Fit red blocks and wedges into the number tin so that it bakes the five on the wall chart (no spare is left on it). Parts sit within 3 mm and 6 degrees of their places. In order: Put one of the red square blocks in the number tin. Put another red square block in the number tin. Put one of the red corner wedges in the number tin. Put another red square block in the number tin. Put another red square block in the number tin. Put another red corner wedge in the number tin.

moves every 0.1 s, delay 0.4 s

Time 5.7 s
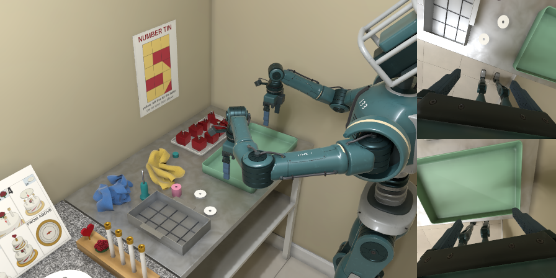C534 R569743645500600500549500587110e638715638 L524736548500600499549501587110e534677474

hold
B501500503
B502499510
B504499519
B507499529
B510498538
B511497547
B513497555
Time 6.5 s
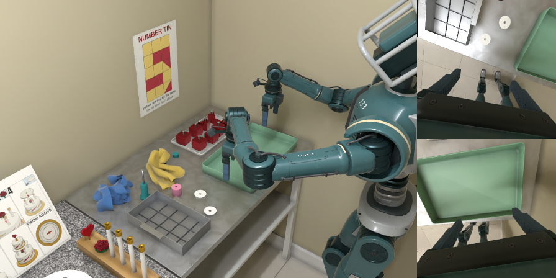C534 R566742644500600500548500588110e637715638 L523736546500600499548501588110e534677473

B515497562
B516497568
B517497572
B518497576
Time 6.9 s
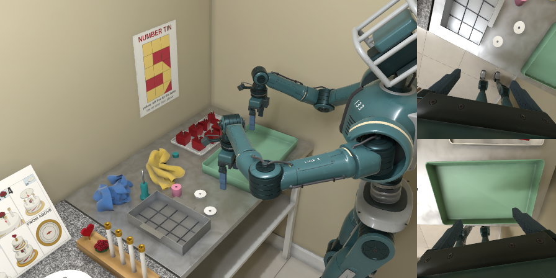C534 R549743635500600500537500593110e622715638 L518736533500600499537501593110e538677463

B519496580
B520496581
B520496581
B519497580
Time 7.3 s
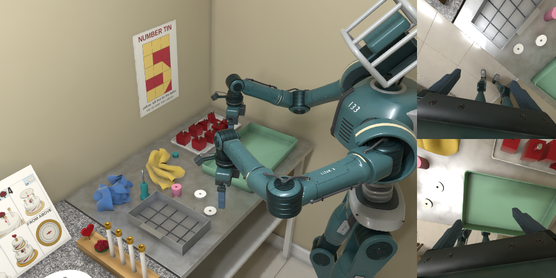C534 R520742613500600500514500599110e587715633 L514736507500600499514501599110e551677442

B519497579
B518497576
B517497571
B515497564
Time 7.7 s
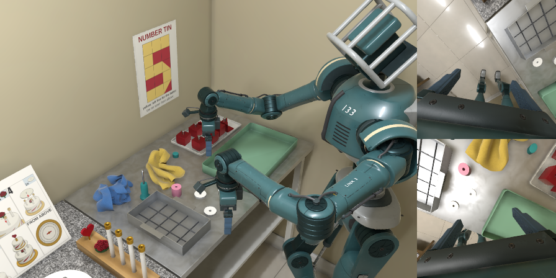C534 R496743585500600500489500599110e556715620 L516736480500600499489501599110e567677426

B514497558
B512497552
B510498544
B508498535
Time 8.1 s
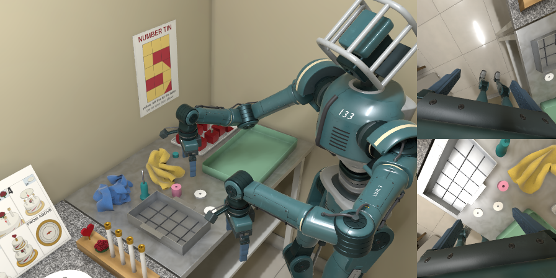C534 R481743555500600501468500595110e532715602 L523736456500600500468500595110e585677415

B506498525
B504499516
hold
hold
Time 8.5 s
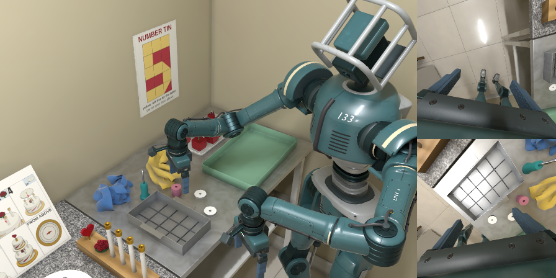C534 R475743535500600501456499590110e520715588 L530736443500600500456500590110e597677410

hold
hold
hold
hold
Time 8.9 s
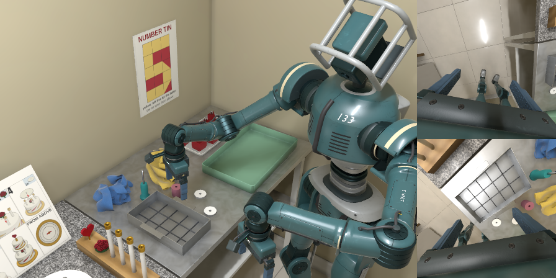C534 R475742530500600500453500588110e517715585 L532736440500600500453501588110e600677409

R501500507500500500460e499498510
R503501516500500500460e499495522
R505502530500500500460e500490539
R508504541500500500460e505489550
R510505549500501500460e512493552
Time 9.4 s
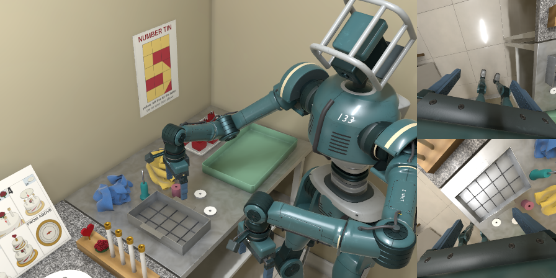C534 R475743531500600500453500588110e517715587 L532736440501600500453501588110e600677409

R510504551500502500460
R510504553500505500462
R510505553500508500500
R510505553500511500500
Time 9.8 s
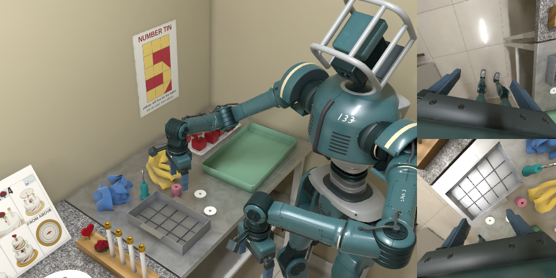C534 R477744545500600501453499588076e520711606 L532736440500600500453501588110e600677409

R510505554500512500500
R510504553500513500500
R509504552500513499500
R508503544500511499500
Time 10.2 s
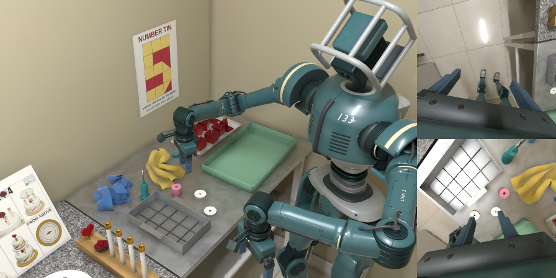C534 R481746565499600500460500591045e527709622 L532736440501600500453501588110e600677409

R507503535500508500500
R506503531500507500500e520488515
R508504536500509500500e528513510
R510506547501512500500e535521509
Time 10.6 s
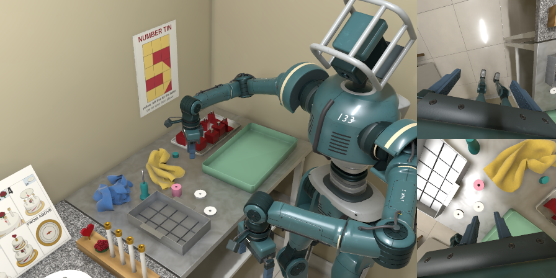C534 R486748590500600500480500598034e541693644 L532736440500600500453501588110e600677409

R511506553501513499500e536518508
R511505554501513499500
R512505554501513499500
R512506554501513500500
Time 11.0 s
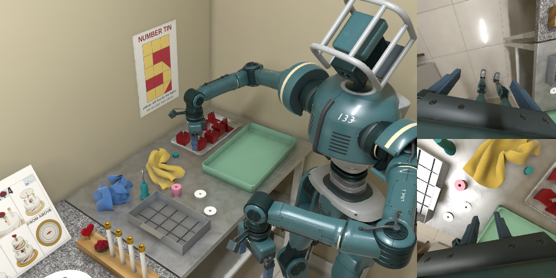C534 R489749603500600499491501600034e549692648 L532736440501600500453501588110e600677409

R512506554500513500500
R512506554500513499500
R511506553500513499500
R511506553501513500500
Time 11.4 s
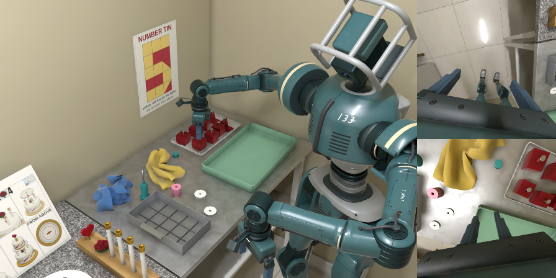C534 R494751628500600500512500599034e567701651 L532736440501600500453501588110e600677409

R511510552501513500500e508499501
R511515550500513500500e503502499
R509521541500513500500e499507497
R506528529501513500500
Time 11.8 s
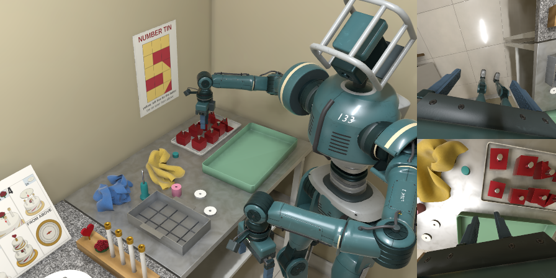C534 R498753652500600499531501595034e574703650 L532736440500600500453501588110e600677409

R503527516501511499500
R501519507500508499500
R500510502500504500500
R500504500
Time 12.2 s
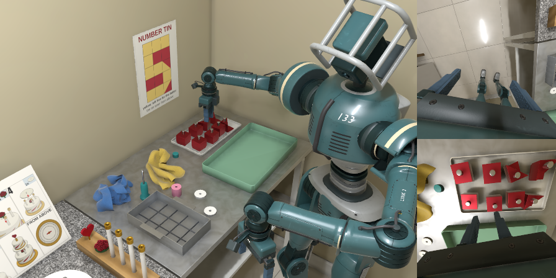C534 R502760671500600499549501587034e574705650 L532736440501600500453501588110e600677409

hold
hold
hold
R502502499
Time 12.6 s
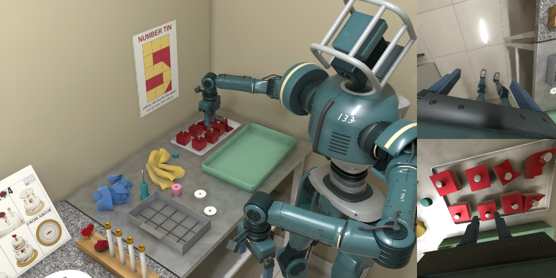C534 R503767675500600500557500582034e573707649 L532736440500600500453501588110e600677409

R504504498
R506509498
R507514498
R505517498
R501516499
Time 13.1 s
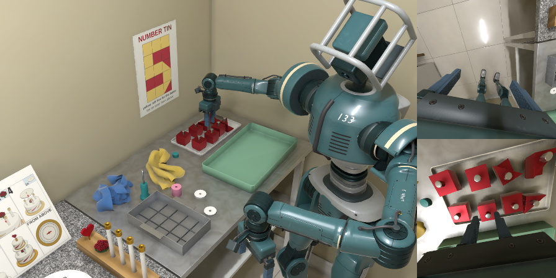C534 R503767674500600500557500582034e573707649 L532736440501600500453501588110e600677409

R500511500
R500506500
R500503500
hold
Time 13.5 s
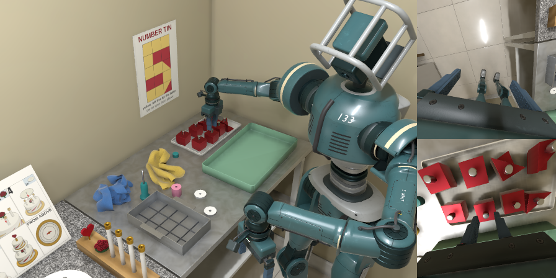C534 R506774673500600500557500582034e575710647 L532736440500600500453501588110e600677409

hold
R500499500501500500466
hold
R500500500
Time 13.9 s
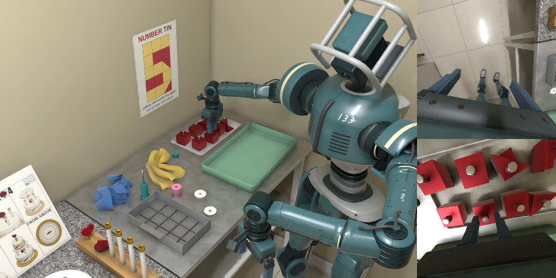C534 R506776673500600500557500582034e575710647 L532736440500600500453501588110e600677409

hold
hold
hold
hold
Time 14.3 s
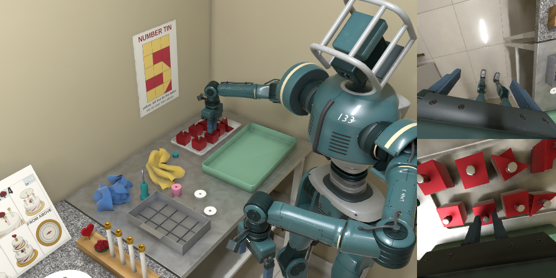C534 R506776673500600501557499582016e575710647 L532736440501600500453501588110e600677409

hold
R500493500
R500483500
R499468499
R498458495
R494459483
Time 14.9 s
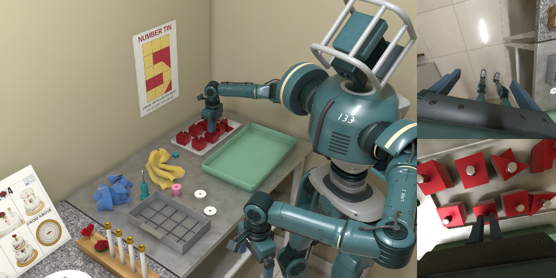C534 R506776673500600501557500582013e575710647 L532736440500600500453501588110e600677409

R489467469499500500500
R484480457e493497501
R481491450
R481497447
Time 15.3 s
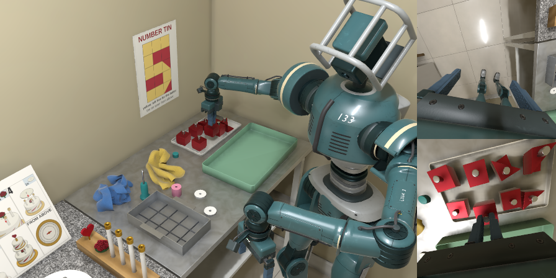C534 R505761672500600501557499582013e576706649 L532736440501600500453501588110e600677409

R481499447499501500500
R480500446
R479500446
R479500447
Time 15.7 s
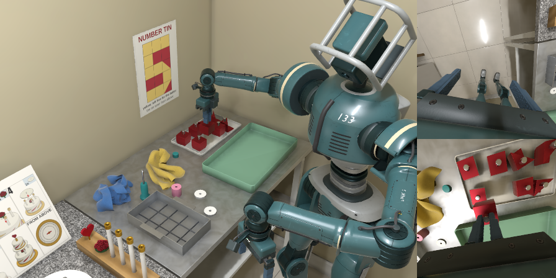C534 R498754652500600501557500582013e572706649 L532736440501600500453501588110e600677409

R480500447499501501500
R480499446
R480499446
R480500447
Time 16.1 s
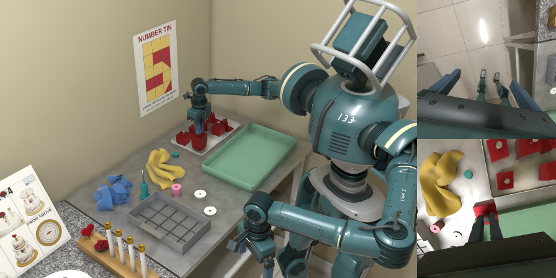C534 R490754629500600500558500581013e561706647 L532736440501600499453501588110e600677409

R480500446
R480501446499501500500
R480500446
R481500446
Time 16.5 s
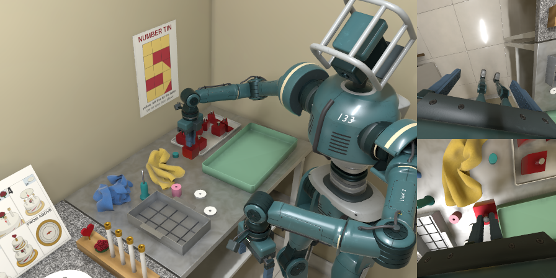C534 R482754607500600500559500581013e546705641 L532736440501600499453501588110e600677409

R481500445
R481500446499501501500
R481501448
R483505453
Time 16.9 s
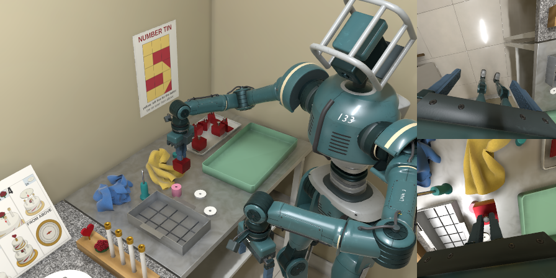C534 R473754583500600500560500580013e532712624 L532736440501600499453501588110e600677409

R486508461
R492510476
R496510488
hold
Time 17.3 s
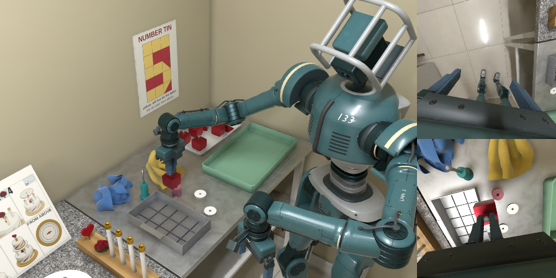C534 R466755563499600499560501580013e524715609 L532736440501600499453501588110e600677409

R500502499500500500500
hold
hold
hold
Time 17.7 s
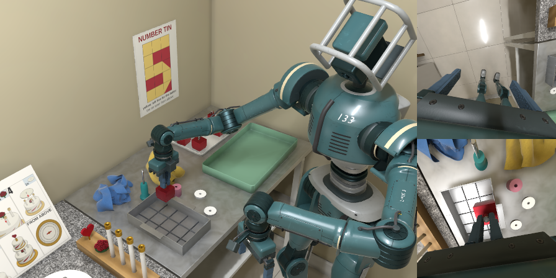C534 R462759551499600499560501580013e520716598 L532736440501600500453501588110e600677409

R501502501500500499500
R501506501
R501510501
R501512500
R501515500500499500500
R501518500
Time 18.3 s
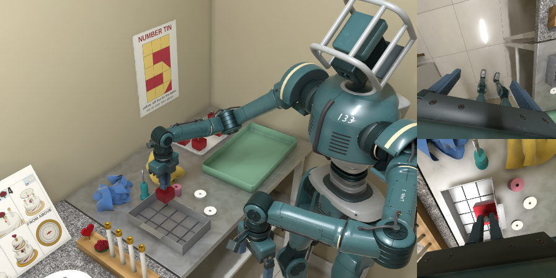C534 R462760551500600499560501580013e520716598 L532736440501600500453501588110e600677409

R500519500500500500500
R500519500
R501516500
R501513501
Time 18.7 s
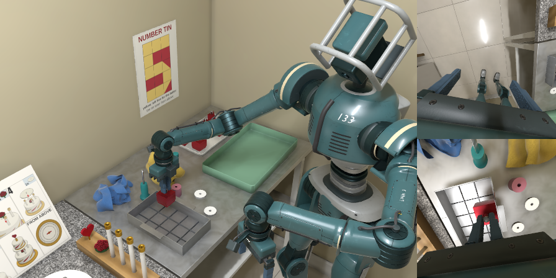C534 R462766552500600499560501580013e522718597 L532736440501600500453501588110e600677409

R501509502
R500507501
R500505501
R500504500
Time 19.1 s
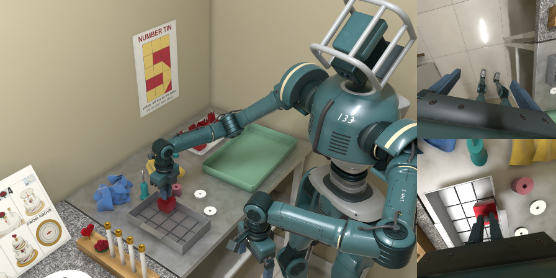C534 R463773552500600499560501580013e523720596 L532736440501600500453501588110e600677409

hold
R500502500
hold
hold
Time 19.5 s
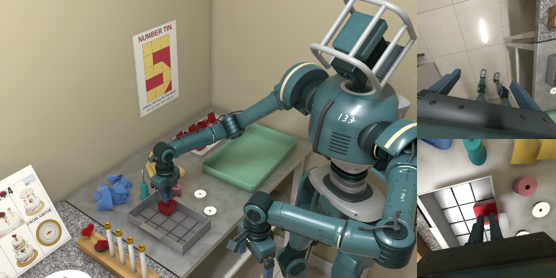C534 R463776552500600499560501580013e524721596 L532736440500600500453501588110e600677409

R500502500500500500521
hold
hold
hold
R500499500
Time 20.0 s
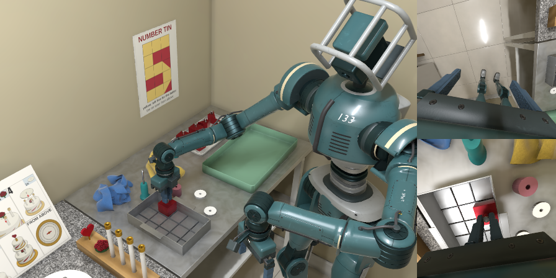C534 R463776552500600499560501580015e524721596 L532736440500600500453501588110e600677409

hold
hold
hold
R500493500
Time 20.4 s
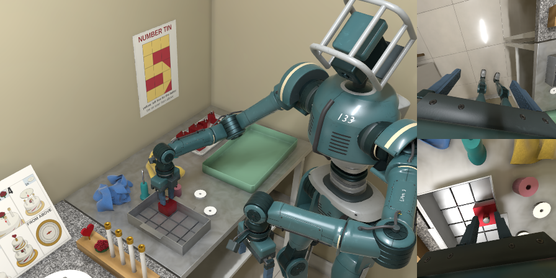C534 R463777552500600499560501580034e524721596 L532736440501600500453501588110e600677409

R501484501
R503475509500501500500
R506471519500504500500
R512478533500508500500
R517488545500512500500
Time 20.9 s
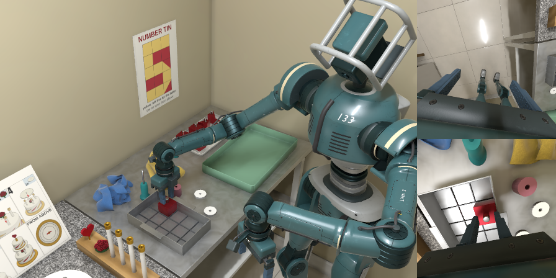C534 R463773552500600499560501580034e523720597 L532736440501600500453501588110e600677409

R519495551500515499500
R519498553500516499500
R519500553501516500500
R519500552501516500500e527488540
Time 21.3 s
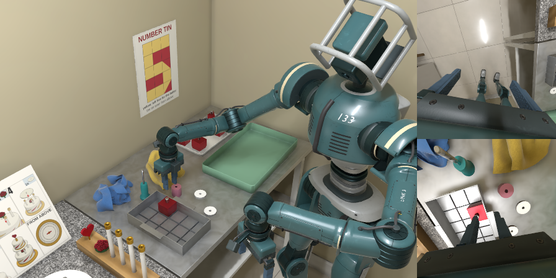C534 R468764565499600499568501573034e528719610 L532736440501600500453501588110e600677409

R519500551500516499500
R519500552500516499500
R519501552500516500500
R519500552500516500500
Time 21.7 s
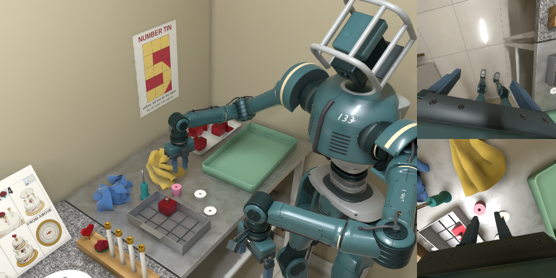C534 R476764588499600500584501554034e540716628 L532736440501600500453501588110e600677409

R520500552500516499500
R520501551501516499500
R520502552501516499500
R520501552500516500500
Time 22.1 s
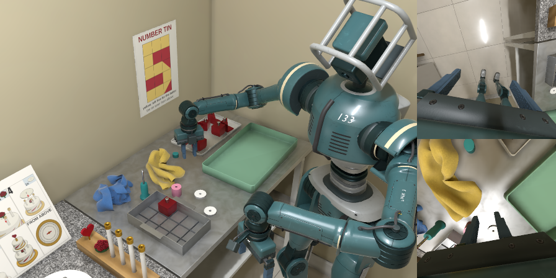C534 R484763610500600499595501532034e553711641 L532736440501600500453501588110e600677409

R520501552500516500500
R520502552501516499500
R520502552501516499500
R521501551500516499500
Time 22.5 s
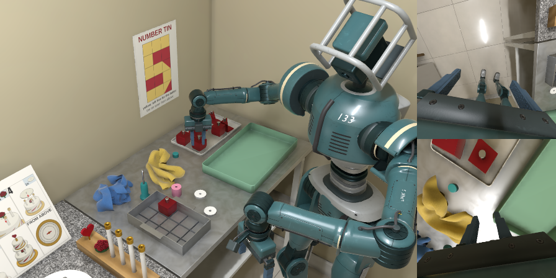C534 R491763630500600499599500512034e563710645 L532736440501600500453501588110e600677409

R521501551500517499500
R520502551500517499500e509495504
R519502551501516500500e506493505
R519502550501516500500
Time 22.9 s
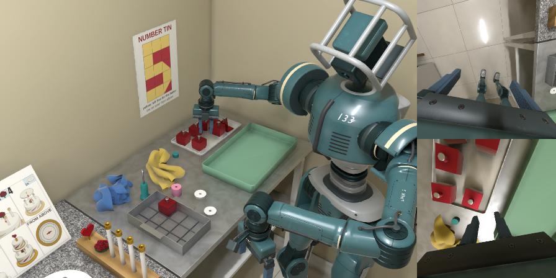C534 R501763655500600499599500485034e575711646 L532736440501600500453501588110e600677409

R517504544500515500500
R514507537500515500500
R509509524501512499500
R505509512501508499500
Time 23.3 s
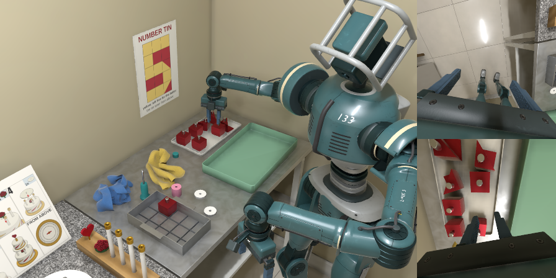C534 R509764677500600499592500461034e578709648 L532736440500600500453501588110e600677409

R501506504
hold
hold
R500500500
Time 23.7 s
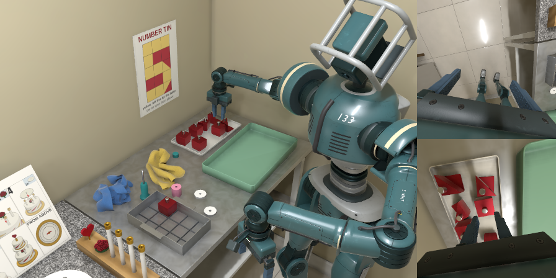C534 R514767689501600499584499445034e576708648 L532736440500600500453501588110e600677409

hold
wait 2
R500504500
R499509500
R499514500
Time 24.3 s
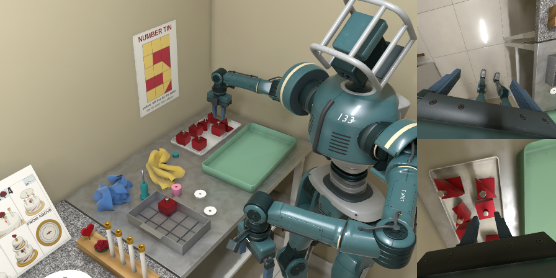C534 R514768689500600500583500445034e576709648 L532736440501600500453501588110e600677409

R499517500
R500515499
R500510500
hold
R500501500
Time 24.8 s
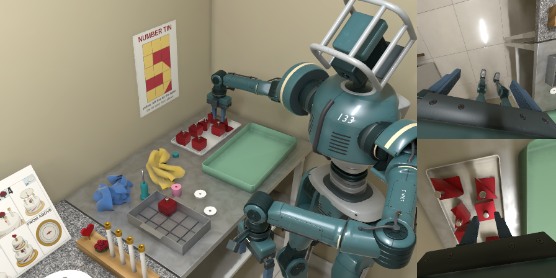C534 R513772689501600500583499444034e574710647 L532736440501600500453501588110e600677409

hold
R500500500500500501466
hold
hold
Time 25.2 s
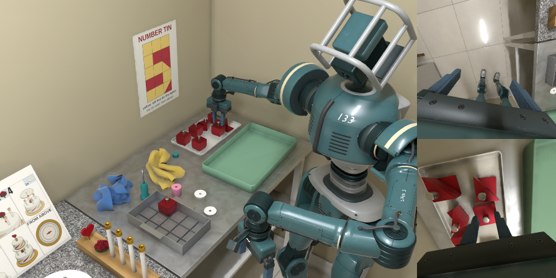C534 R513776689500600500583500445034e574711646 L532736440501600500453501588110e600677409

hold
hold
hold
hold
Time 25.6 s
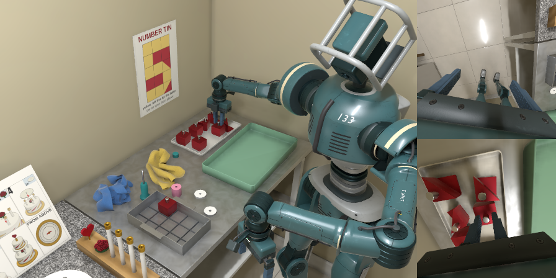C534 R513776689500600500583500445015e574711646 L532736440501600500453501588110e600677409

hold
R500493500
R500484500
R500470499
R499460497
R494459485500497500500e506490506
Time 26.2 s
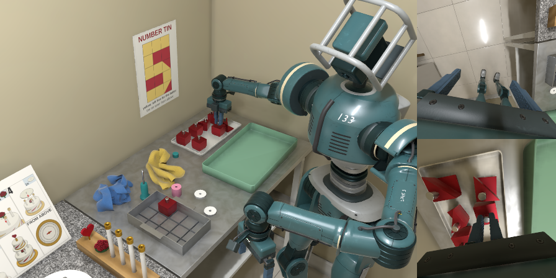C534 R513775689500600500583500445013e575711646 L532736440501600500453501588110e600677409

R489467472500493499500e504493504
R484479460500489499500e501498501
R481490453500486500500
R479497450499485500500
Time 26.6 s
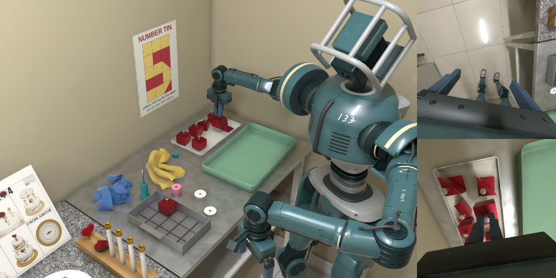C534 R513762688499600500583501445013e577708648 L532736440501600500453501588110e600677409

R479499450499485500500
R479500450500485500500
R479500449500485501500
R479500449499485501500e482497499
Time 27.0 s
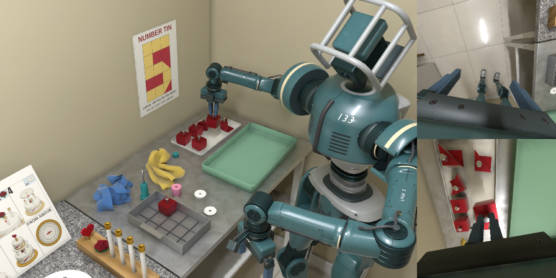C534 R506754670500600501592500460013e578707649 L532736440501600500453501588110e600677409

R479499449499485500500e478494500
R479499449499485500500e474493499
R478500448500484501500
R478500449500484501500
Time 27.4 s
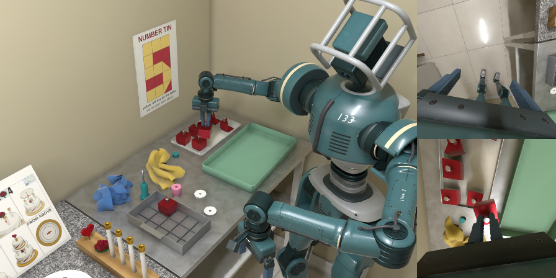C534 R496754645500600500599500485013e571708647 L532736440501600500453501588110e600677409

R478499448499485500500
R479499449499485500500
R479499449499485501500
R479500450499485501500
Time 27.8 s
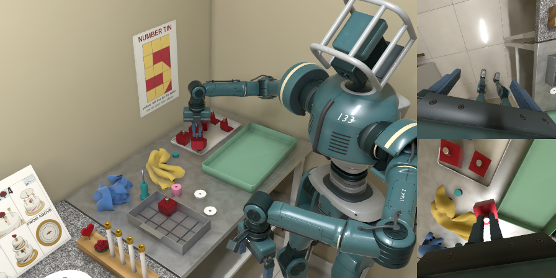C534 R487754623500600501600500508013e558705647 L532736440501600499453501588110e600677409

R479500449499485500500
R479500449499485500500
R479499449499484501500
R480499449500484501500
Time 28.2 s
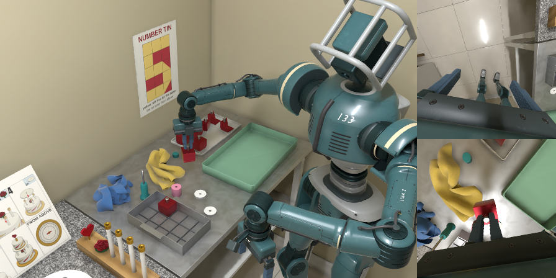C534 R479754601500600500595500530013e543702640 L532736440500600499453501588110e600677409

R480500448500485500500
R480500449500485500500
R480500449499485501500
R480500449499485501500
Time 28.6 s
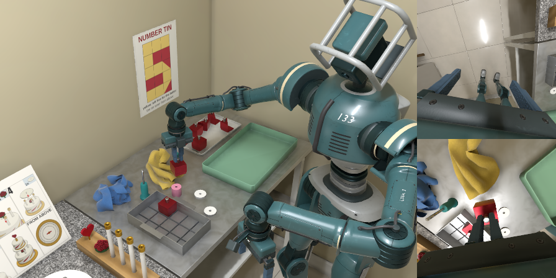C534 R470754579500600500586500552013e530710624 L532736440501600499453501588110e600677409

R481501450500485500500
R483505456500487500500
R486508465499490501500
R492510478499494501500
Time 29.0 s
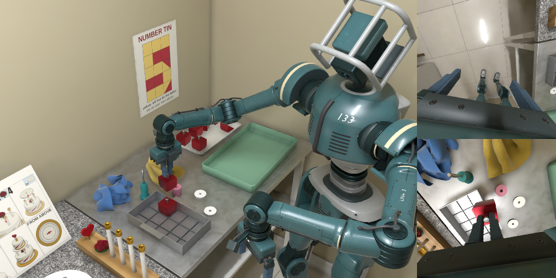C534 R461754557500600499572501570013e519711604 L532736440501600499453501588110e600677409

R496510489
hold
R500502499500500500500
hold
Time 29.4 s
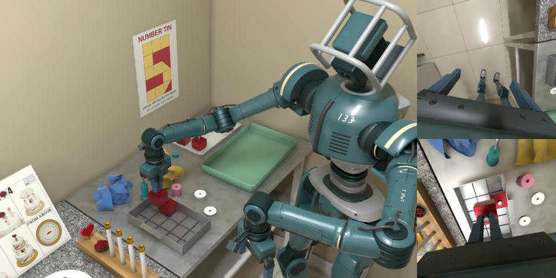C534 R455757542500600499560501580013e514709588 L532736440501600500453501588110e600677409

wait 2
R499503501
R499506502499499499500
R499509501
R499512501
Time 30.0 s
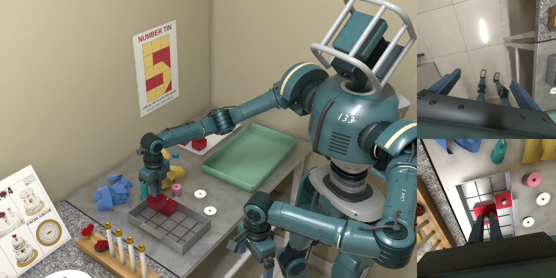C534 R455759541500600499560501580013e514710587 L532736440501600500453501588110e600677409

R500515500
R500518500
R500519500
R500519500
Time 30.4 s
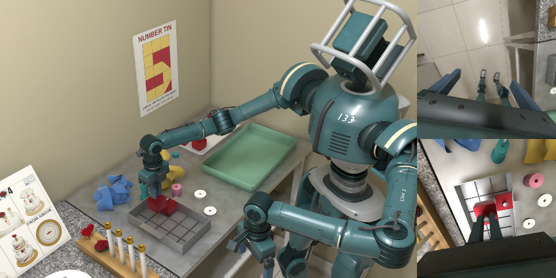C534 R454762541501600498559501581013e514710586 L532736440501600500453501588110e600677409

R500516501
R501513502
R501509501
R501507501
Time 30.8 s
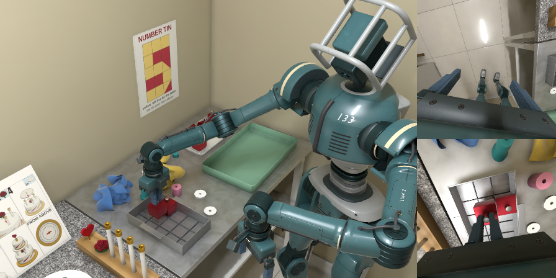C534 R454770541501600498559501581013e515712585 L532736440501600500453501588110e600677409

R500505500
R500504500
R500502500
hold
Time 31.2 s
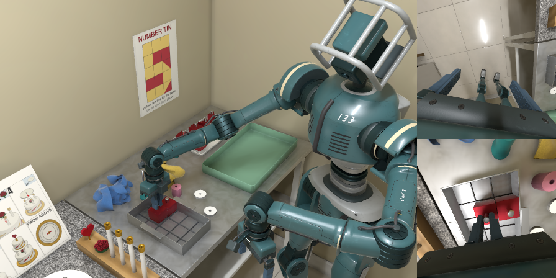C534 R455775542501600498559501581013e516714584 L532736440501600500453501588110e600677409

hold
R500501500500500500521
hold
hold
hold
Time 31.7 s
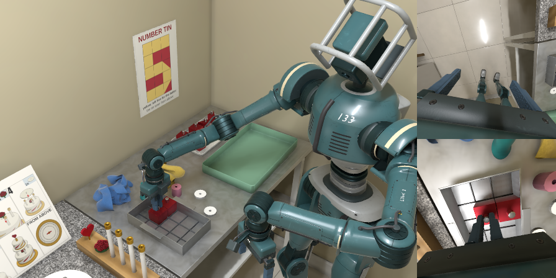C534 R455776542501600498559501581013e516714584 L532736440500600500453501588110e600677409

hold
hold
hold
hold
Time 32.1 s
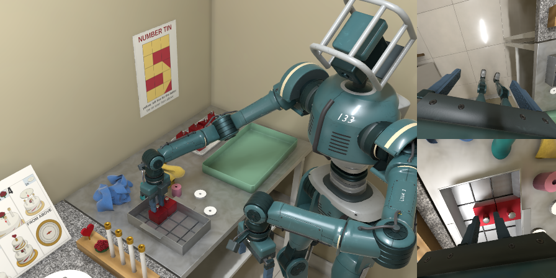C534 R455776542501600498559501581034e516714584 L532736440501600500453501588110e600677409

R500492500
R500484502
R502475510499502500500
R506471521499506499500
R511478535499514498500
R514488547498521498500
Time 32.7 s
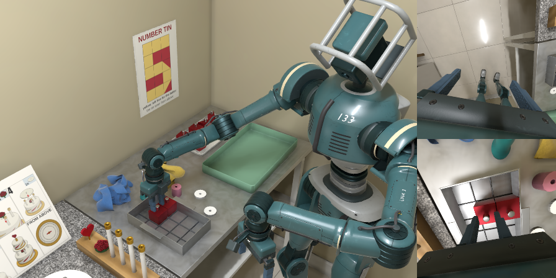C534 R455773542500600498559501581034e516713585 L532736440501600500453501588110e600677409

R515495553498525498500e519503549
R515499554498527498500
R515501553497527498500
R515500553497527498500
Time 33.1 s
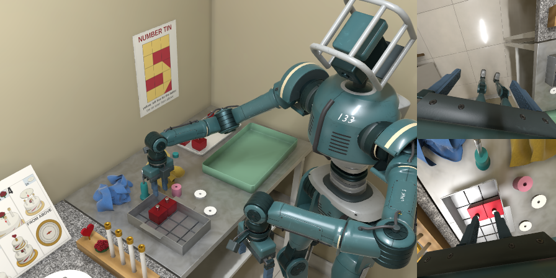C534 R459764556501600496574502568034e520714600 L532736440501600500453501588110e600677409

R515500553497527498500
R515500553497527499500
R515500553497527499500
R515500553497527499500
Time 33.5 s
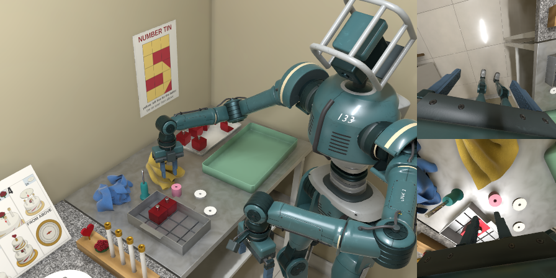C534 R466763579501600491594502533034e530714620 L532736440501600500453501588110e600677409

R515500554497527500500
R514501553497527501500
R514501554497527501500
R515501554497527500500
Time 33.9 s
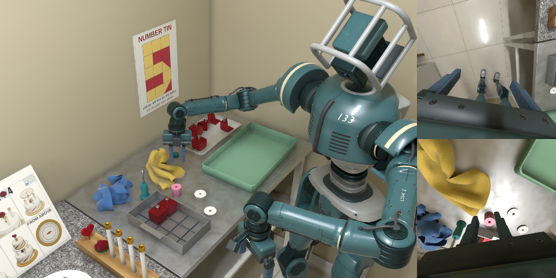C534 R472763602498599486600501492034e543710636 L532736440500600500453501588110e600677409

R515501554497527501500
R515501554497527501500
R515501554498528501500
R515501554498528502500e521503503
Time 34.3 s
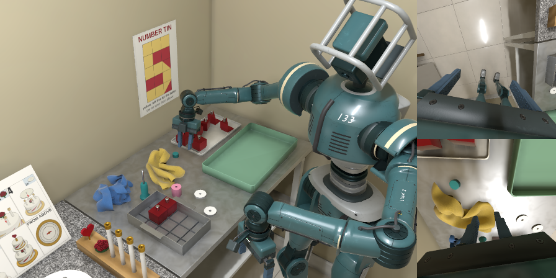C534 R478763625490598483588501453034e558709644 L532736440500600500453501588110e600677409

R515502555498527502500
R515501555499527502500
R515502555499527503500
R514501554499527503500
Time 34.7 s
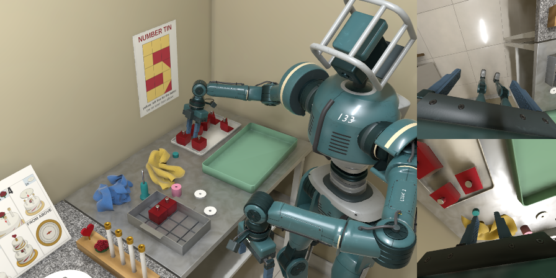C534 R484763646482597485565500424034e566712645 L532736440500600500453501588110e600677409

R515502555499527502500
R514502555500527503500
R513505548501527503500
R511507540501526502500
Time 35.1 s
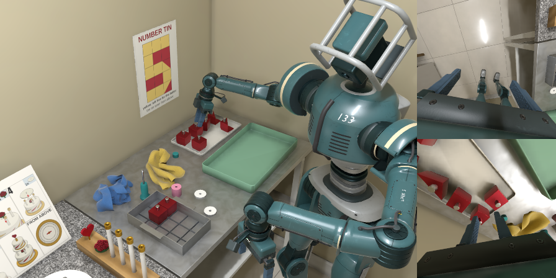C534 R491763673472596492525500403034e574713645 L532736440500600500453501588110e600677409

R507509527501520502500e498500500
R502509514501513502500e499500500
R501507505501507501500e500502500
R500503501
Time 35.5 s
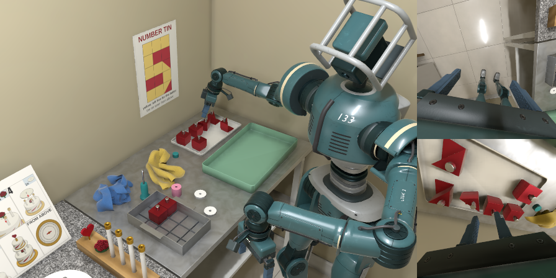C534 R496764692468595503490500401034e574713645 L532736440500600500453501588110e600677409

hold
hold
hold
R500504500500500499500
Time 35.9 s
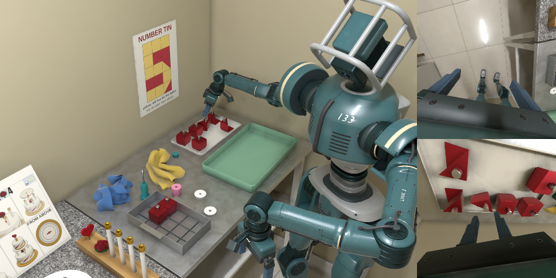C534 R497767698466594510473500404034e573713645 L532736440501600500453501588110e600677409

R499509500
R499514500
R499517499499499499500
R500515499
R499509500500500500500
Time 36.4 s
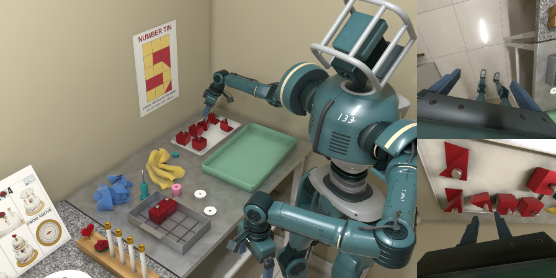C534 R497768698467594510473500404034e573713645 L532736440500600500453501588110e600677409

R500505500
hold
hold
R500500500500500500466
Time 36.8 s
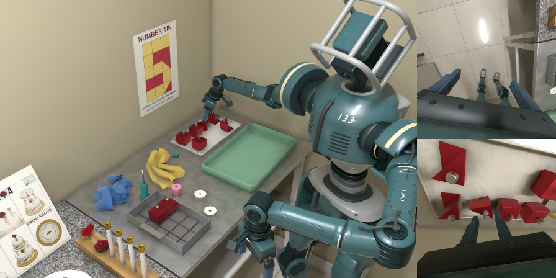C534 R497774698468594509473500404034e570714644 L532736440501600500453501588110e600677409

hold
hold
hold
hold
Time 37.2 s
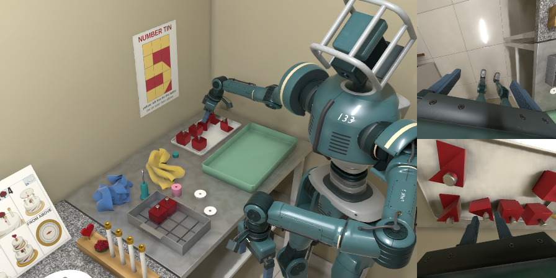C534 R497775698468594509473500404034e570714643 L532736440501600500453501588110e600677409

hold
hold
hold
R500492500
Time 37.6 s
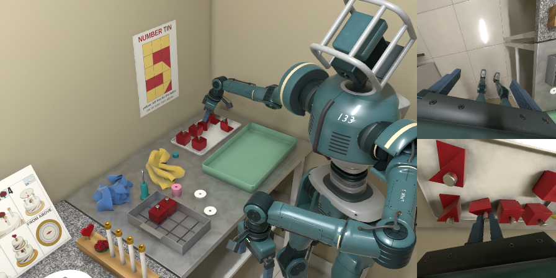C534 R497775698468594509473500404013e570714643 L532736440501600500453501588110e600677409

R500482500
R500468500
R499459496500499500500
R496460482500493500500
R494468467500486500500e513497503
R491481454500478500500e512500501
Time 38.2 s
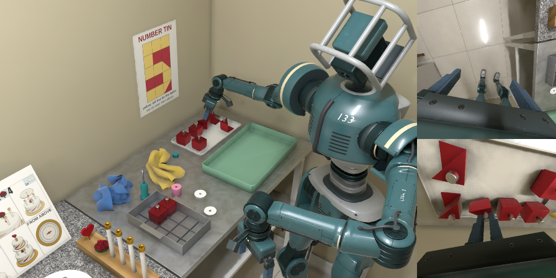C534 R497770698468594509473500404013e572713645 L532736440501600500453501588110e600677409

R490491446499472500500
R489498443499470500500
R489500442499469500500
R490501442499470500500
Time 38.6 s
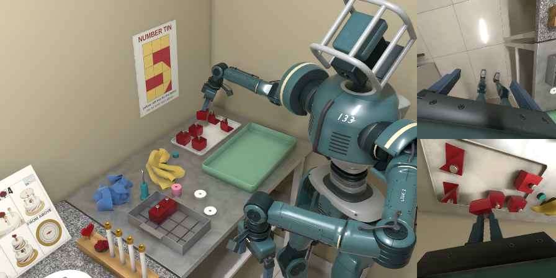C534 R495754688467594505487501401013e577712646 L532736440501600500453501588110e600677409

R490500442499470500500e495499500
R490500443499469500500e491496502
R490500443499469500500
R490500442499470500500
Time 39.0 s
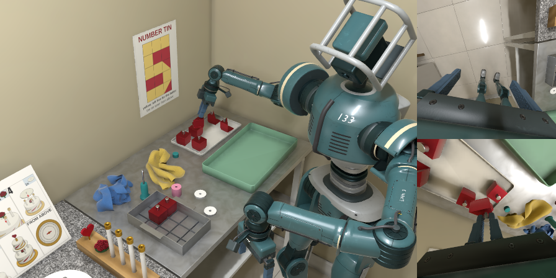C534 R491753666468594492526500403013e578713645 L532736440501600500453501588110e600677409

R490500443500470500500
R491500443500469500500
R491499444499470500500
R490499444499470500500
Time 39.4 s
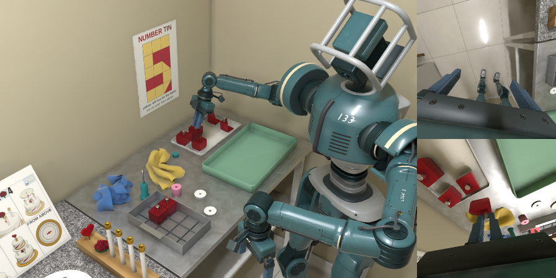C534 R487753638477594476569499428013e572712645 L532736440501600499453501588110e600677409

R490500443499469500500
R491500444499470500500
R492499446499470501500
R492499446499470501500
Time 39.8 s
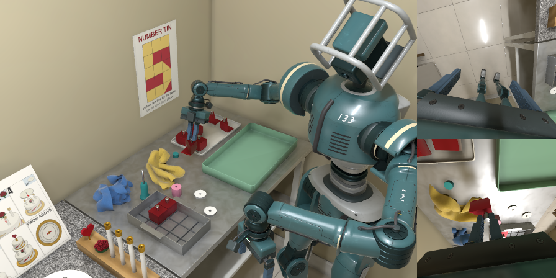C534 R484753617488594469592498460013e564710645 L532736440501600499453501588110e600677409

R491500445500470500500
R491500446500471500500
R491500446500470500500
R492500446500470500500
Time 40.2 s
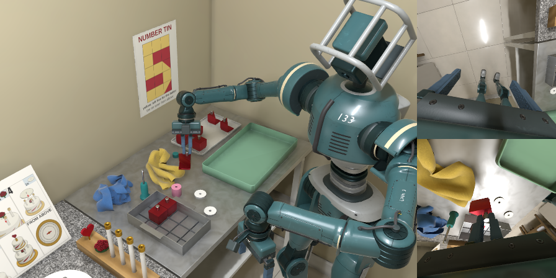C534 R480754590506594467599498511013e543706638 L532736440501600499453501588110e600677409

R492501447500471500500
R493504453500474500500
R494508462500479500500
R496510476500488501500
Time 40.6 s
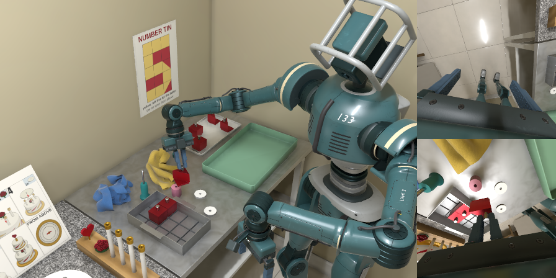C534 R476754567520594473585497553013e527711618 L532736440501600499453501588110e600677409

R498510488500495501500
R499506497
hold
R500500500
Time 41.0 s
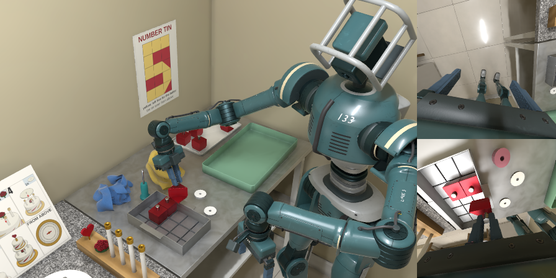C534 R473756548529594482560497580013e518712601 L532736440501600499453501588110e600677409

hold
hold
hold
R500503501499501500500
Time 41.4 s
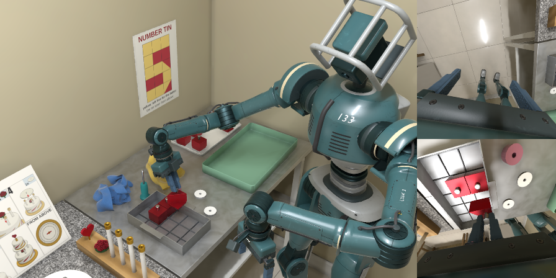C534 R473758547528594482559497581013e518712600 L532736440501600500453501588110e600677409

R500507501
R500510501
R501512500
R501515500
R500519500
R500520500
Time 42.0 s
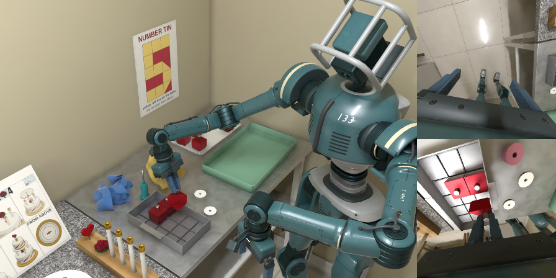C534 R473761547528594481560498580013e519713600 L532736440501600500453501588110e600677409

R500519500
R500516501
R499513502
R499509502
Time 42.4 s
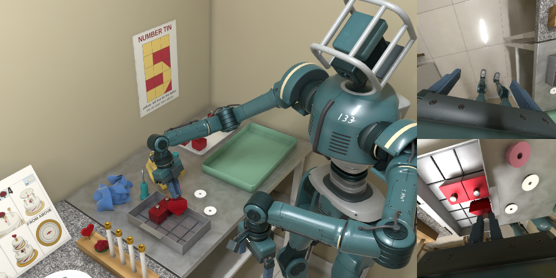C534 R473768547528594481560498580013e520715599 L532736440501600500453501588110e600677409

R500507502
R500505501
R500504500
hold
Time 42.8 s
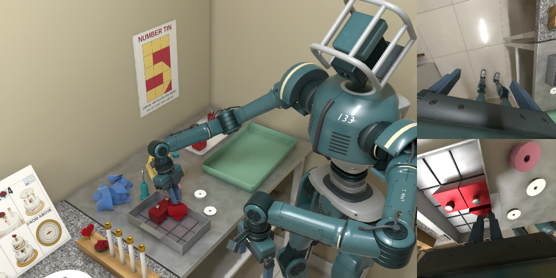C534 R473774548528594481560498580013e521716598 L532736440501600500453501588110e600677409

R500501500
hold
hold
R500501500500500500521
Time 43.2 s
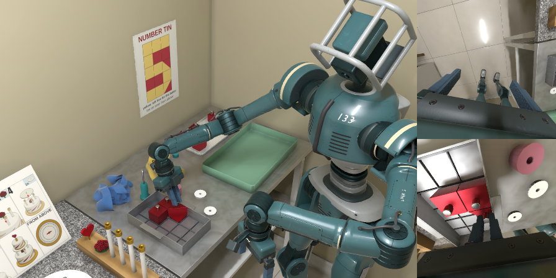C534 R473776548528594481560498580013e521717598 L532736440500600500453501588110e600677409

hold
hold
hold
hold
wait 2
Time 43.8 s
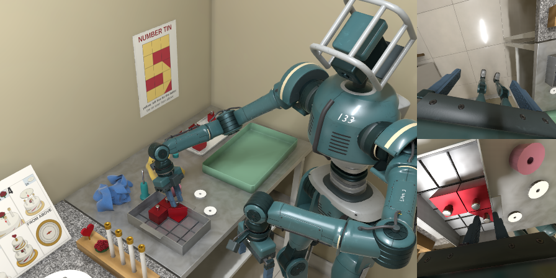C534 R473776548528594481560498580034e521717598 L532736440501600500453501588110e600677409

hold
R500493500
R500485502
R500476509500498501500
R501472519500493501500
R501477536501484501500
R501486549501475501500
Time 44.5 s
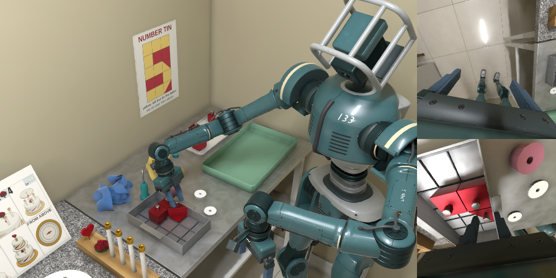C534 R473774548528594481560498580034e521716599 L532736440501600500453501588110e600677409

R501495555500469501500
R501499556500466501500
R501500557501465502500
R501500557501465502500
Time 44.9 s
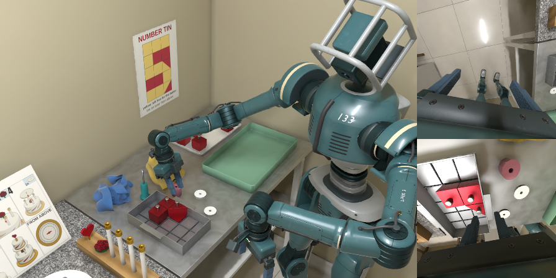C534 R473764559529595487545499589034e521711608 L532736440500600500453501588110e600677409

R500500557500465502500
R500500556500466501500
R499500556499466502500
R499500556499465502500
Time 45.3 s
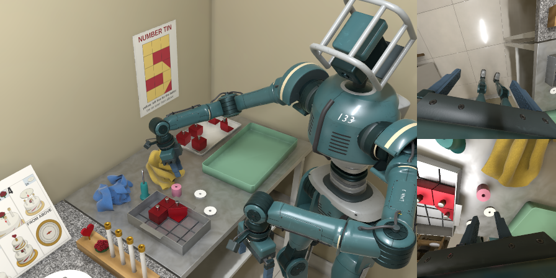C534 R474763584530595502496499600034e523705620 L532736440501600500453501588110e600677409

R499499556499465502500
R499499554499465501500
R498499556499465501500
R498500555499465501500
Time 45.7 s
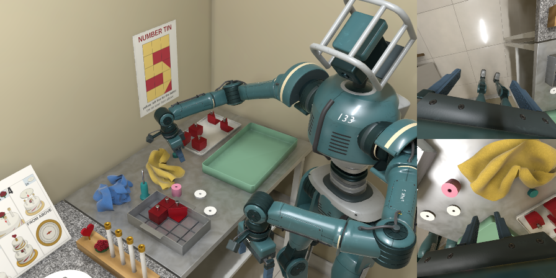C534 R474764608523596515447499585034e529697632 L532736440501600500453501588110e600677409

R498500554499465501500
R498500554499465501500
R498500553499465501500
R499501552499465500500
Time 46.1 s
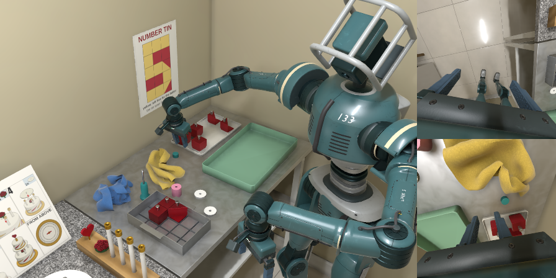C534 R473763632512597522412500548034e536686642 L532736440500600500453501588110e600677409

R499503546499466500500
R499506538499467500500
R499508524500474500500
R499508512500483500500
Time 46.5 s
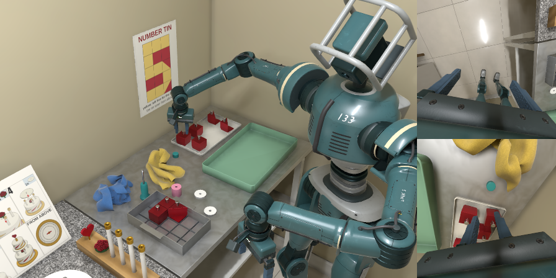C534 R473764656499597522400499497034e540675647 L532736440500600500453501588110e600677409

R500506504500491499500
hold
R500500500
hold
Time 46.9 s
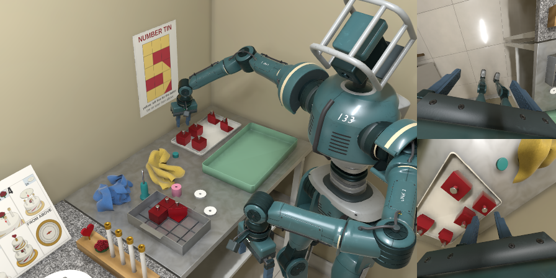C534 R472767670490598518410499456034e541674647 L532736440500600500453501588110e600677409

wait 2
R500500499500496500500
R499500499500490500500
R499500500500483500500
R499500500501478501500
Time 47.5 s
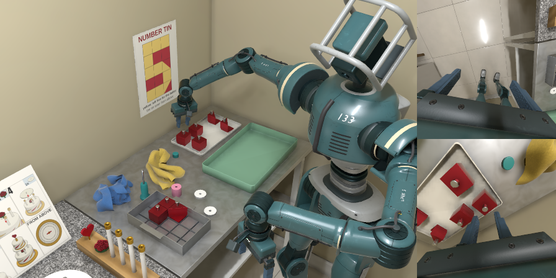C534 R472767670490598518412500452034e541675647 L532736440501600500453501588110e600677409

R499500500501475501500
R499500499500476500500
R499500500500481500500
R499500500500487500500
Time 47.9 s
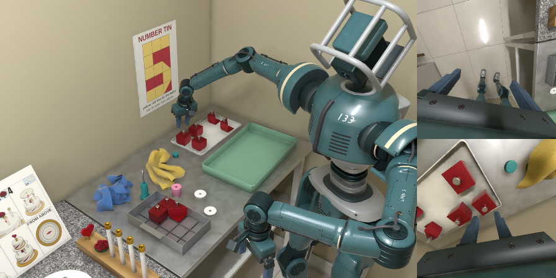C534 R472768670487598516423500437034e541673648 L532736440501600500453501588110e600677409

hold
R500500500500498500500
hold
hold
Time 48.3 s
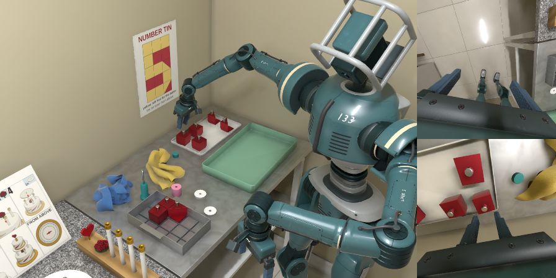C534 R472768670482598511446500416034e541671648 L532736440501600500453501588110e600677409

hold
R502504499
R504509499500501500500
R504516499
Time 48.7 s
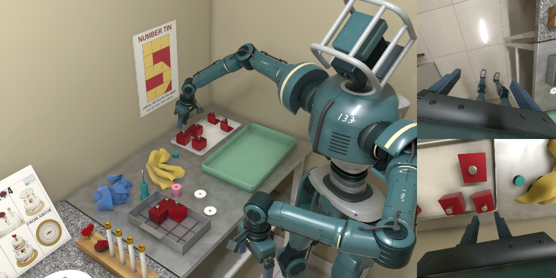C534 R472768670482598510449500414034e541671648 L532736440501600500453501588110e600677409

R502519500
R500516500
R500510500
hold
R500501500
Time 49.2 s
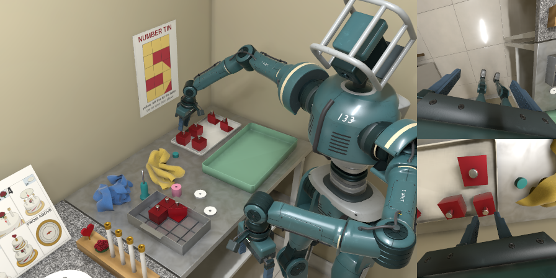C534 R473773670482598511448500414034e541675648 L532736440500600500453501588110e600677409

R500500500500500500466
hold
R500500500
hold
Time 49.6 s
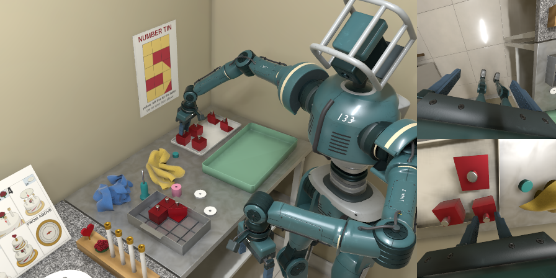C534 R473776670482598510448500414034e541678647 L532736440501600500453501588110e600677409

hold
hold
hold
hold
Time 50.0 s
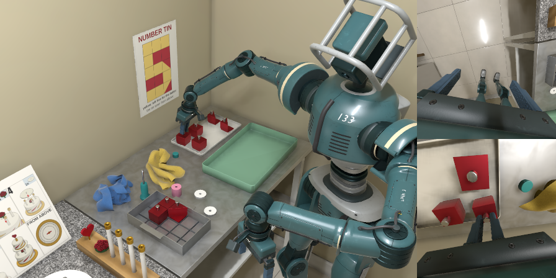C534 R473776670482598510449500414014e541678647 L532736440501600500453501588110e600677409

R500493500
R499484499
R496473491
R493466481
R487465469
R483469460
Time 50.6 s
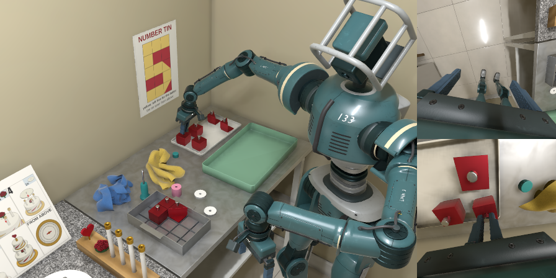C534 R473774670482598510448500414013e541675648 L532736440501600500453501588110e600677409

R481478454500501500500
R481485452
R481492451500502500500
R482496450e491539492
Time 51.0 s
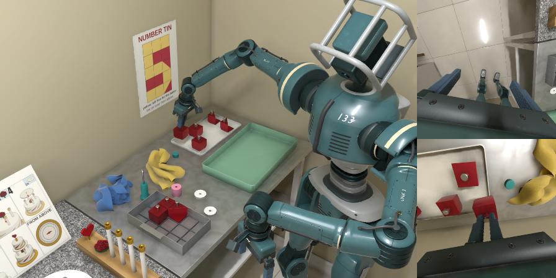C534 R469761659482598511448500414013e541665648 L532736440501600500453501588110e600677409

R487499447500501500500
R492499446500501500500
R497500445
R500501445500501500500
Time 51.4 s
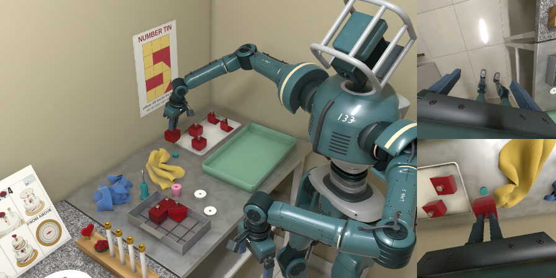C534 R460755638482598511447500415013e539678646 L532736440501600500453501588110e600677409

R502501445500501500500
R503501445500501500500
R504500444499501500500
R505501445499501500500
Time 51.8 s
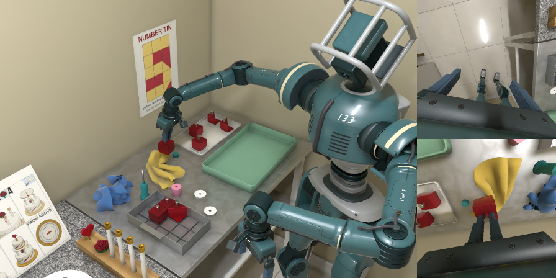C534 R457754615482598512446500416013e533690639 L532736440501600499453501588110e600677409

R506500445500501500500
R507500445500501500500
R507500446500501500500
R507501446500501500500
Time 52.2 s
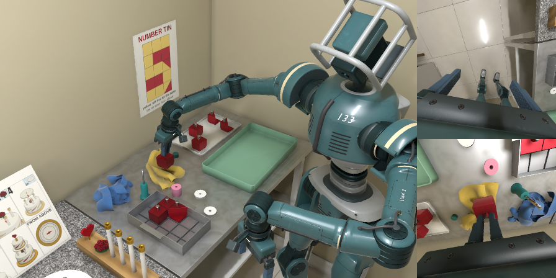C534 R459754591482598512444500417013e527700629 L532736440501600500453501588110e600677409

R507501445500501500500
R507500445500501500500
R508500445500501500500
R508500445500501500500
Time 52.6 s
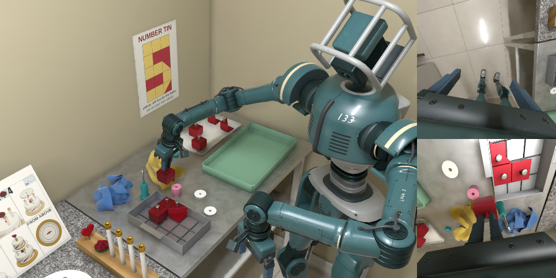C534 R462754567482598513443500418013e521707614 L532736440501600499453501588110e600677409

R508501445500501500500
R507501447500501501500
R506504453
R506506460500501500500
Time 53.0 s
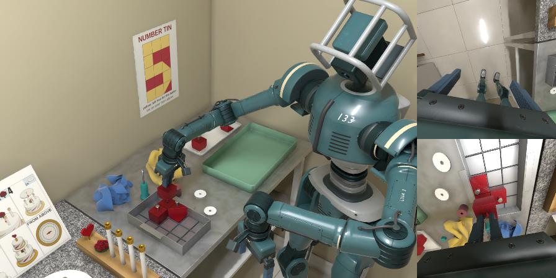C534 R465755543482598513442500419013e516711595 L532736440501600499453501588110e600677409

R504508474
R502509487
R500506496
R500502499
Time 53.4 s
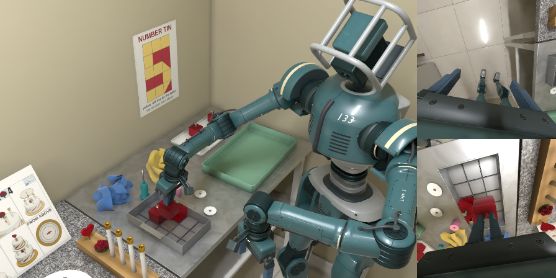C534 R467755524482597514441500420013e515711581 L532736440501600500453501588110e600677409

hold
hold
hold
R500502499
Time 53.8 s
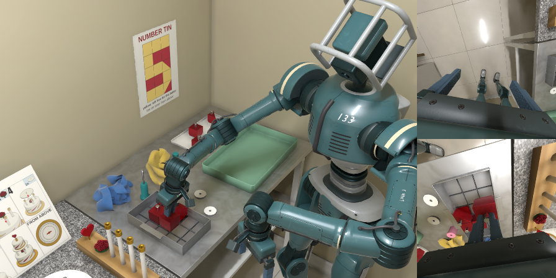C534 R468759516482597514440500420013e515711574 L532736440501600500453501588110e600677409

R500505499499500500500
R500509499
R500512499
R500516499
R500518500
R500519500
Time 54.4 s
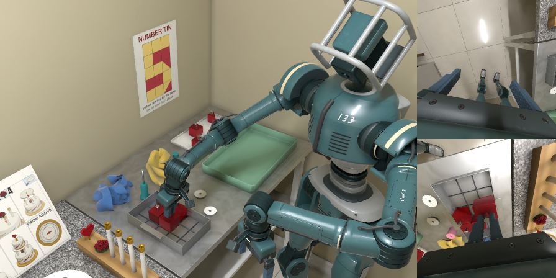C534 R469760516482597513440500420013e515712574 L532736440501600500453501588110e600677409

R500519500
R500516499
R499512499
R499509499
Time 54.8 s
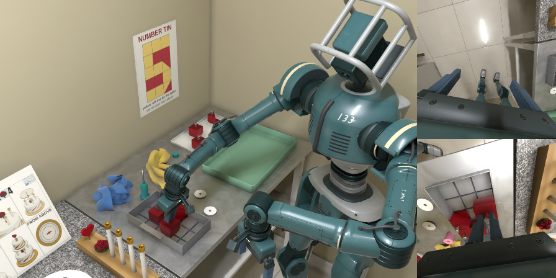C534 R468766516482598513440500420013e517714573 L532736440501600500453501588110e600677409

R499507499
R500505499
R500504499
hold
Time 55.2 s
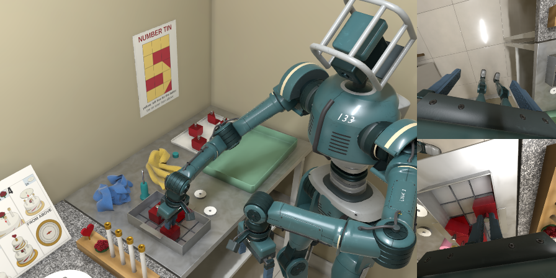C534 R468773516482598513440500420013e518715572 L532736440501600500453501588110e600677409

R500501500
hold
hold
R500501500500500500521
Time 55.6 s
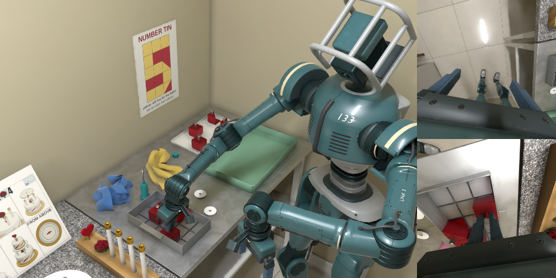C534 R468776515482598513440500420013e519716571 L532736440501600500453501588110e600677409

hold
hold
hold
hold
hold
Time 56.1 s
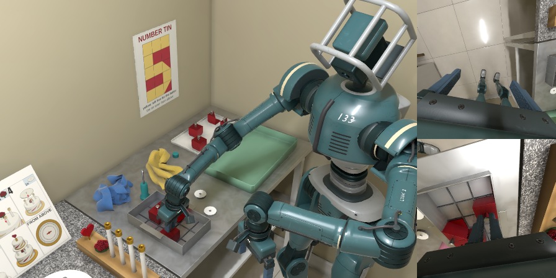C534 R468776515482598513440499420022e519716571 L532736440501600500453501588110e600677409

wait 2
R500493500
R500484502500501500500
R501476510500503500500
R504473521500507499500
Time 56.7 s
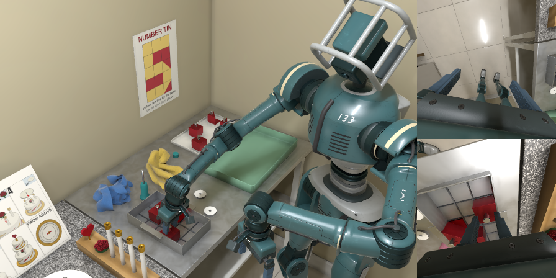C534 R468776515482598513440499420034e519716571 L532736440501600500453501588110e600677409

R507480536499516498500
R509489548497525497500
R510496554497531497500
R510500554497534497500
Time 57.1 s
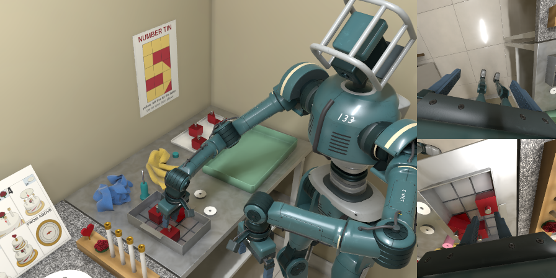C534 R469767520483598514436499423034e517715576 L532736440501600500453501588110e600677409

R511501554496535498500
R511501555496534498500
R510501554496534499500
R509501553496534500500
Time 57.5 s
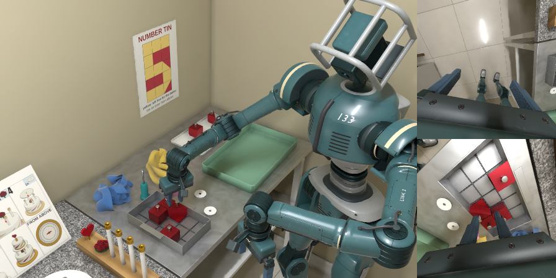C534 R473764541493599514410499457034e521718594 L532736440501600500453501588110e600677409

R509500553495534500500
R509500553495533500500
R509500553496533501500
R509500552496534502500
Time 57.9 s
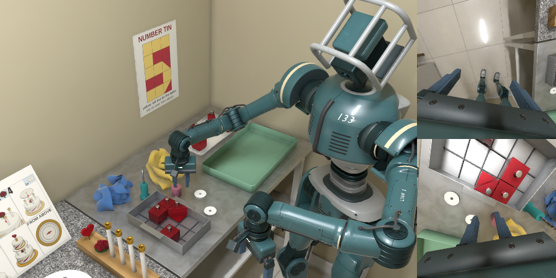C534 R477764565500600509400499508034e530719612 L532736440501600500453501588110e600677409

R509500553496534502500
R508501554497533503500e534497525
R508501554498534503500e534501518
R508501554498534503500e534503514
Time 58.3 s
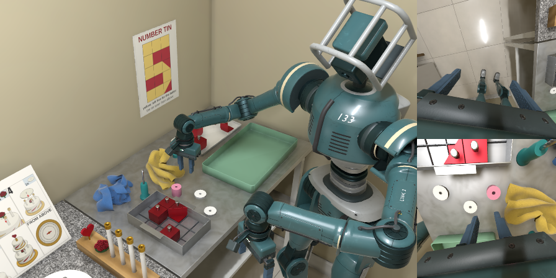C534 R481764588501600501417500555034e542717629 L532736440501600500453501588110e600677409

R508500554498534504500
R508500554499534504500
R508501555500534504500
R508501555500533504500
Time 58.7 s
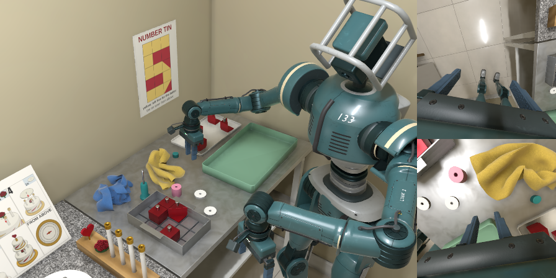C534 R484764608497600498449500586034e553716637 L532736440500600500453501588110e600677409

R509501556500534504500
R508502554501534504500
R508505548502533504500
R506507539503531504500
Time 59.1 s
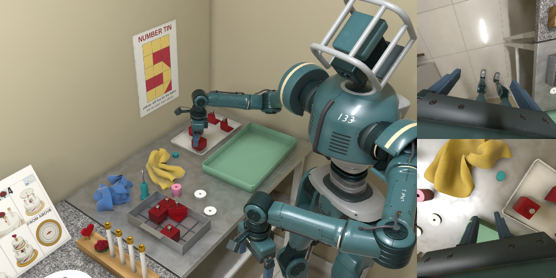C534 R488764635488599500504500600034e568719639 L532736440501600500453501588110e600677409

R504509526502525503500
R502509513502517502500
R500506505501508501500
hold
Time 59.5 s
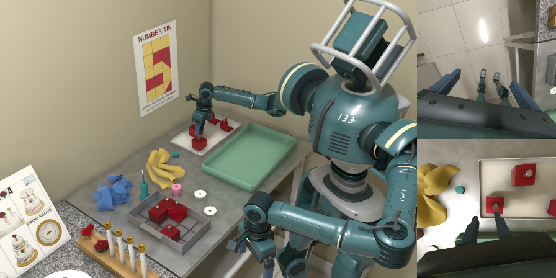C534 R491765656484598509551500586034e573722638 L532736440500600500453501588110e600677409

hold
hold
hold
R498504499501500499500
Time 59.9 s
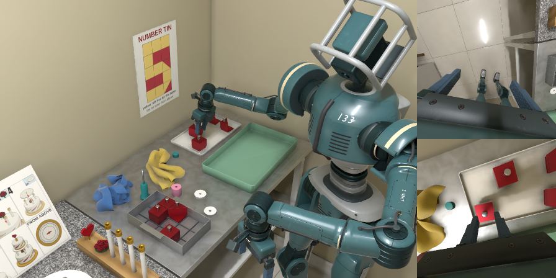C534 R491768659484598513564501577034e573724636 L532736440501600500453501588110e600677409

R497508498
R497513498
R498517499
R499515500
R501510500
R501505500
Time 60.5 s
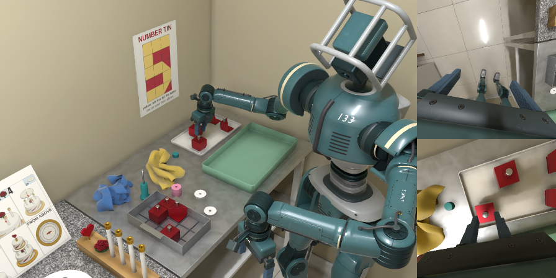C534 R491770659485598513564499577034e572724636 L532736440501600500453501588110e600677409

R500502500
hold
R500500500500500500466
hold
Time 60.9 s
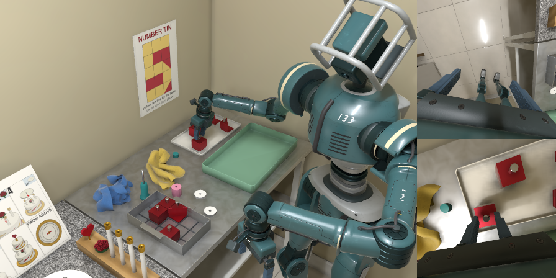C534 R490775659485598513564500577034e572725634 L532736440501600500453501588110e600677409

hold
hold
hold
hold
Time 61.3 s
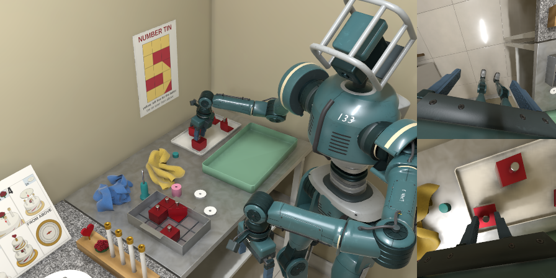C534 R490776659485598513564500577026e572725634 L532736440501600500453501588110e600677409

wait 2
R500493500
R500484500
R499470499
R499460497500499500500
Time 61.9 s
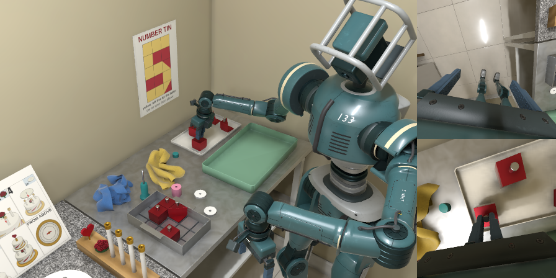C534 R490776659485598513564500577013e572725634 L532736440501600500453501588110e600677409

R498460486500496500500
R496466472500492500500
R495478459500487500500
R494489451500483500500
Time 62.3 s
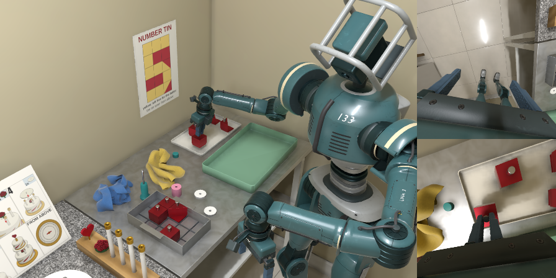C534 R490769659484598513564500577013e572724636 L532736440501600500453501588110e600677409

R493496448500481500500
R493499447500480500500
R493500446500481500500e489499499
R493500446499481500500
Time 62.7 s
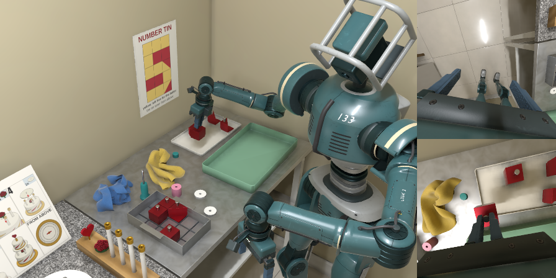C534 R489755648483598512554499584013e570722637 L532736440501600500453501588110e600677409

R493500446499481500500
R493500446499480500500
R493500446500480500500
R493499446500481500500
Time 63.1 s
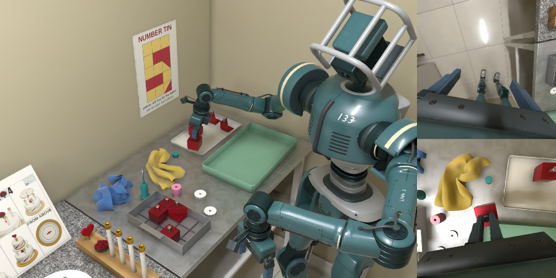C534 R486754622480598507525499597013e565722636 L532736440501600500453501588110e600677409

R493499446499481500500
R494500446499481500500
R494500446499481500500
R494500446499481500500
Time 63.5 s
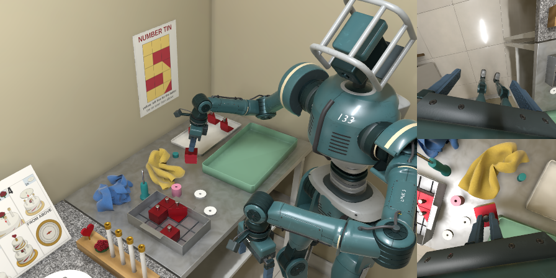C534 R483754598480598500496499600013e555722633 L532736440501600499453501588110e600677409

R494500446499481500500
R494500446499480500500
R494499446499480500500
R495500446499481500500
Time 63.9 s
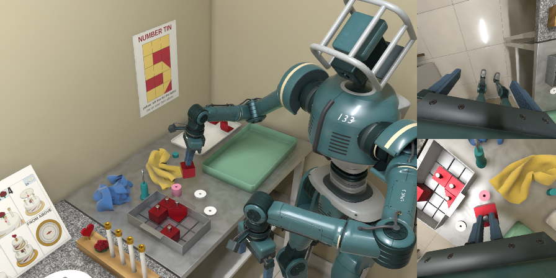C534 R481754578480598495471499596013e546723627 L532736440501600499453501588110e600677409

R495500447499481500500
R495501447499481501500
R496505454500484501500
R497508464500487500500
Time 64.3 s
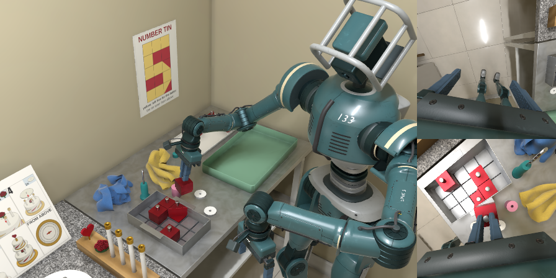C534 R479754551484598488441500581013e533725609 L532736440501600499453501588110e600677409

R498509477499492500500
R499509489
R500506497
R500502500500500500500
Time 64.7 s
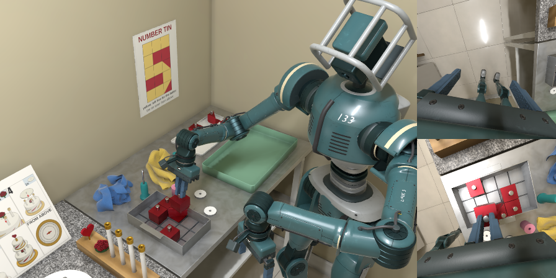C534 R477756531487598485423500563013e526724595 L532736440501600500453501588110e600677409

R500500500
hold
hold
R500503501
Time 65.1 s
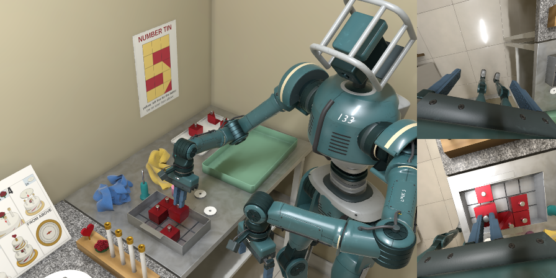C534 R476759526488598483420500559013e526725593 L532736440501600500453501588110e600677409

R500506501
R500509501
R500512501501500500500
R500516501
R501518500
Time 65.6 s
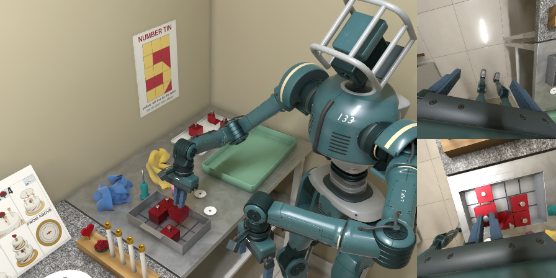C534 R476760526488598483420500559013e527725593 L532736440501600500453501588110e600677409

R501519500
R500519500
R499516499
R499513499
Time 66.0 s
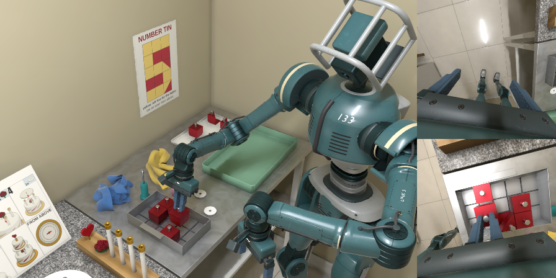C534 R476764526488598484420500559013e528726593 L532736440501600500453501588110e600677409

R499509499
R499507499
R500505500
R500504500
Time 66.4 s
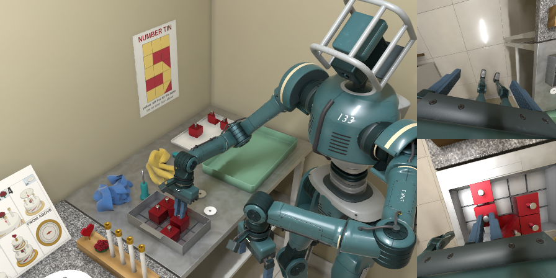C534 R476773526488598484420500559013e530728593 L532736440501600500453501588110e600677409

hold
R500501500
hold
hold
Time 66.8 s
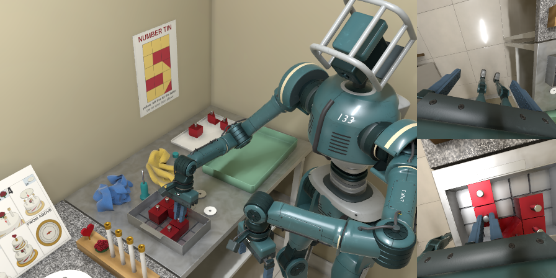C534 R476776526488598484420500559013e530728592 L532736440501600500453501588110e600677409

R500501500500500500521
hold
hold
hold
hold
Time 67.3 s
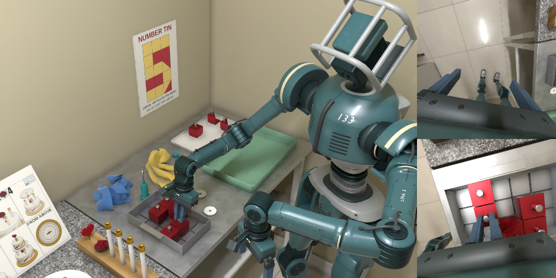C534 R476776526488598484420500559018e530728592 L532736440500600500453501588110e600677409

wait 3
R500493500
R500485501500501500500
R501476508500502500500
R504471518500505500500
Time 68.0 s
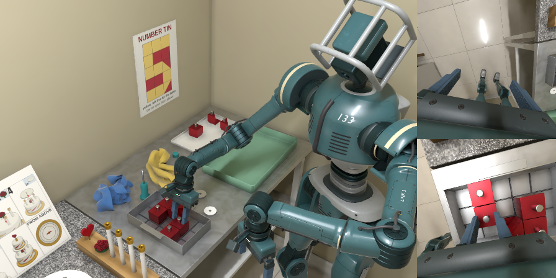C534 R476776526488598484420500559034e530728592 L532736440501600500453501588110e600677409

R508477533500513500500
R510487545500521500500e518503532
R512495552500525500500
R512499554500527500500
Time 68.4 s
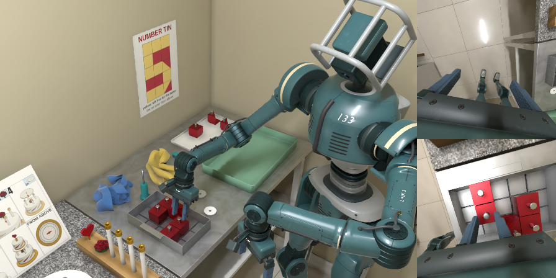C534 R476769528487598484421500561034e530727596 L532736440501600500453501588110e600677409

R512500554500528499500
R512500553500528499500
R513501554501528500500
R514501554501528500500
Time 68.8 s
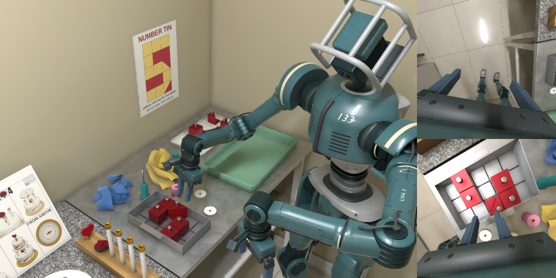C534 R480763545483598487440500580034e536728607 L532736440500600500453501588110e600677409

R513500553500528500500
R513500554500529500500
R514501554501528500500
R514501554501528499500
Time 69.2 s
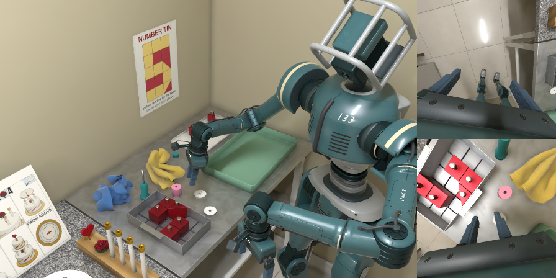C534 R486763571480598496483500598034e552727625 L532736440501600500453501588110e600677409

R514501554500528500500
R514501553500528500500
R515501553500528499500
R515501552500528499500
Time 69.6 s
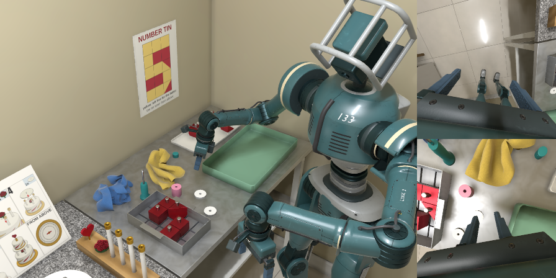C534 R491763591479598504520500598034e562726631 L532736440501600500453501588110e600677409

R515501553501528500500
R515501553501528500500
R515501552500528500500
R515501552500528499500
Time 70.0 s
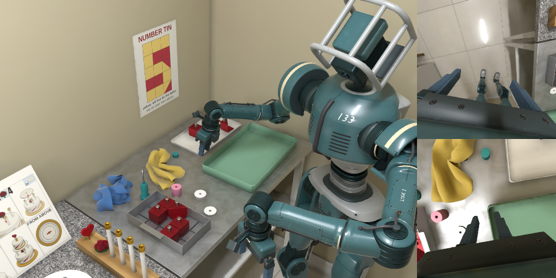C534 R498763617484598512563501578034e577727633 L532736440500600500453501588110e600677409

R515501552501528499500
R515501552501528500500
R515500551500527500500
R515500551500527500500
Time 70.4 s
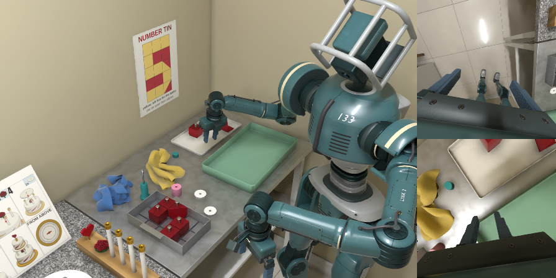C534 R504763640490598518589501545034e582727632 L532736440500600500453501588110e600677409

R514500551500528500500
R514501551500528500500
R514501550501527500500
R513501549501527499500
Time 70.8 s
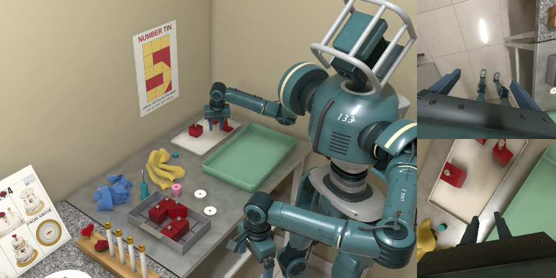C534 R511763663499598520600500505034e581727633 L532736440500600500453501588110e600677409

R511504543500527499500
R509507535500526500500
R506508523501520500500
R503508511501513500500
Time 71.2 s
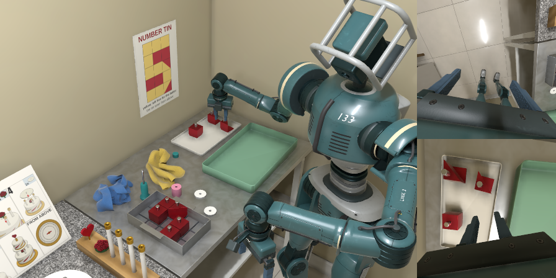C534 R517763685507598519593500464034e574723637 L532736440500600500453501588110e600677409

R500505504501507500500
hold
hold
hold
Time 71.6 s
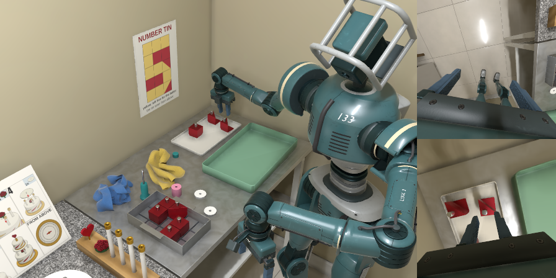C534 R521766698513598515577499436034e568719639 L532736440500600500453501588110e600677409

hold
R500504500
R499509500
R499514500500499500500
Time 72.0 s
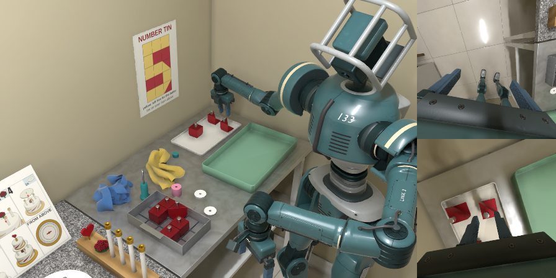C534 R521767699514598515573500431034e567719639 L532736440501600500453501588110e600677409

R499516500
R499514500e500500500
R499509500
hold
hold
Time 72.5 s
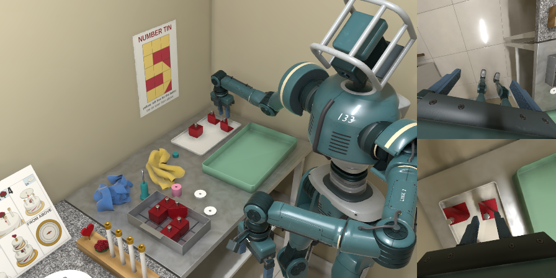C534 R521771699514598515573500432034e566720638 L532736440501600500453501588110e600677409

R500500500500500500466
hold
hold
hold
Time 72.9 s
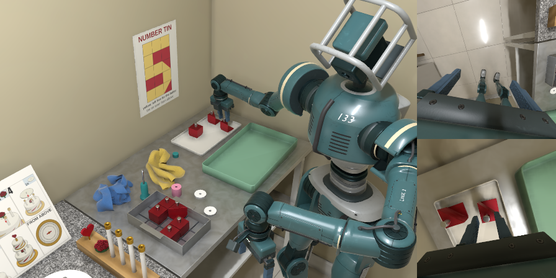C534 R521775699514598515573500432034e566720638 L532736440501600500453501588110e600677409

hold
hold
hold
hold
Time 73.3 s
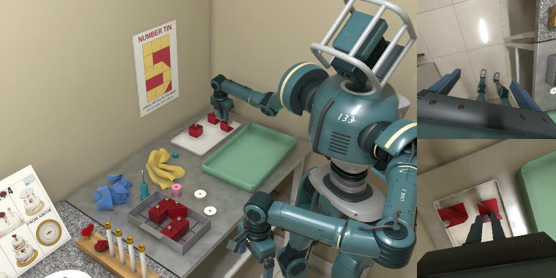C534 R521775699514598515573500432015e566720638 L532736440501600500453501588110e600677409

R500493500
R500484500
R499470499
R498460497500499500500
R493461486500494500500
R487469473500487500500
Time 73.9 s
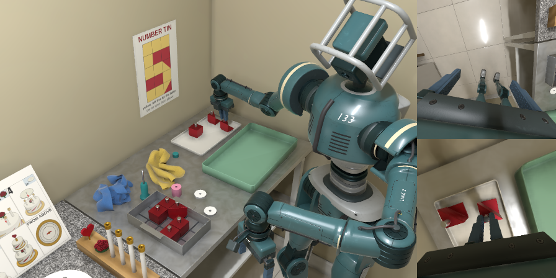C534 R521774699514598515573500432013e567720639 L532736440501600500453501588110e600677409

R482481461500479500500
R479491454500473499500e510509494
R477497451499470499500
R477499450499469500500
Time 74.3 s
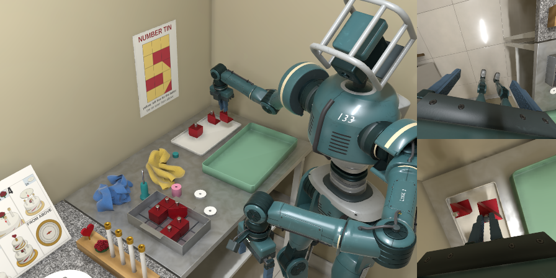C534 R518757695513598517578501437013e569719639 L532736440501600500453501588110e600677409

R479501449499470501500e507506495
R481500448500469500500e511496505
R484500447500469500500e512485515
R487500447499470500500e509479519
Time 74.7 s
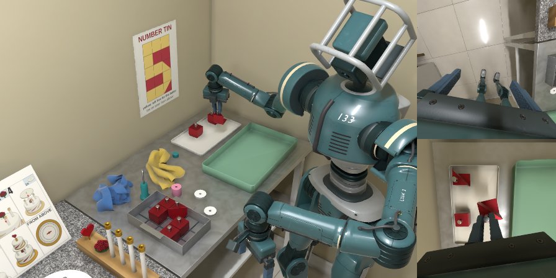C534 R509753675506598521596500472013e572723637 L532736440501600500453501588110e600677409

R489501445499470500500e503484513
R490501444499469500500e497492506
R492501444499469500500e493495503
R493500444499469500500
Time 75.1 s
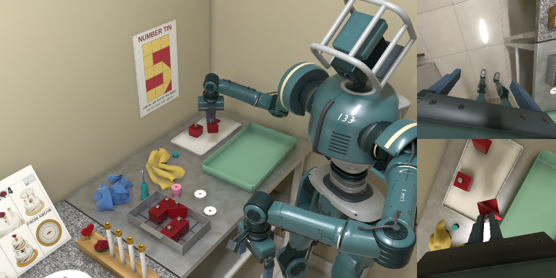C534 R502753653496598522598500517013e577718641 L532736440501600500453501588110e600677409

R493500444500469500500
R494500443500469500500
R495500443499469500500
R496500443499470500500
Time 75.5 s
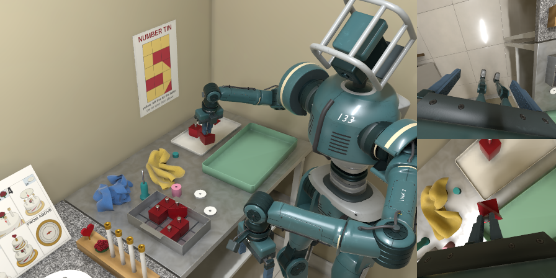C534 R499754629488598517581499559013e574715644 L532736440501600500453501588110e600677409

R497500443499470500500
R497500443499469501500
R498500443499469501500
R499500442500469500500
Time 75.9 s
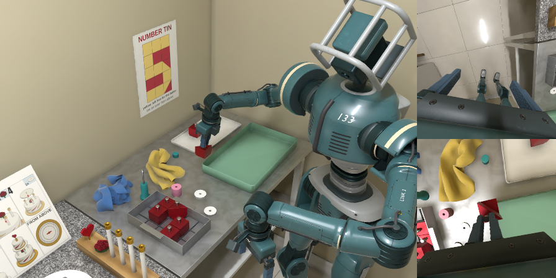C534 R497754605482598510546499589013e564712644 L532736440501600499453501588110e600677409

R499500442500469500500
R499500442499469500500
R499500443499469500500
R499500443499470500500
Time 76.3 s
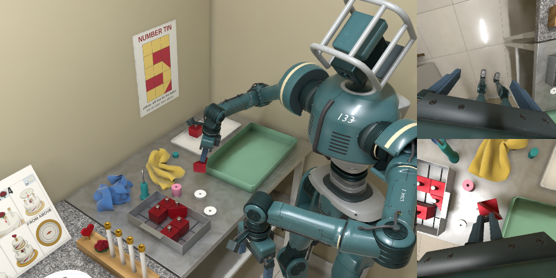C534 R497754580479598501503500600013e550711639 L532736440501600499453501588110e600677409

R500501443500470500500
R501502444500470500500
R501505451500473500500
R500508461499479500500
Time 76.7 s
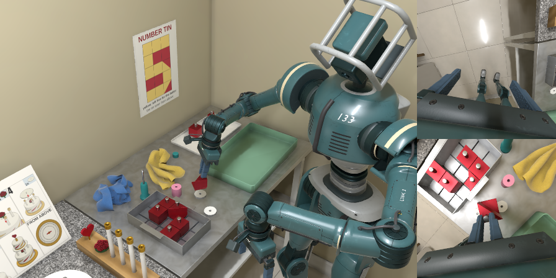C534 R497754556481598492458500591013e538718624 L532736440501600499453501588110e600677409

R500509475499488500500
R500509488500495500500
R500506496
R500502499
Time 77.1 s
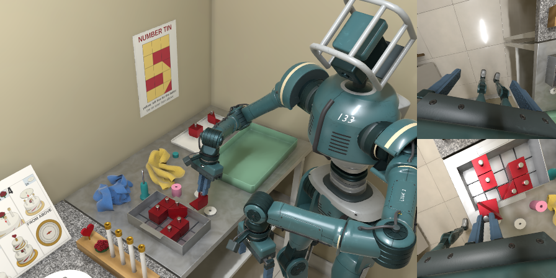C534 R497755534486598485425500566013e530722608 L532736440501600500453501588110e600677409

hold
hold
hold
R501503500
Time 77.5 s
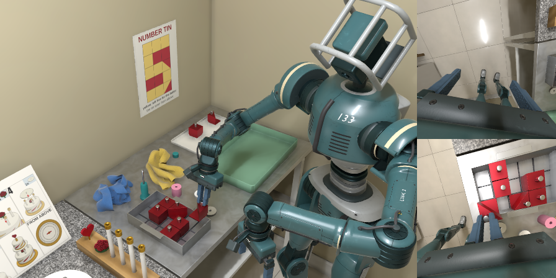C534 R497758529487598484420500560013e530723606 L532736440501600500453501588110e600677409

R501506500
R501510500
R500512500
R500515500
R500518500
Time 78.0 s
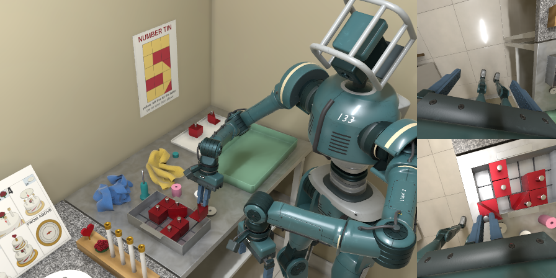C534 R497760529487598484420500560013e530723606 L532736440501600500453501588110e600677409

R500520500
R500519500
R501516500
R502512500
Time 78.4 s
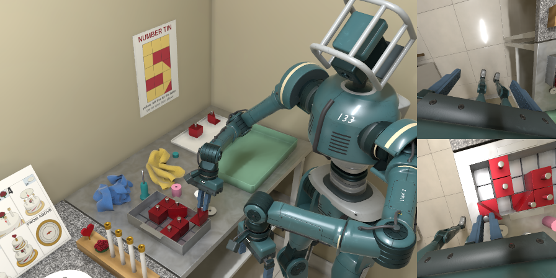C534 R497766529488598484420500560013e532725606 L532736440501600500453501588110e600677409

R502509501500501500500
R502507501
R501506500
R501505500
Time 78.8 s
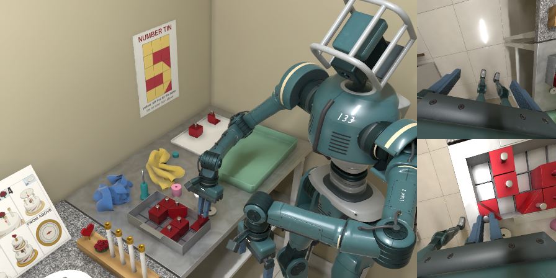C534 R498773528487598483420500560013e534726606 L532736440501600500453501588110e600677409

hold
hold
hold
R500502500500500500521
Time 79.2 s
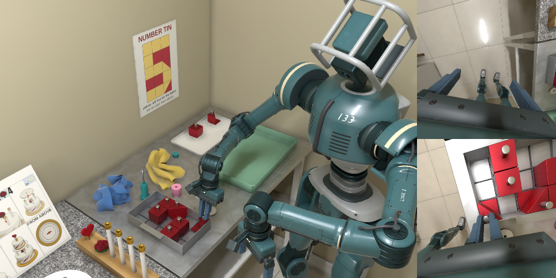C534 R498776529487598483420500560013e535727606 L532736440500600500453501588110e600677409

hold
hold
hold
hold
hold
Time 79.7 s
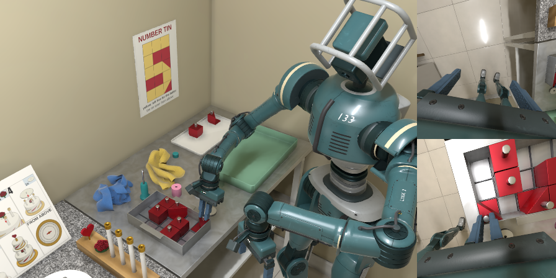C534 R498776529487598483420500561018e535727606 L532736440500600500453501588110e600677409

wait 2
R500494500
R500487500
R501475500
R503466500
R509460500
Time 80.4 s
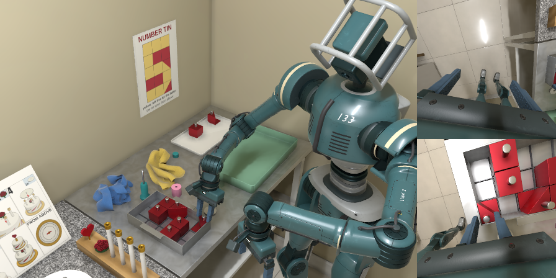C534 R498776529487598484420500561034e535727606 L532736440501600500453501588110e600677409

R515459500
R518465500
R517474501
R514484500
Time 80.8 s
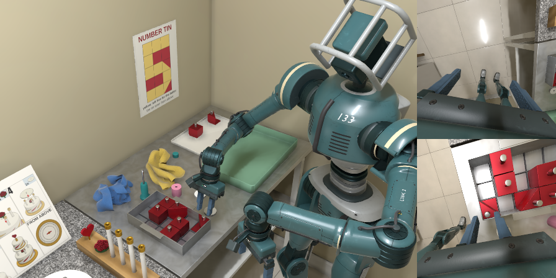C534 R499764529487598483420500561034e532724607 L532736440501600500453501588110e600677409

R509490500e496496501
R504495500
hold
hold
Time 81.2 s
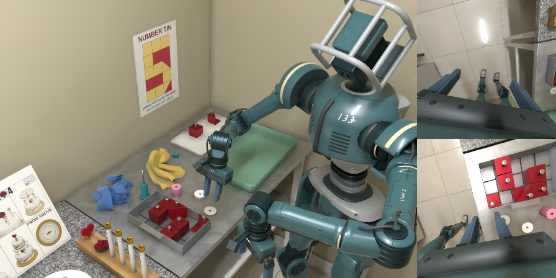C534 R507750529487598483420500561034e530723606 L532736440501600500453501588110e600677409

hold
hold
hold
hold
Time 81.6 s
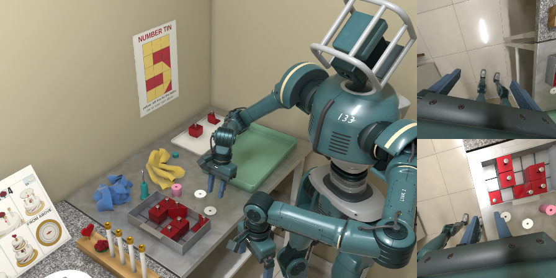C534 R508748529487598484420500561034e529722607 L532736440501600500453501588110e600677409

hold
hold
hold
hold
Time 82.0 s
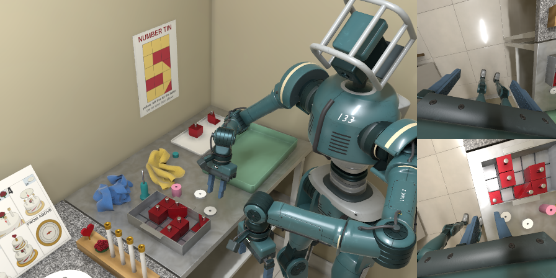C534 R508748529487598484420500561034e529722607 L532736440501600500453501588110e600677409

hold
hold
hold
hold
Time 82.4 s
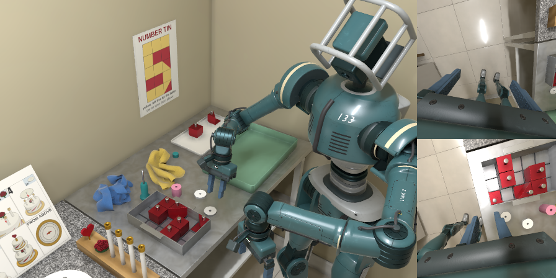C534 R508749529487598484420500561034e529722607 L532736440501600500453501588110e600677409

done
